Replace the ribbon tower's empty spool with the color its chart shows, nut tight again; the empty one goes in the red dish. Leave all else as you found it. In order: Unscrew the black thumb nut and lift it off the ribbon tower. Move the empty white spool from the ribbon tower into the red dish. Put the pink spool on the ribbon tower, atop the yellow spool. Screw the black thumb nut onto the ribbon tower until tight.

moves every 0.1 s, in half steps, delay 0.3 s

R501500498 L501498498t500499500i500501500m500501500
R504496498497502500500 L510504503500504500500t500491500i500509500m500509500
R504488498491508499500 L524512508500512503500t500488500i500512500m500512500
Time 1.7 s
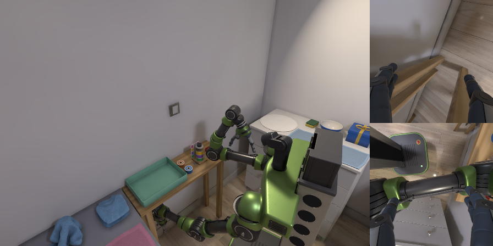C531 R576700494500600500418500557126t500425646i512574647m488574647e538725518 L423857473461588527572548450126t500575645i512426647m488426647e503786418

R506474495481516499500 L555528520501528506500t500489500i500511500m500511500
R508458493470528498500 L588544529500544507500t500489500i500511500m500511500
R505442494458538499500 L621558531500560507500t500489500i500511500m500511500
R499430494452544502500 L642562529500570510500t500489500i500511500m500511500
R490420500447548508500 L656562520500574510500t500489500i500511500m500511500
R481414506448550514500 L665558509497576510500t500489500i500511500m500511500
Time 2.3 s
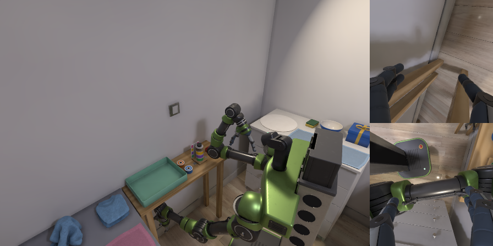C531 R576697493501600491423506563126t500425646i512574647m488574647e541724524 L430861476463587532564549441105t500562646i512440647m488440647e508790417

R473408517449554519500 L667552496496578509500t500489500i500511500m500511500
R468406526452554525500 L666546483496578509500t500489500i500511500m500511500
R464404538454556529500 L667540468496580509500t500493500i500506500m500506500
R463402550459556532500 L666534456493580510500t500490498i500508499m500508499
R465404561464556533500 L659526443493578510500t500497500i500504500m500504500
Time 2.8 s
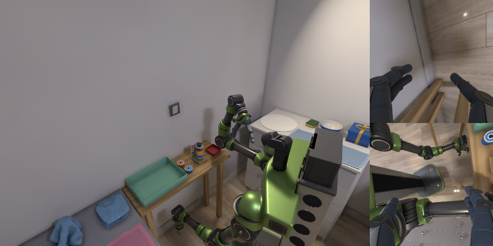C531 R574681493488590459445528579126t500425646i512574647m488574647e559719544 L461873480477586547524551418072t500545646i512456647m488456647e529804408

R471406570470552535500 L650518434491576509500t500492498i500507499m500507499
R478422563476544529500 L626510436492566507500t500480495i500516497m500516497
R485440551483534523500 L593504447494550505500t500493499i500505499m500505499
R491462533491522516500 L558502465496532505500t500505502i500497501m500497501
Lt500512503
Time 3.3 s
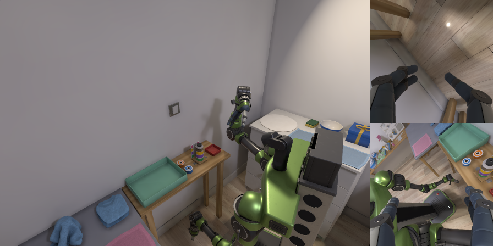C531 R565659505449568448471544585126t500425646i512574647m488574647e587714560 L497880470501588548469546417048t500533645i512467646m488467646e552812386

L513500492
L504498498500502500500
hold
hold
hold
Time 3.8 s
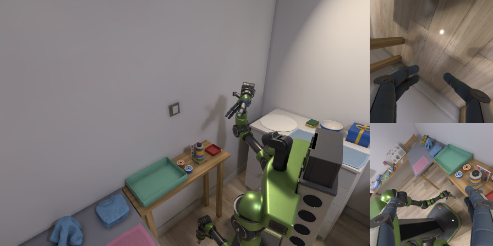C531 R563653511437560451478546586126t500425646i512574647m488574647e592713561 L507881465507589546453543423049t500533645i512467647m488467647e556812380

hold
R502498494
R500498493
hold
hold
R501498496
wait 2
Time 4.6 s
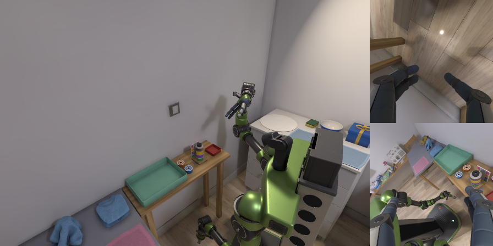C531 R563653510437560451478546586126t500425646i512574647m488574647e592713561 L507881465507589545453543423050t500534645i512467647m488467647e556812380

hold
R501494496 L500494497
R501484496e500488500 L500486497e499486502
R501472496e500476500 L500474497e499472502
R501460498e500462500 L500460500e499458502
R501450498e500454500 L500450500e499450502
R501440498e500442500 L500440500e499446502
R501432496e498434499 L500432500e500444500
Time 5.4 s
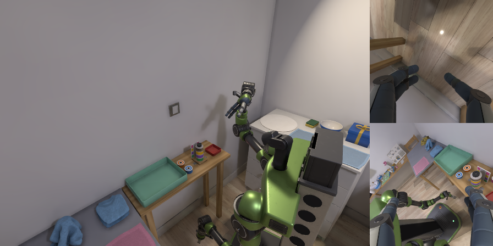C531 R563650510437560451478546586126t500425646i512574647m488574647e592709561 L507878464507589545453543423050t500534645i512467647m488467647e556808380

R501432496e498434499 L501432498e500444500
R501436496e498440499 L501436498e499444502
R500440497e498444499 L501440498e499444502
R500444497e500448500 L500446500e499444502
R500444497e500448500 L500444500e499444502
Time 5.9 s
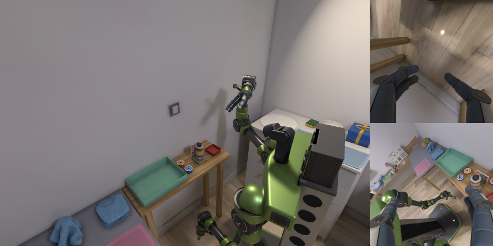C531 R563638510437560451478546586126t500425646i512574647m488574647e592696561 L507866465507589546453543423050t500534645i512467647m488467647e557797380

R501442496e500446500 L500444500e499444502
R501444496e500446500 L501444498e499444502
R501442496e500444500 L501442498e499444502
R501444496e500448500 L500444497e499444502
R501442496e500446500 L498442499e499444502
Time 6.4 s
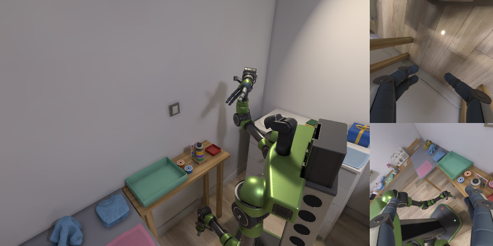C531 R563626510437560451478546586126t500425646i512574647m488574647e592685561 L507854465507589545453543423050t500534645i512467647m488467647e556786380

R501444496e500448500 L498444499e499444502
R500444497e500446500 L500444500e499444502
R500442497e500446500 L501444498e499444502
R500442497e500446500 L501442498e499444502
R501442496e500446500 L501444498e499444502
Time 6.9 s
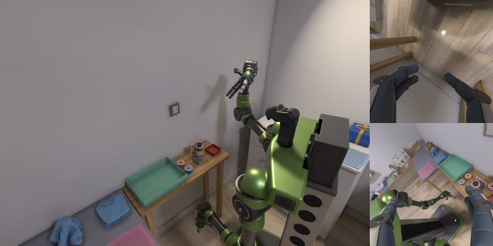C531 R563615510437560451478546586126t500425646i512574647m488574647e592674561 L507843465507589545453543423050t500534645i512467647m488467647e556775380

R501446496e500448500 L501446498e499444502
R502446497e500448500 L501446498e499444502
R502444497e500446500 L500444500e499444502
R501444496e500446500 L500444500e499444502
R501444496e498446499 L498444499e499444502
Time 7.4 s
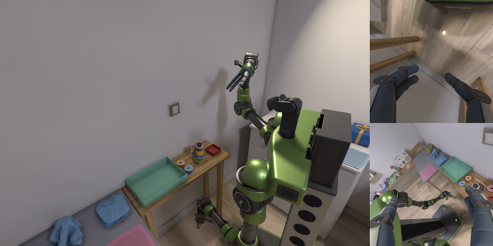C531 R563604510437560451478546586126t500425646i512574647m488574647e592663561 L507832465507589545453543423050t500534645i512467647m488467647e557763380

R501448496e498450499 L500448497e499444502
R501454496e499458502 L500454497e498444503
R501466496e499468502 L501466498e498456503
R501478496 L501478498e498472503
hold
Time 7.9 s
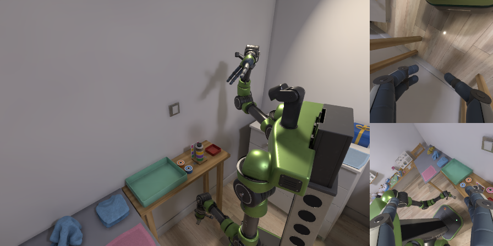C531 R563593510437560451478546586126t500425646i512574647m488574647e592652561 L507821465507589546453543423050t500534645i512467647m488467647e556752380

hold
hold
hold
R501494496 L500496500
R501488496e500490500 L500488500e499490502
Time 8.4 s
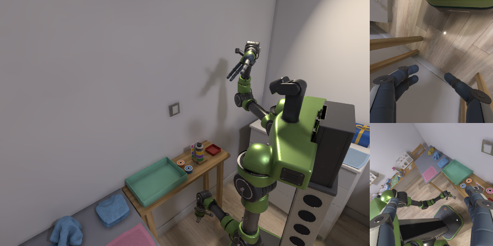C531 R563590510437560451478546586126t500425646i512574647m488574647e592650561 L507818465507589545453543423050t500534645i512467647m488467647e556749380

R500478497e500480500 L500478500e499480502
R500466497e500468500 L500466497e499466502
R501454496e500458500 L500456497e499456502
R501444496e500446500 L500444497e499448502
R501432496e500436500 L501434498e499444502
R501430496e500432500 L501430498e499442502
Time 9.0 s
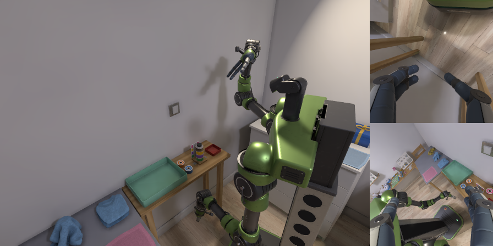C531 R563587510437560451478546586126t500425646i512574647m488574647e592647561 L507815465507589546453543423050t500534645i512467647m488467647e556746380

R501434496e500436500 L501434498e499442502
R501440496e500442500 L501438498e499442502
R501442496e500444500 L501442498e499442502
R501442496e500444500 L501442498e499442502
R501440496e500444500 L500440497e499442502
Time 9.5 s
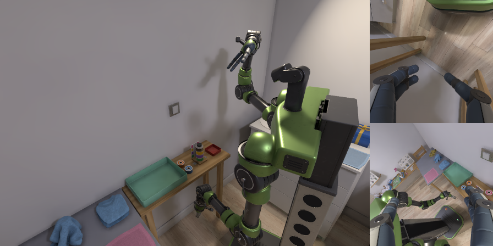C531 R563575510437560451478546586126t500425646i512574647m488574647e592634561 L507803465507589546453543423050t500534645i512467647m488467647e557735380

R501438496e500442500 L500440497e499442502
R501438496e500440500 L500438497e499442502
R501440496e500444500 L501442498e498442503
R501442496e500444500 L501442498e498442503
R501440496e500444500 L501440498e498442503
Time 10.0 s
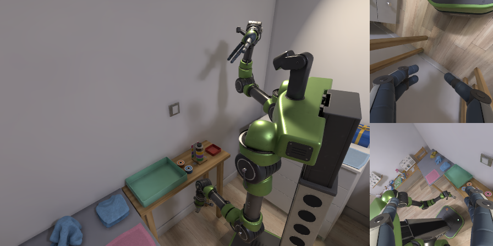C531 R563562510437560451478546586126t500425646i512574647m488574647e592620561 L507790465507589545453543423050t500534645i512467647m488467647e557721380

R501440496e500442500 L500440500e498442503
R501440496e500442500 L498440499e498442503
R501442496e498444499 L500442497e498442503
R501442496e500446500 L500442497e499442502
R501442496e498446499 L501442498e499442502
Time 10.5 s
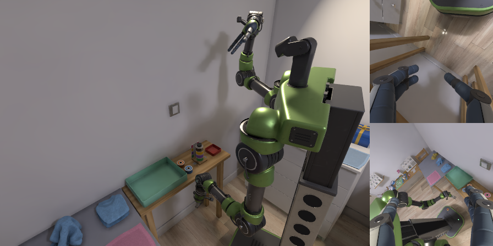C531 R563551510437560451478546586126t500425646i512574647m488574647e592611561 L507779465507589545453543423050t500534645i512467647m488467647e557712380

R501442496e500446500 L501442498e499442502
R501442496e498446499 L501442498e499442502
R501442496e498444499 L501442498e499442502
R501442496e498446499 L500444497e499442502
R501448496e500450500 L500448497e498442503
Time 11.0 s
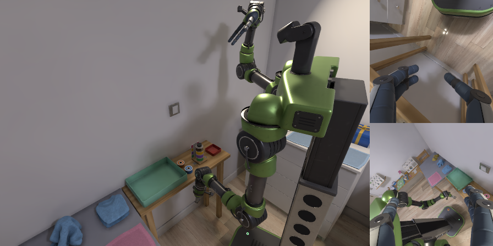C531 R563539510437560451478546586126t500425646i512574647m488574647e592599561 L507767465507589545453543423050t500534645i512467647m488467647e557700380

R501456496e499460502 L500458497e498446503
R501468496 L501468498e498460503
hold
R501490496 L501490498
hold
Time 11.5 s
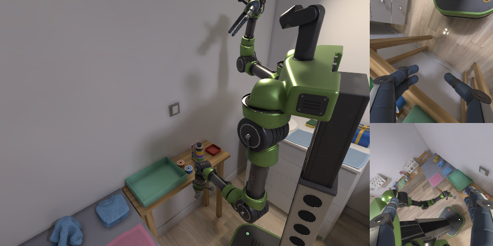C531 R563529510437560451478546586126t500425646i512574647m488574647e592589561 L507757465507589545453543423050t500534645i512467647m488467647e556688380

hold
hold
R493508510492502504500 L504496501500502500500
R483522530481504509500 L510496503500506500500
R467550562464508518500 L520494510500512500500
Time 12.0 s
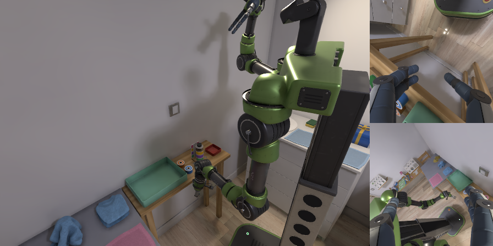C531 R563527511437560451478546586126t500425646i512574647m488574647e592586561 L507755465507589545453543423050t500534645i512467647m488467647e556686380

R455576591448510527500 L528492516500518500500
R447602610437516536500 L539488524500526500500
R445618616432522539500 L550484529500534500500
R447632610430528538500 L555480533500540500500
R451640601430532538500 L558476535500542500500
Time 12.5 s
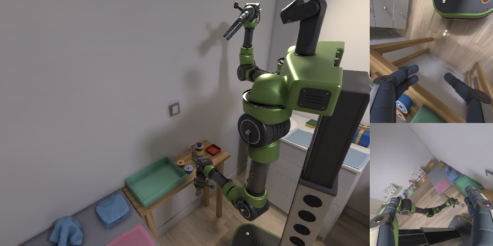C531 R556537523428538442475564573126t500425646i512574647m488574647e595612560 L511754467511589544446543427050t500534645i512467647m488467647e556686380

R455650589431538534500 L554474537502544501500
R457658580430542531500 L550470539500546503500
R461664570432546525500 L542468541500546503500
R464670560431550519500 L535464543500546503500
R468672551433552513500 L527460544502544504500
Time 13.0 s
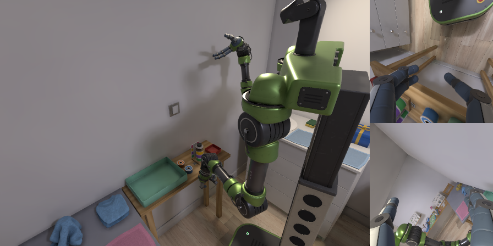C531 R547561543413493451468583545126t500425646i512574647m488574647e600651542 L522750474521589540429542443050t500534645i512467647m488467647e556686382

R471674543432554508500 L520458547501544506500
R476674537433556500500 L511454550501544508500
R480674535433556493500 L501452550501544508500
R485672534435554484500 L490448555502544511500
R491672536435554480500 L481444556502544511500
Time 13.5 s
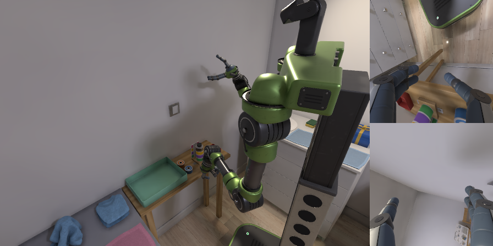C531 R539594557406468494467593514126t500425646i512574647m488574647e608680502 L528743483530590532414540468050t500534645i512467647m488467647e554685388

R498670536436552473500 L473442557501544513500
R504668538436552468500 L466440560499544514500
R512666538437550464500 L461440560500542517500
R520664537437548461500 L456440560500540517500
R528662533436544458500 L454438560499540519500
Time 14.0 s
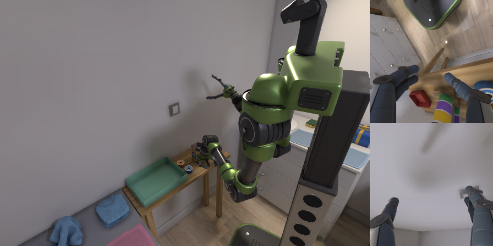C531 R537633567411491544478595477126t500425646i512574647m488574647e621686467 L524731495531592521405532500050t500534645i512467647m488467647e549683402

R536658526437542457500 L454438560499540519500
R543654516436542456500 L456440560497540520500
R549648508434540454500 L459442559497540520500
R557638497434540454500 L465444561496540522500
R562628486433538456500 L472446562496540522500
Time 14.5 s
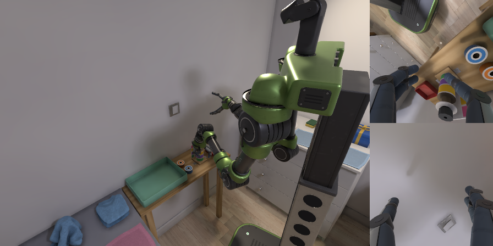C531 R543666574432537564491581442126t500425646i512574647m488574647e626685461 L515719508524596512406520527050t500534645i512467647m488467647e545678416

R567616472433536456500 L481448563496540522500
R570604459432536458500 L490452562497538520500
R570588445429534458500 L500456562497538520500
R571572433428534460500 L507462558496536519500
R565554424428534462500 L513470549495532516500
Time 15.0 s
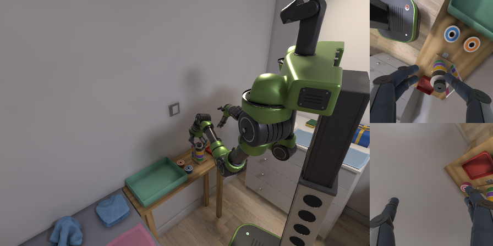C531 R554691573462576552492554416126t500425646i512574647m488574647e625685464 L510710519513599504414509550050t500534645i512467647m488467647e542673426

R559538419432532468500 L515476541498526513500
R548520428444526474500 L514482528499518509500
R534508443459518482500 L513488517501512506500
R522502464474510488500 L507492508
hold
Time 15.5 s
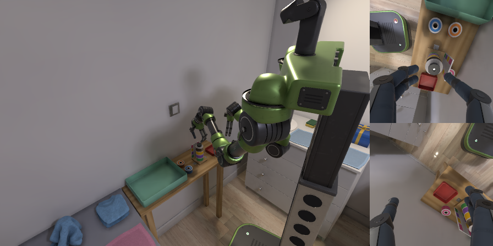C531 R569706557495599511478510403126t500425646i512574647m488574647e618686472 L511703531502600500427501569050t500534645i512467647m488467647e543666437

R504498491
R501498496498502499500
hold
hold
hold
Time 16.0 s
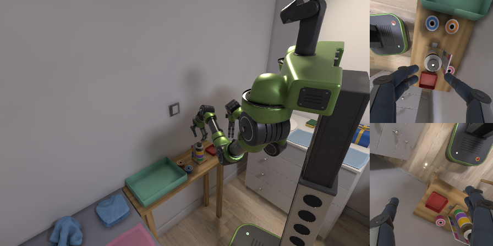C531 R572706553500600500474500403126t500425646i512574647m488574647e617686474 L512703532500600500429500571050t500534645i512467647m488467647e543666437

hold
R500498500 L501496496
hold
hold
L501498496
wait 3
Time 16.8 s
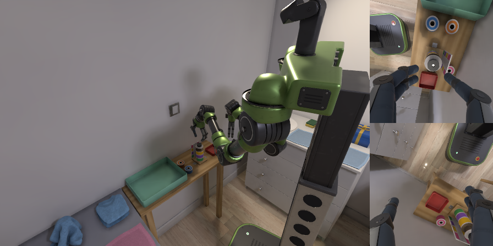C531 R572706553500600500474500404126t500425646i512574647m488574647e616686475 L512702532500600500429500571050t500534645i512467647m488467647e543666437

Rt500508500i500492500m500492500 L498510499
Rt500512500i500488500m500488500 L499524502
Rt500511500i500489500m500489500 L498546503499500502500
Rt500510499i500490499m500490499 L498560503
Rt500511500i500489500m500489500 L498564503
Rt500511500i500489500m500489500 L499558502
Rt500512500i500488500m500488500 L500550500
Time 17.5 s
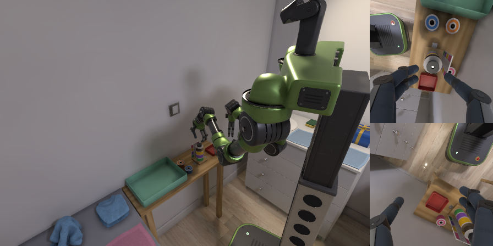C531 R572706553500600500474500404106t500438646i512561647m488561647e616686475 L511709533500600499429500570050t500534645i512467647m488467647e543666437

Rt500511500i500489500m500489500 L500540497
Rt500503500i500498500m500498500
Rt500516498i500488499m500488499 L500512497
Rt500502500i500498500m500498500
Rt500516498i500487499m500487499
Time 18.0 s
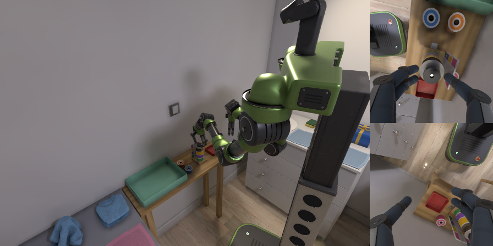C531 R572706553500600500474500404075t500453646i512546647m488546647e616686475 L511718533500600499429500571050t500534645i512467647m488467647e543666437

Rt500496500i500501500m500501500
Ri500502500m500502500
hold
hold
Lt500494500i500506500m500506500
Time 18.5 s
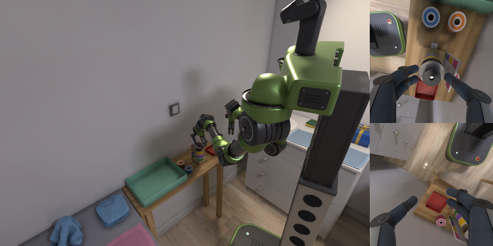C531 R572706553500600500474500404062t500460645i512539646m488539646e616686475 L511719533500600499429500571050t500534645i512467647m488467647e543666436

Lt500488500i500512500m500512500
Lt500488500i500512500m500512500
Lt500489500i500512500m500512500
Lt500496499i500502499m500502499
Lt500487494i500507496m500508496
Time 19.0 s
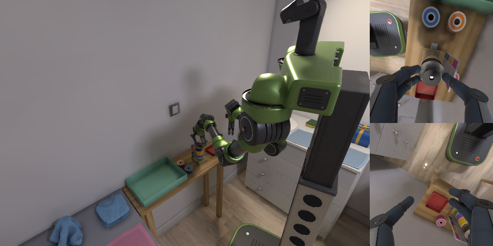C531 R572706553500600500474500404068t500457645i512542647m488542647e616686475 L511719533500600500429500571032t500526646i512476647m488476647e543666436

Lt500476489i500515493m500516493
Lt500473487i500518493m500519492
L504496495500496500500t500472487i500519493m500521492
L504494495502482501500
L505494496502464501500t500473488
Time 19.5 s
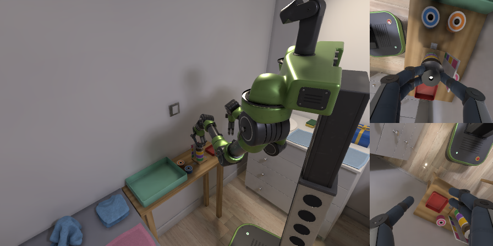C531 R572706553500600500474500404068t500457645i512542647m488542647e616686475 L511720533500600500429500571026t500523644i512480645m488479646e543666437

L504494498500446500500
L504494498500426500500
L504494498500402500500
L504494498502382501500
L504494498502370501500
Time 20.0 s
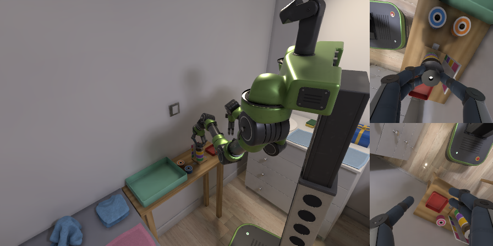C531 R572706553500600500474500404068t500457645i512542647m488542647e616686475 L511720533500600500416500555025t500522644i512481645m488480645e544665438

L504494498500376503500
L504494498500412503500
hold
L502494497499480502500
hold
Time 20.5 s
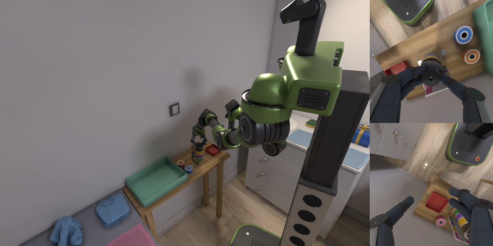C531 R572706553500600500474500404068t500457645i512542647m488542647e616686475 L511719533500600500403500474025t500522644i512481645m488480645e543650453

hold
hold
L503494500500542500500t500475489i500517494m500519493
L503496500500584500500t500488496i500508498m500509498
L504496498500618500500t500501500i500499500m500499500
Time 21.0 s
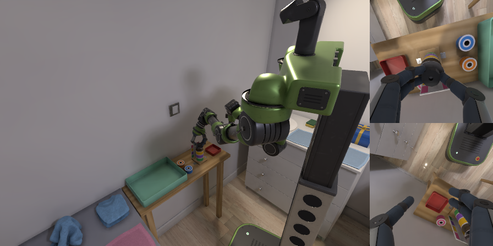C531 R572706553500600500474500404068t500457645i512542647m488542647e616686475 L511719533500600499406500466025t500522644i512481645m488480645e543648455

L504496498502630501500t500502500i500498500m500498500
L502496497502636501500t500502500i500497500m500497500
R501498498 L502496497502630501500t500502500i500496500m500496500
L512496494503594502500t500507500i500490500m500490500
L521496488503554502500t500508500i500490501m500491501
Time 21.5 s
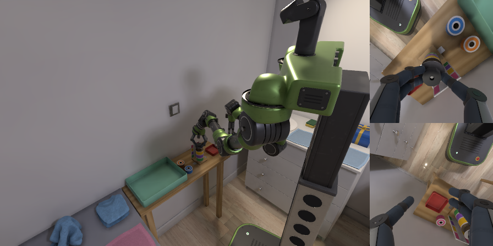C531 R572706553500600500474500404068t500457645i512542647m488542647e616686475 L512719533501600499407501536031t500527645i512479645m488478646e544662442

L519496477t500508500m500492501
L511498468t500506501
L500500463i500498500
L494500464
L494502461t500494500i500499500
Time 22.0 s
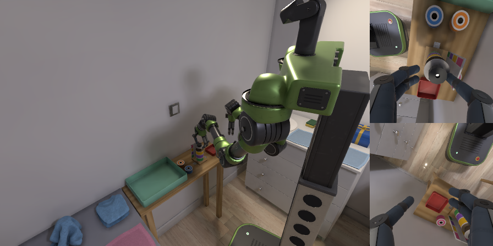C531 R572706553500600500474500404068t500457645i512542647m488542647e616686475 L514719532499600500429500571052t500538645i512469646m488468647e545668435

L501502461t500491499
L513502462498498499500t500489499
L525502469t500488499
L537502480t500486499
L545502493t500486499
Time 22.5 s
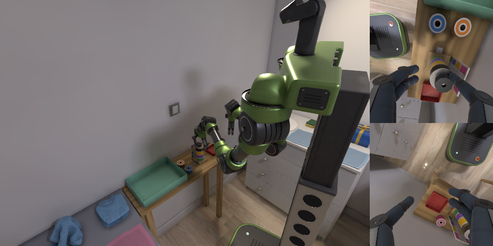C531 R571706553500600500474500404068t500457645i512542647m488542647e616686475 L513719525499600500430499571059t500544646i512468646m488467647e545672429

L548500508t500488499
L542500521
L529500528t500500501
L518500533t500504501
L505500534t500507501
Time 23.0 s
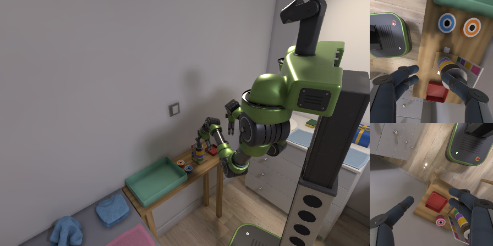C531 R572706553500600500474500404068t500457645i512542647m488542647e616686475 L520719522499600500429499570042t500527644i512467646m488467647e548674425

L495498534t500509501
L482498529t500511501
L472498522t500512501
L463498510t500513501
L460496498t500512501
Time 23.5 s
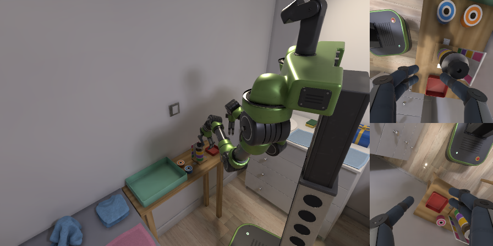C531 R572706553500600500473500404068t500457645i512542647m488542647e616686475 L523719530500600500430500571042t500526644i512467646m488467647e548670432

L461498486t500511501
L468498476
L477500473t500499500
L483500473t500495500
L487500471t500492500
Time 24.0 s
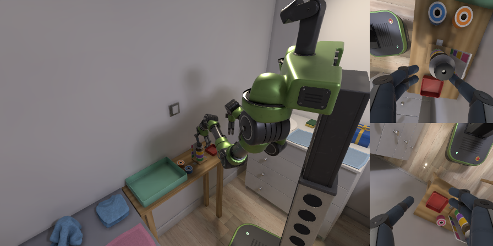C531 R571706553500600500474500404068t500457645i512542647m488542647e616686475 L516719531500600500430500572059t500544646i512467646m488467647e546669433

L492500467t500490500
L502500464t500488500
L513502462t500487500
L527502470t500486499
L538502478t500485499
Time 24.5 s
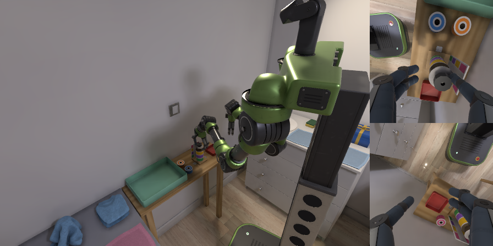C531 R572706553500600500474500404068t500457645i512542647m488542647e616686475 L513719527499600500430499571060t500544646i512467646m488467647e545671430

L545500496t500486498
L547500510t500490499
L538500523
L529500528t500501500
L516500532t500505501
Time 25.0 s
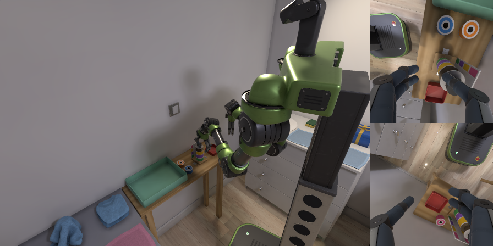C531 R572706553500600500474500404068t500457645i512542647m488542647e616686475 L519719522499600500429499570042t500527644i512467646m488467647e548674425

L505498534t500507501
L494498532t500510502
L482498529t500512502
L470498520t500513502
L462498507t500514501
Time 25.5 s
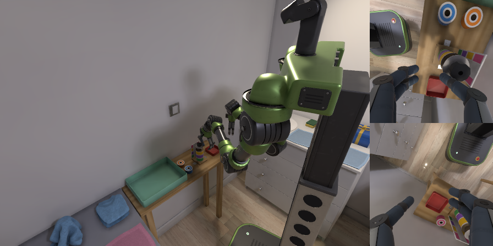C531 R572706553500600500473500404068t500457645i512542647m488542647e616686475 L523719528500600500430500571040t500525644i512467646m488467647e548671431

L461496496t500513501
L462498484t500510500
L468498476
L477500473t500498500
L483500473t500495500
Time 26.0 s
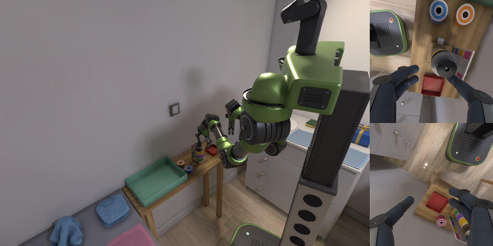C531 R572706554500600499473500404068t500457645i512542647m488542647e616686475 L518719532500600500430500572057t500541646i512467646m488467647e547669434

L487500471t500492500
L494500468t500489500
L500500463t500488499
L514502463t500486499
L527502470t500485499
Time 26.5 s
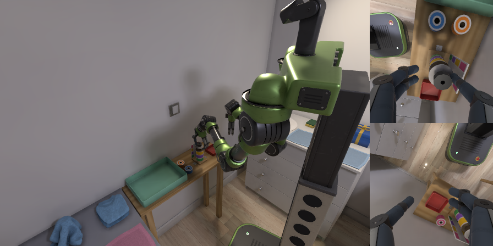C531 R572706553500600500474500404068t500457645i512542647m488542647e616686475 L513718527499600500430499571060t500545646i512467646m488467647e545671430

L539502481t500485499
L545500496t500487498
L545500510
L537500520
L527500527t500502501
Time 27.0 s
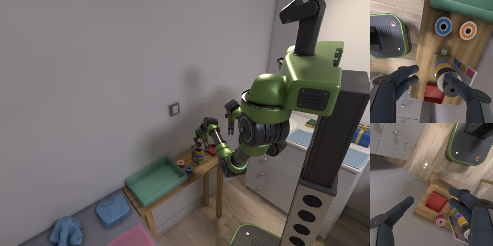C531 R571706553500600500474500404068t500457645i512542647m488542647e616686475 L517719522499600500429500570044t500529645i512467646m488467647e547674425

L515500531t500504501
L504498532t500506502
L494498532t500509502
L481498526t500510502
L470498518t500511501
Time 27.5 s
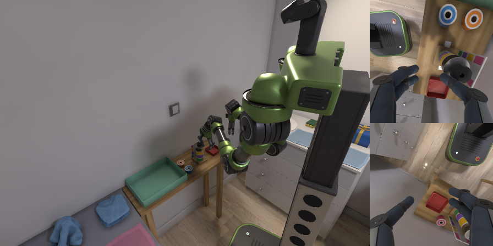C531 R572706553500600500473500404068t500457645i512542647m488542647e616686475 L523719527499600500430500571041t500526644i512467646m488467647e549672428

L466498505t500509501
L462498494t500509501
L466498482
L471498482t500498500
L472498497t500495499
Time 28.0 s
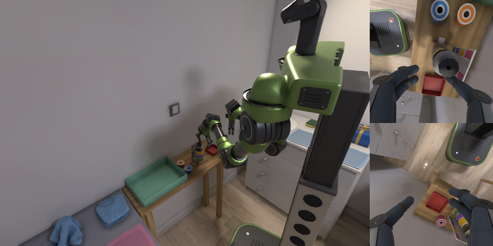C531 R572706554500600500473500404068t500457645i512542647m488542647e616686475 L519718532499600500430500572054t500539646i512467646m488467647e547669434

L471496513t500492499
L476496519t500492499
Lt500494500
Lt500497500
hold
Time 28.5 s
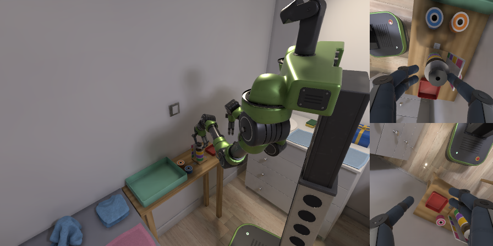C531 R572706553500600500474500404068t500457645i512542647m488542647e616686475 L512718532500600500429500571052t500537645i512467646m488467647e544667436

hold
hold
L500498497500496500500t500492500i500508500m500509500
L500498497500486500500t500488500i500511500m500512500
L501498498500452500500t500488500i500512500m500512500
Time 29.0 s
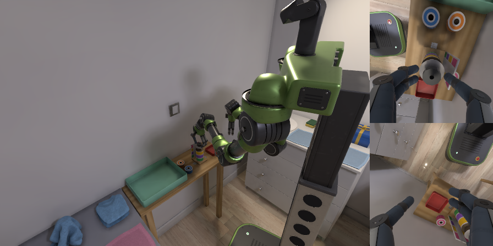C531 R572706553500600500474500404068t500457645i512542647m488542647e616686475 L512718533500600500429500571049t500534645i512467646m488467647e543666437

L502498497500416500500t500495500i500504500m500504500
L502498497500388500500t500497499m500501499
L502498497502376501500t500491497i500503499m500504498
L501498498500370503500t500486494i500508497m500509496
L502498497500374503500m500508497
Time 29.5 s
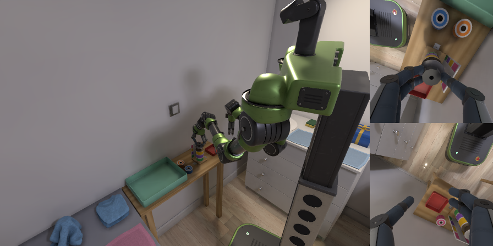C531 R572706553500600500474500404068t500457645i512542647m488542647e616686475 L511718533501600499409501540031t500526646i512477646m488478647e544663441

L502492497500408503500t500485495i500509497m500510497
L502488497
L502488497499478502500
hold
hold
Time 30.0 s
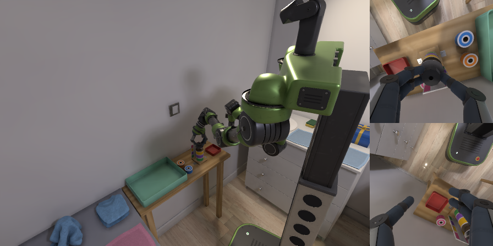C531 R572706553500600500474500404068t500457645i512542647m488542647e616686475 L511718533500600500405500469027t500523644i512479646m488480645e543649454

hold
hold
L501490496
L498482496
L498470496
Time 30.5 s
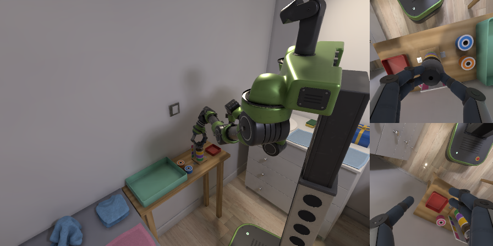C531 R572706553500600500474500404068t500457645i512542647m488542647e616686475 L511717533499600500406499466027t500523644i512479646m488479645e543648455

R498498496 L496462492t500489497i500508498m500509498
R488500493 L477458473t500491498i500507498m500507498
R472500487 L454462451
R444502479 L428472425m500508498
R418506470 L411484408
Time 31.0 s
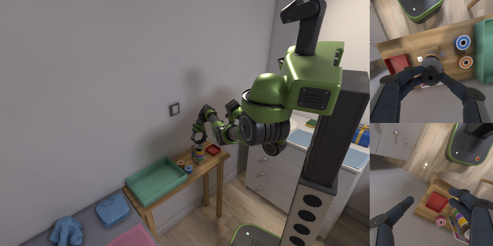C531 R572706553500600500474500404068t500457645i512542647m488542647e616686475 L511713533499600500406499466027t500523644i512478646m488479646e543649454

R394508462 L401494398
R382510458 L396498394t500489497i500508498m500509498
R374508455 L396498394500500500500t500491498i500507499m500508498
R374508455 L396498394
R373508454 L398498393i500507498
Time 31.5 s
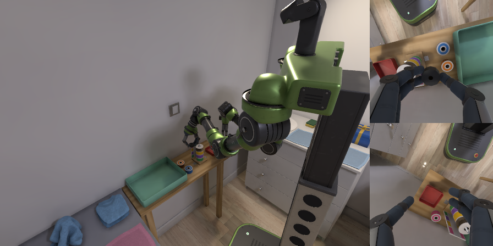C531 R557707549500600500474500404068t500457645i512542647m488542647e613685477 L495708518500600500406500466027t500523645i512478646m488479646e538660443

R373508454 L398500393500500500500
R373510454502498501500 L400500397
R374514455 L406500404
R388532460 L425500423
R406552466 L445498443
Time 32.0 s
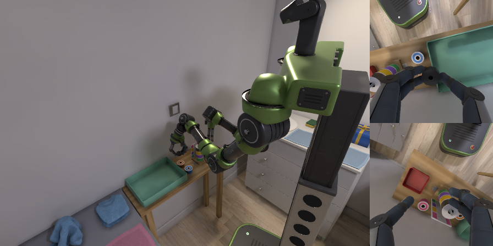C531 R529710539501600500474500404068t500457645i512542647m488542647e596682483 L472708495500600500406500466027t500523645i512478646m488479646e530670427

R441568476 L470498466
R469570488
R492560494 L498498493
R501546498
R503528500 L501498498
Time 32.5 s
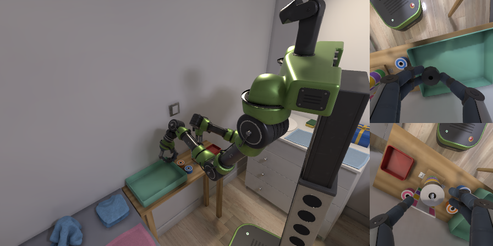C531 R511720533501600501474501403068t500457645i512542647m488542647e586679484 L461709484500600500406500466027t500523645i512478646m488479646e527672421

hold
R501504498
hold
hold
hold
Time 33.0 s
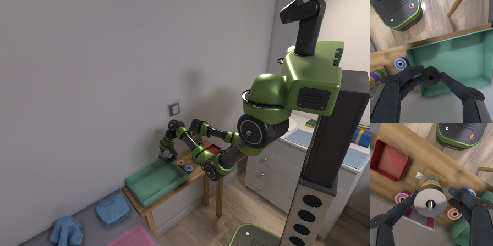C531 R511726533500600500474500403068t500457645i512542647m488542647e587679484 L461709484500600500406500466027t500523645i512478646m488479646e527672421

hold
hold
L503498500
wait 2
Rt500509500i500492500m500492500
Rt500512500i500488500m500488500
Rt500512500i500488500m500488500
Rt500512500i500488500m500488500
Rt500511500i500488500m500488500
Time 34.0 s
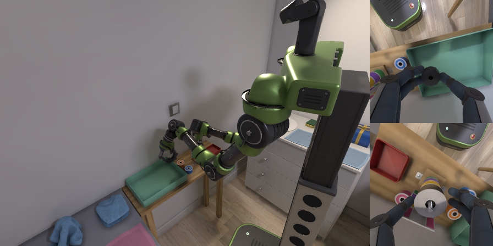C531 R511726533500600500474500403056t500463645i512536647m488536647e587679484 L461709484500600500406500466027t500523645i512478646m488479646e527671421

Ri500488500m500488500
Rt500501500i500500499m500500499
Rt500503498i500501499m500501499 L501498498
Rt500507497i500500498m500500498
Rt500509497i500497499m500497499
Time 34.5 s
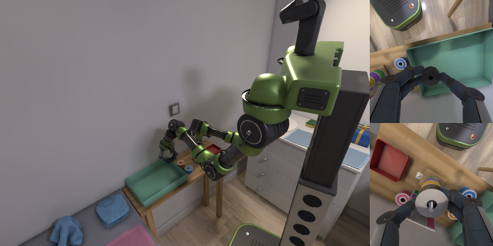C531 R512726534500600500474500403030t500473646i512521647m488521647e587679484 L461709484500600500406500466027t500523645i512478646m488479646e527671421

Rt500510498i500494499m500494499
Rt500510498
Rt500510498i500496500m500496500
hold
R499490494t500510497m500497499
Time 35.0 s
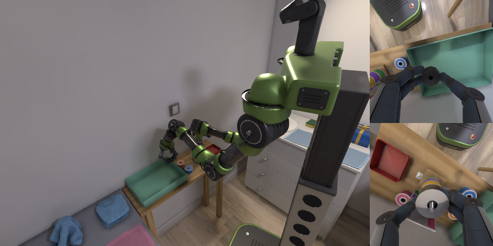C531 R512727534500600500474500403026t500476644i512519645m488519645e587679484 L461709484500600500406500466027t500523645i512478646m488479646e527671421

R499478494
R499458494
R499436494
R504418501500498500500
R517404510
R539418531500494500500t500508498i500495499m500494499
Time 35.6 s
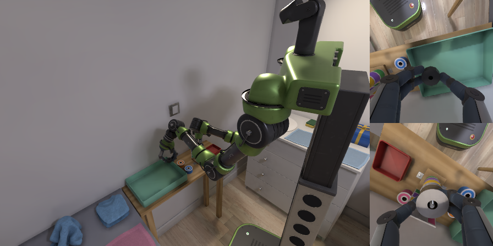C531 R512722534500600500474500403025t500476644i512519645m488519645e587679484 L461709484500600500406500466027t500523645i512478646m488479646e527671421

R567452554500488500500i500494499m500493499
R587486571498484499500i500493498
R599510582498482499500t500503500i500496499m500495499
R597528581500482500500
R592550575500482500500
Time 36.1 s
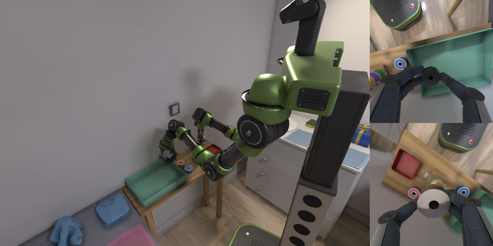C531 R518709539500600500478500402023t500479644i512520645m488520645e588679486 L461709484500600500406500466027t500523645i512478646m488479646e527671421

R577576561502486501500m500496499
R559598545
R539612528502496501500
R522616514t500507498i500495499m500495499
R511604505t500508498m500494499
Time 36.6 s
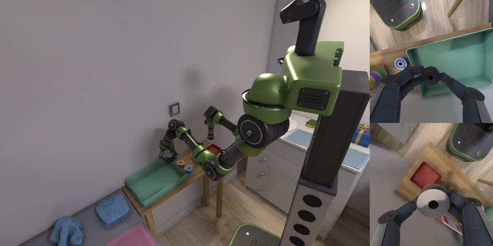C531 R537720555500600499490499400025t500478645i512519645m488520646e601683485 L461709484500600500406500466027t500523645i512478646m488479646e527671421

R506580499i500494498m500493498
R501550498
R501524498t500507498i500496499m500495498
Rt500505499i500498500m500496499
hold
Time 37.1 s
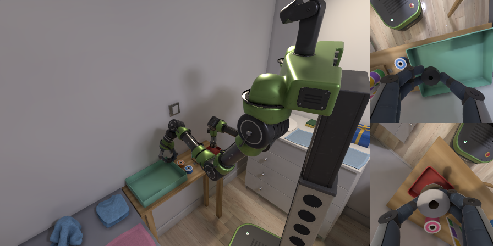C531 R540738557500600499491499400024t500478645i512519645m488519645e604684484 L461709484500600500406500466027t500523645i512478646m488479646e527671421

hold
R500512503
R501528508
R500544510
R500552507
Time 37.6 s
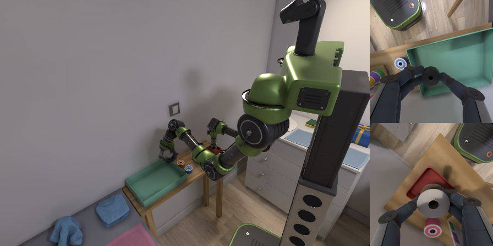C531 R540741557500600500491500400024t500478645i512519645m488520645e604684484 L461709484500600500406500466027t500523645i512478646m488479646e527671421

R500550503
R501540498
hold
R502510497
hold
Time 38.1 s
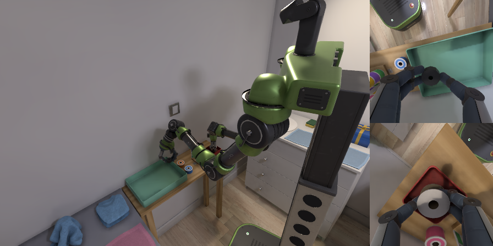C531 R539750559500600500491500400025t500478645i512519645m488520645e603683485 L461709484500600500406500466027t500523645i512478646m488479646e527671421

R501500498
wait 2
Rt500503499i500499500m500498500
R500498497t500501500i500499500m500500501
R501496496t500498500i500502500m500502500
R501494496t500497500i500503500m500503500
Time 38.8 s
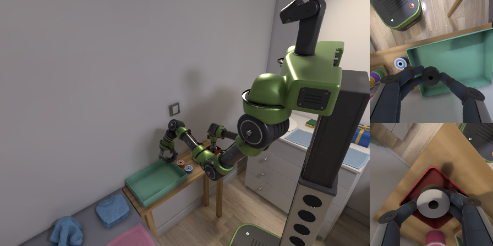C531 R539752559500600500491500400025t500477645i512519645m488520645e603683485 L461709484500600500406500466027t500523645i512478646m488479646e527671421

R501492496t500496500i500504500m500504500
R500490497t500492500i500510501m500510501
R500488497t500484500i500521501m500521501
R501486498t500485500i500520501
R502486497t500489500i500513500m500513500 Lt500492498i500507498m500509497
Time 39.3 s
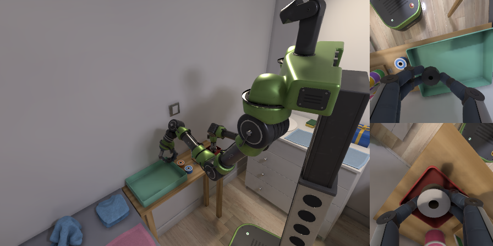C531 R539751559500600500491500400034t500473645i512523646m488524646e603683485 L461709484500600500406500466027t500523645i512478646m488479646e527671421

R502486497m500505500
R501482496
R501476496
R500470497
R501460498
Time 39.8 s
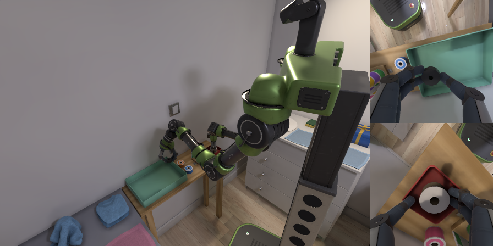C531 R539748558500600500491500400067t500458645i512542646m488542647e603683485 L461709484500600500406500466027t500523645i512478646m488479646e527671421

R501434498
R501408498
R498386499
R490376500
R469384502500508500500
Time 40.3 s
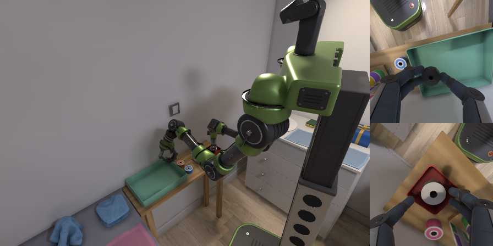C531 R539738558499600500491500400067t500457645i512542646m488542647e604684484 L461709484500600500406500466027t500523645i512478646m488479646e527671421

R445402504500518500500
R414434509500530500500
R393462511500538503500
R379486513500542503500
R380504511502544504500
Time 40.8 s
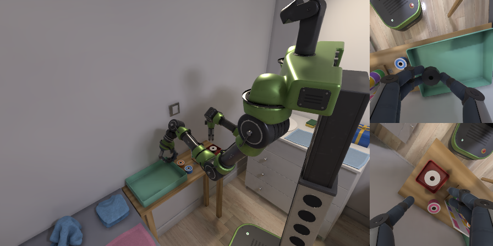C531 R532718559499600500483500401067t500457645i512542646m488542647e596681490 L461708484500600500406500466027t500523645i512478646m488479646e527671421

R400532508502546504500
R425560505502546504500
R456586503502544504500
R480598500502540504500
R496586499503532502500
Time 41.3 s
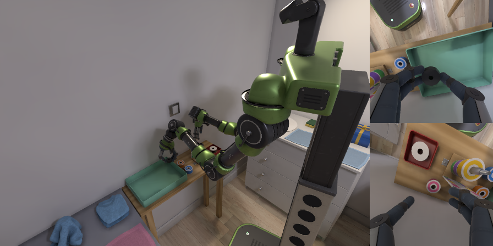C531 R510721562497600501454500411067t500457645i512542646m488542647e576671499 L461709484500600500406500466027t500523645i512478646m488479646e527671421

R501564498502522501500
R502536497502512501500
R502516497
hold
R501500498
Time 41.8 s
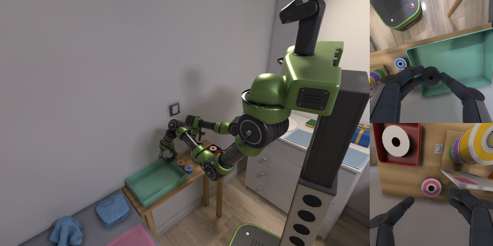C531 R507736562497600503437500423067t500457645i512542646m488542647e571666501 L461709484500600500406500466027t500523645i512478646m488479646e527672421

hold
hold
R501512498
R501528498
R501550498
R501562498499502502500
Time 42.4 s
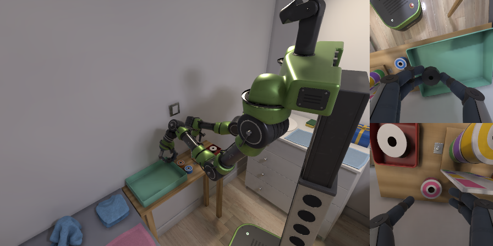C531 R507737562496600503436500423067t500457645i512542646m488542647e570666501 L461709484500600500406500466027t500523645i512478646m488479646e527671421

R501562498
R501548498
R502530497502500501500
hold
hold
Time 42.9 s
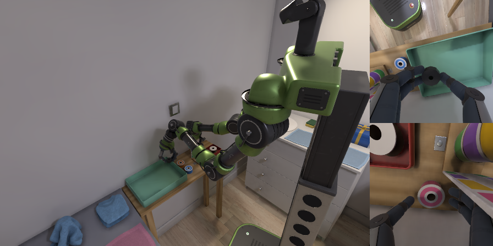C531 R507749562496600503435499424067t500457645i512542646m488542647e567663504 L461709484500600500406500466027t500523645i512478646m488479646e527671421

hold
hold
hold
hold
hold
R504496498
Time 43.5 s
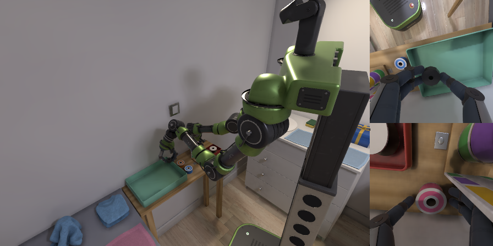C531 R507751562496600503436500424067t500457645i512542646m488542647e566662504 L461709484500600500406500466027t500523645i512478646m488479646e527672421

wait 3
Rt500504500i500496500m500496500
Rt500512500i500488500m500488500
Rt500512500i500488500m500488500
Rt500512500i500488500m500488500
Rt500502500i500499500m500498500
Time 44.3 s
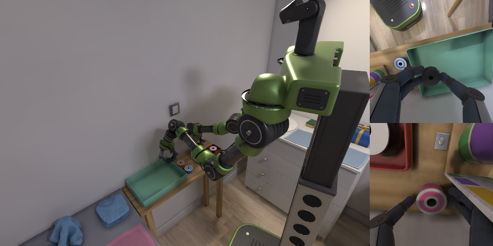C531 R507751562496600503436500424064t500459645i512540646m488540647e567663504 L461709484500600500406500466027t500523645i512478646m488479646e527671421

Rt500506499i500497500m500496499
Rt500511497i500494498m500493498
Rm500492498
R501494498t500512497i500491498m500490498
R501482498t500511498m500489498
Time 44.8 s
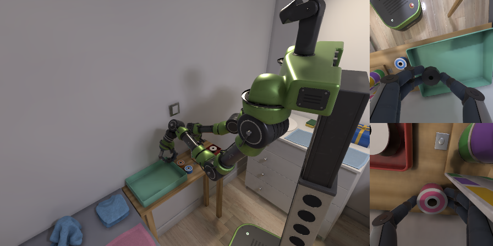C531 R507751562496600503436500424049t500467645i512533647m488533647e567663504 L461709484500600500406500466027t500523645i512478646m488479646e527671421

R501462498500498500500i500490499
R501428498
R502396497500496500500
R504370495500496500500
R503358492500494500500
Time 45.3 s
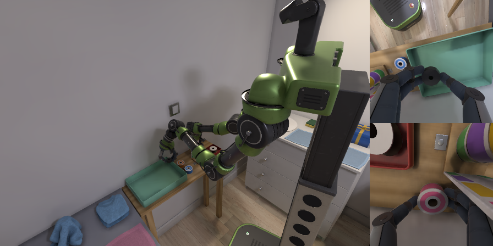C531 R507747562496600503436500423048t500468645i512533646m488533647e568663503 L461709484500600500406500466027t500523645i512478646m488479646e527671421

R505354479500494500500
R508360459498492499500
R512384427498488499500
R516414397498484499500
R521450377500482497500
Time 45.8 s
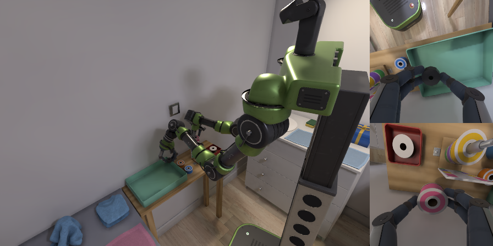C531 R507722561495600504439500421048t500468645i512532647m488533647e573668500 L461709484500600500406500466027t500523645i512478646m488479646e527671421

R522478372500482497500
R518504394500486500500
R513518428500490500500
R508518461
hold
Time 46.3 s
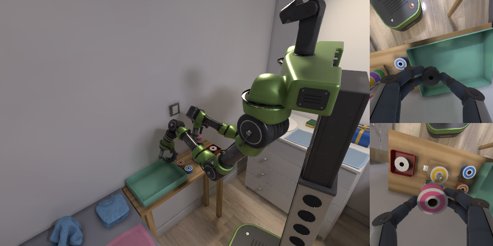C531 R511708538495600503448500414048t500468645i512532647m488533647e581676488 L461708484500600500406500466027t500523645i512478646m488479646e527671421

hold
hold
hold
R503506500497500498500
R503512500495500496500
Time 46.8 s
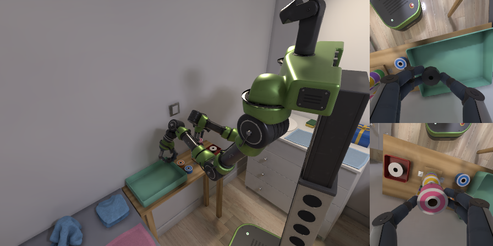C531 R511711534495600503450500413048t500468645i512532647m488533647e583677486 L461709484500600500406500466027t500523645i512478646m488479646e527671421

R502524501
R502530501
R503536500
R503538500
R502540497
R501540498
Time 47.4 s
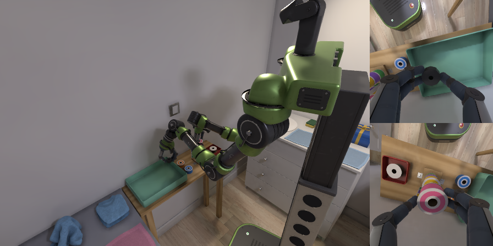C531 R512715534497600501450499413048t500468645i512532647m488533647e583677486 L461709484500600500406500466027t500523645i512478646m488479646e527671421

R501538498499500502500
R501532498
R501522498
hold
hold
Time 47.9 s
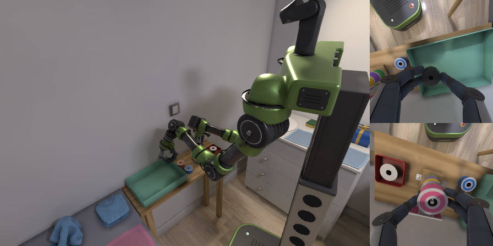C531 R512723534497600500450499413048t500468645i512532647m488533647e584678486 L461709484500600500406500466027t500523645i512478646m488479646e527671421

hold
R501498498t500508499i500493499m500492499
R501496498t500503500i500498500m500497500
R501486498t500499500i500501500m500501500
R501474498t500498500i500502500m500502500
R501452498t500497500i500503500m500503500
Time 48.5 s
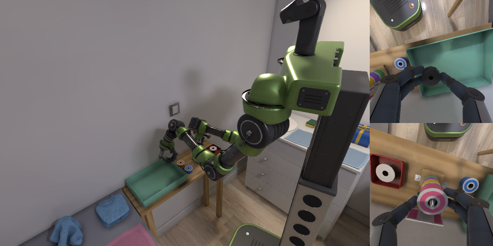C531 R512725534497600500450498413048t500467645i512532647m488533647e584678485 L461709484500600500406500466027t500523645i512478646m488479646e527671421

R506432499t500496500i500504500m500504500 L504498501
R522418507501498498500t500492500i500508500m500508500 L513498509
R548416515501494498500m500506500 L528498523
R580438526500490497500 L550496547
R606466535500488497500 L575496570
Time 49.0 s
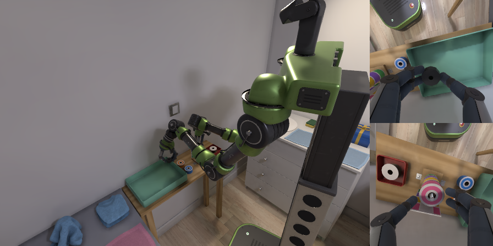C531 R512717534496600500450498413056t500463645i512536647m488537647e584678486 L461709484500600500406500466027t500523645i512478646m488479646e527671421

R621488541500486497500 L594494588
R629498544500484497500 L604494598
R630500543501484498500 L606494602
R630502543501484498500 L607496601
R630500543502484497500 L609494602
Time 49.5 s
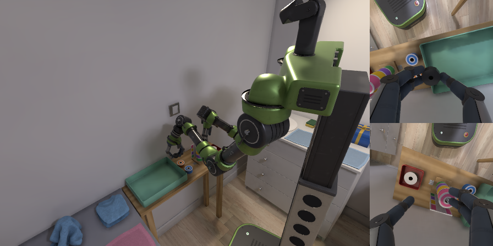C531 R532708541498600500458499409067t500457645i512542647m488542647e596682485 L476708499500600500406500466027t500523645i512478646m488479646e531669429

R628500542502484497500 L609494602
R624500541502484497500 L608494604501500498500
R614500537501486498500 L604496598
R590500529501488498500 L590510583i500508497
R566500518501492498500 L572524565t500489497i500509497m500510497
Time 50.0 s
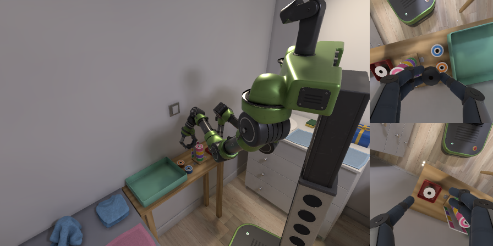C531 R558708550499600500469500405067t500457645i512542647m488542647e611685479 L497707520500600500406500466027t500523645i512478646m488479646e538660443

R537500510 L545536540t500488496i500510496m500511496
L525538521t500487496i500510497
R506498499 L511528508m500511496
L504514501t500492498i500506498m500507498
hold
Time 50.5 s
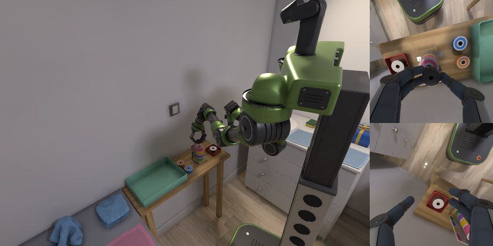C531 R571709555500600500474500403067t500457645i512542647m488542647e616686475 L510711533500600500406500466027t500523645i512479645m488480646e542650453

hold
hold
hold
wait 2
R498498496 L499498494
hold
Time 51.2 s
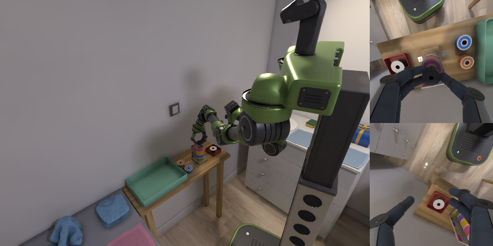C531 R571709555500600500474500403067t500457645i512542647m488542647e616686475 L511714534500600500406500466027t500524645i512479646m488480646e543648455

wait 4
L501500498
L504504498
L504508498
L502510497
L500510497
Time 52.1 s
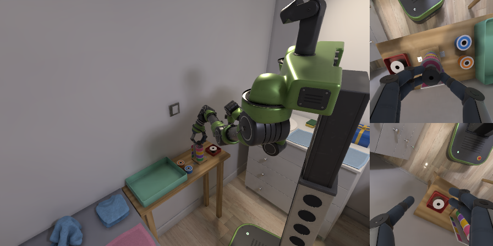C531 R571709555500600500474500403067t500457645i512542647m488542647e616686475 L511714533500600500406500466027t500524645i512479646m488480646e543649454

L500510497
L500510497
L501512496
L502512497
L502508497
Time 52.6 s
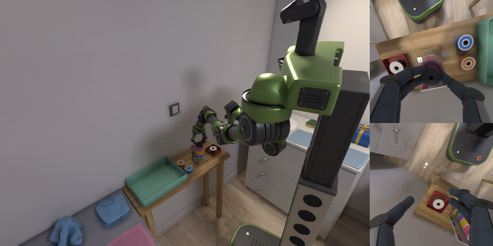C531 R571709555500600500474500403067t500457645i512542647m488542647e616686475 L511717533500600500406500466027t500524645i512479646m488480646e543648455

L501504498t500490497i500507498m500508497
Lt500489497i500508498m500509497
L500498497t500487496i500509498m500510497
Lt500486496i500510497m500511497
hold
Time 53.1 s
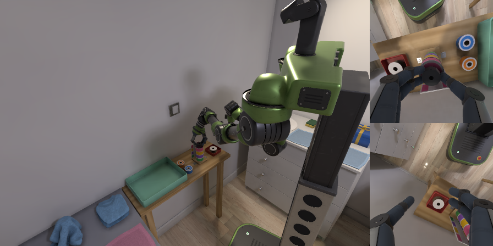C531 R571709554500600500474500403067t500457645i512542647m488542647e616686475 L511718533500600500406500466027t500524645i512479645m488480645e543647455

Lt500487496
hold
hold
L502498497500514500500t500491497i500507498m500508498
L502500497500534500500t500492498i500506498
L502500497500564500500
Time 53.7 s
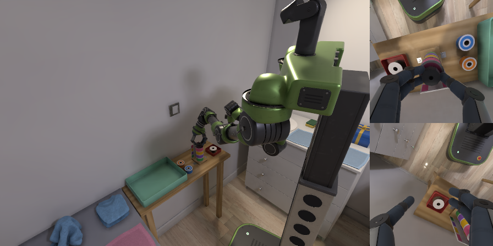C531 R571709555500600500474500403067t500457645i512542647m488542647e616686475 L511718533500600500406500466027t500523645i512479646m488480646e543648455

L502500497500590500500t500490497i500507498
L501500496502608501500t500488497i500508498m500509498
L501500496502616501500t500486496i500509498m500510497
L501500496502618501500i500509497
L500500497502614501500
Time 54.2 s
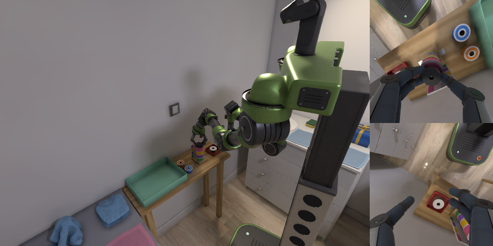C531 R571709555500600500474500403067t500457645i512542647m488542647e616686475 L511718533501600499400501509027t500524645i512479646m488480646e544657447

L500500497502584501500
hold
hold
Lt500491498i500506499m500507498
Lt500489497i500507498m500508498
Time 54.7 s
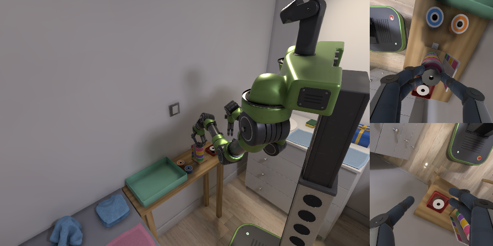C531 R571709555500600500474500403067t500457645i512542647m488542647e616686475 L511718533500600500427500569027t500524645i512479646m488480646e543666437

Lt500488496i500508498m500509497
Lt500494499i500504499m500505499
L501500496500502500500t500501500i500501500m500501500
L518500496t500502500i500499500m500499500
L545500496t500503500i500497500m500497500
L561500490t500503500i500496500m500495500
L561500480t500505499i500491500m500490500
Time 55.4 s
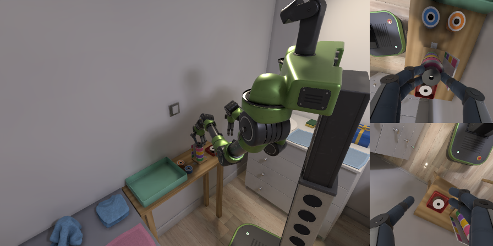C531 R571709555500600500474500403067t500457645i512542647m488542647e616686475 L511718533500600500429500571029t500525646i512479646m488480646e543666437

L547502470t500503499i500491501m500490501
L533502462
L517500456t500497499i500496500
L504502454t500494499i500498500m500498500
L490502453t500493499
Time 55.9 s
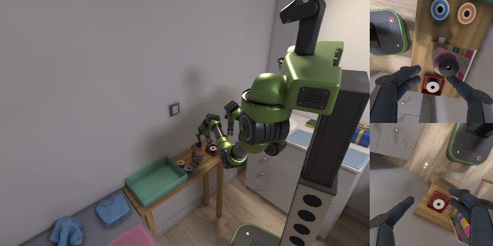C531 R571709555500600500474500403067t500457645i512542647m488542647e616686475 L522719531500600500430500572053t500540646i512469647m488469647e548670433

L476500455t500495499
L466500465
L462502477t500504501
L462502492t500506502
L462500502t500508502
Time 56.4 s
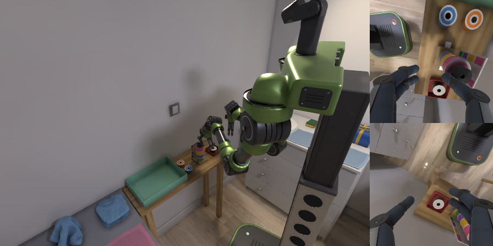C531 R571708554500600500474500403067t500457645i512542647m488542647e616686475 L521719523500600500430500572043t500528644i512468647m488467647e548674426

L467500515t500511502
L474498525t500513502
L488498533t500514502
L500496537t500512502
L513496537t500509501
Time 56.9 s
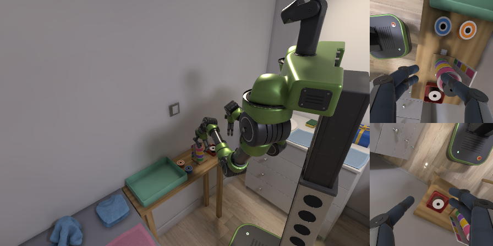C531 R571709554500600500474500403067t500457645i512542647m488542647e616686475 L514719523500600500429500571045t500530645i512468647m488467647e545673427

L520496530
L525498521t500498500
L524498515t500495500
L527498510t500492500
L531498505t500490499
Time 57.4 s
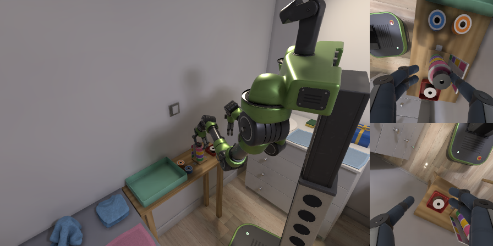C531 R571709555500600500474500403067t500457645i512542647m488542647e616686475 L515719530500600499429500571060t500545646i512468647m488467647e545669433

L534500498t500488499
L533500485t500486498
L528500471t500485498
L518500461t500484498
L504500454t500486498
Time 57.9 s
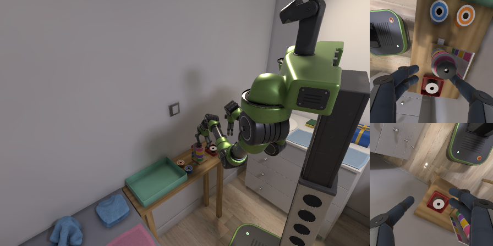C531 R571709555500600500474500403067t500457645i512542647m488542647e616686475 L520719532500600500430500572058t500543646i512468647m488467647e547669433

L490500453500498500500t500492499
L481500461
L472502470t500501501
L467500484t500504501
L464500491t500506501
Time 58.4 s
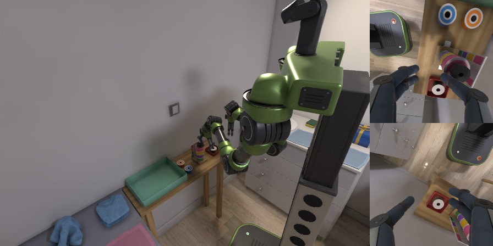C531 R571708554500600500474500403067t500457645i512542647m488542647e616686475 L522719525500600500430500572041t500525644i512468647m488467647e548673428

L464498501t500509502
L466498512t500511502
L475498524t500514502
L488498533t500515502
L500496537t500514501
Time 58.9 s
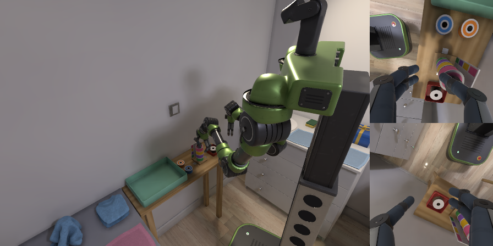C531 R571708554500600500474500403067t500457645i512542647m488542647e616686475 L515719522500600500430500571040t500524644i512468647m488467647e546673426

L513496537t500512501
L522496531
L525496523
L525498516t500496500
L527498510t500493500
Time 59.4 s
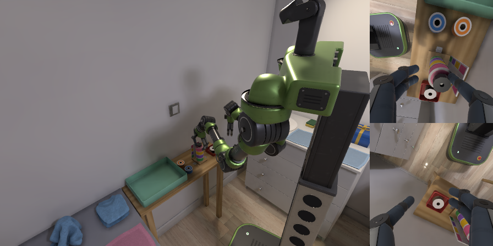C531 R570709555500600500474500403067t500457645i512542647m488542647e616686475 L513719529500600500429500571059t500544646i512468647m488467647e545670432

L529500504t500491500
L535500496t500489500
L535500486t500487499
L530502472t500486499
L518502461t500485498
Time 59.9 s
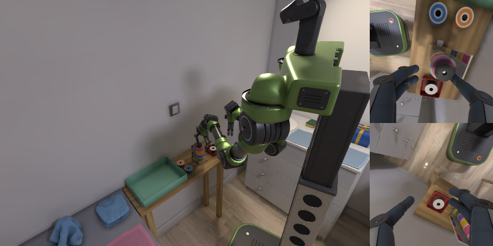C531 R571709555500600500474500403067t500457645i512542647m488542647e616686475 L518719532500600500430500571059t500544646i512468647m488467647e546669434

L504502454t500485498
L490500453t500489498
L479500460t500496500
L472502470t500501501
L467500481t500504501
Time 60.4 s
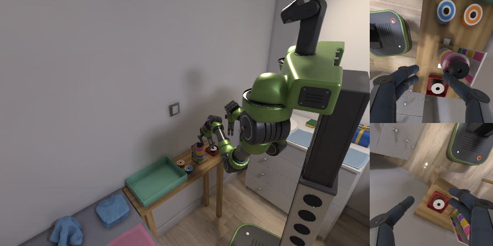C531 R571709555500600500474500403067t500457645i512542647m488542647e616686475 L523719527500600500431500572043t500528644i512468647m488467647e548672429

L466500492t500506501
L464498501t500509502
L468498514t500511502
L475498524t500514502
L476498527t500516502
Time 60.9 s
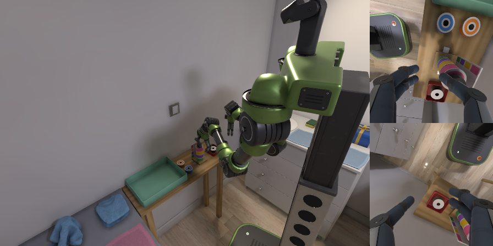C531 R571709555500600500474500403067t500457645i512542647m488542647e616686475 L517719522500600500430500571039t500523644i512468647m488467647e546674426

L472498522t500519503
L476496532t500522503
L490498555t500522502
L505498558500478500500t500505500
L511496540500438500500t500494499
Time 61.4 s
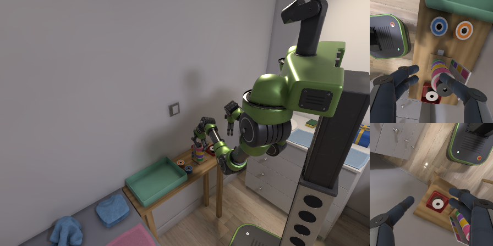C531 R571708554500600500474500403067t500457645i512542647m488542647e616686475 L511719524500600500430500571046t500531645i512468647m488467647e545672428

L508496516500400500500t500491499
L503496502502376501500
L500496500500368503500t500496500
L497496500500364503500
L497494500500386503500
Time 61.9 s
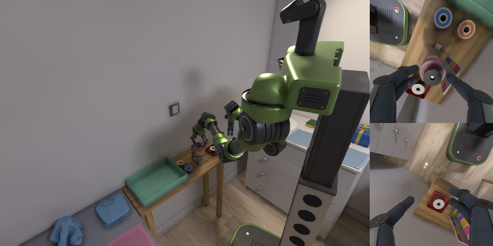C531 R571709555500600500474500403067t500457645i512542647m488542647e616686475 L512719533501600499410502543052t500537645i512468647m488467647e544664440

L497494498500426503500
L499496494499464502500
hold
hold
hold
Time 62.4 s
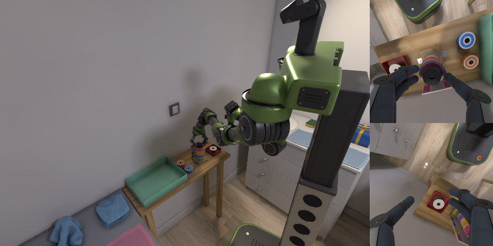C531 R571709555500600500474500403067t500457645i512542647m488542647e616686475 L511719534500600500405500467049t500534646i512468647m488467647e543648455

hold
hold
hold
L501496498
hold
hold
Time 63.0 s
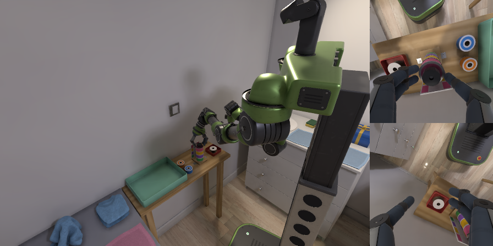C531 R571709555500600500474500403067t500457645i512542647m488542647e616686475 L511719533500600500406500466049t500534646i512468647m488467647e543647455

L501498498
hold
hold
hold
Lt500496500i500504500m500504500
L501498496500502500500t500488500i500512500m500512500
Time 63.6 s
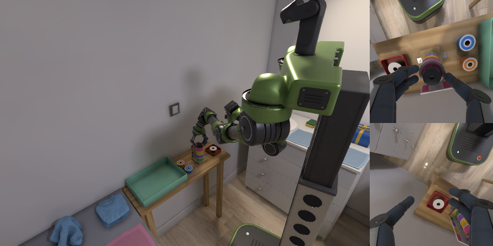C531 R571709555500600500474500403067t500457645i512542647m488542647e616686475 L511719534500600500406500466049t500534646i512468647m488467647e543647456

L501498496500504500500t500488500i500512500m500512500
Lt500488500i500512500m500512500
L500498497500504500500t500494498i500504499m500504499
L502498497502510501500t500485493i500509496m500509496
L502498497502532501500t500475487i500517492m500517492
L502498497500560500500t500473487i500519492m500519492
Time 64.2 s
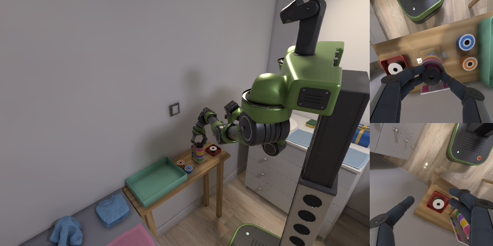C531 R571709555500600500474500403067t500457645i512542647m488542647e616686475 L511719533500600500405500468028t500524646i512479647m488479647e543647455

L504496498500582500500t500472487i500520492m500520492
L502494497502588501500t500473488
L502494497502566501500
L502494497502540501500
hold
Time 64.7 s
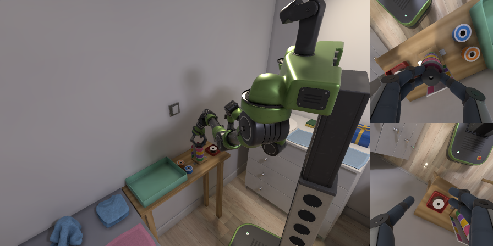C531 R571709555500600500474500403067t500457645i512542647m488542647e616686475 L511719533501600500400501504025t500522644i512480645m488480645e544657448

hold
hold
hold
L504492498t500486495i500510497m500510497
L504486498t500501500i500501500m500501500
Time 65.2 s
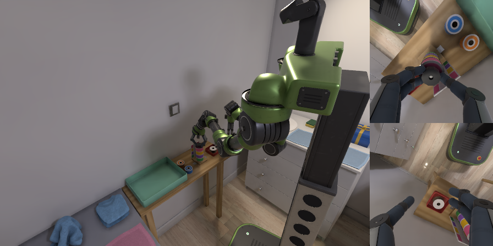C531 R571709555500600500474500403067t500457645i512542647m488542647e616686475 L511719533500600500402500520025t500522644i512480645m488480645e544660445

L504470498t500501500i500499500m500499500
L502448494t500502500i500497500m500497500
L495420479t500502500i500496500m500496500
L487406456t500507500i500490500m500490500
L476416421t500517501i500482501m500482501
L469438390t500516501i500482501m500482501
L462456368
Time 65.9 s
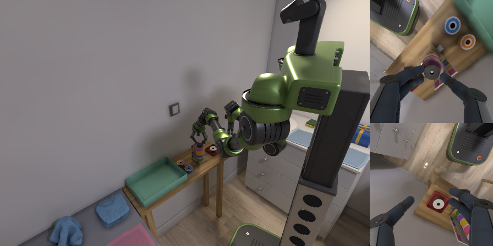C531 R571709555500600500474500403067t500457645i512542647m488542647e616686475 L511711532500600500402500521032t500526644i512477646m488477646e544662442

L459466359t500506500
L458470360
L462474368
L469480393
L478486422
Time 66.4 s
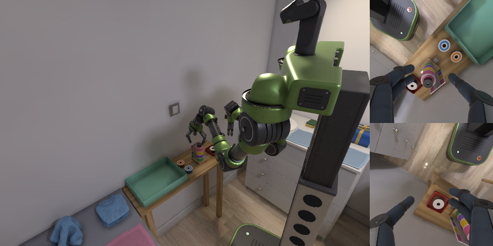C531 R571709555500600500474500403067t500457645i512542647m488542647e616686475 L504699510500600501402500522068t500543645i512458647m488458647e543673425

L487490453
L495494476
hold
hold
hold
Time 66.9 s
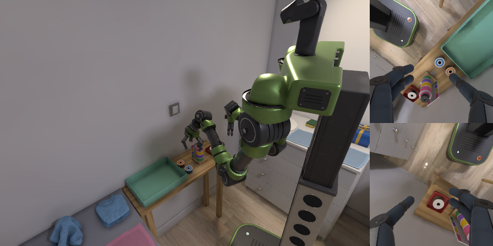C531 R571709555500600500474500403067t500457645i512542647m488542647e616686475 L499696493500600501402500522069t500544645i512458647m488458647e543678416

hold
hold
hold
hold
hold
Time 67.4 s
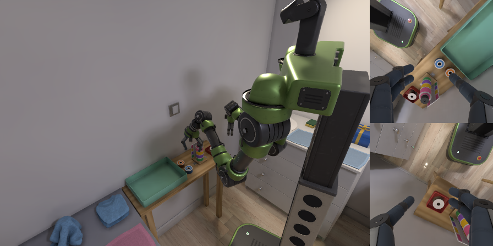C531 R571709555500600500474500403067t500457645i512542647m488542647e616686475 L499696492500600500402500522069t500544645i512458647m488458647e543678416

hold
hold
hold
hold
hold
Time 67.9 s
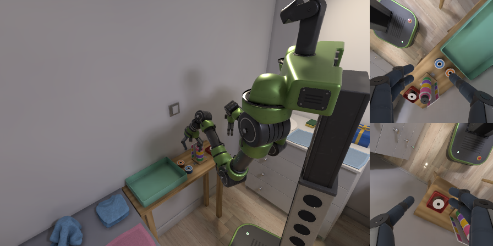C531 R571709555500600500474500403067t500457645i512542647m488542647e616686475 L499696492500600500402500522069t500544645i512458647m488458647e543678416

done
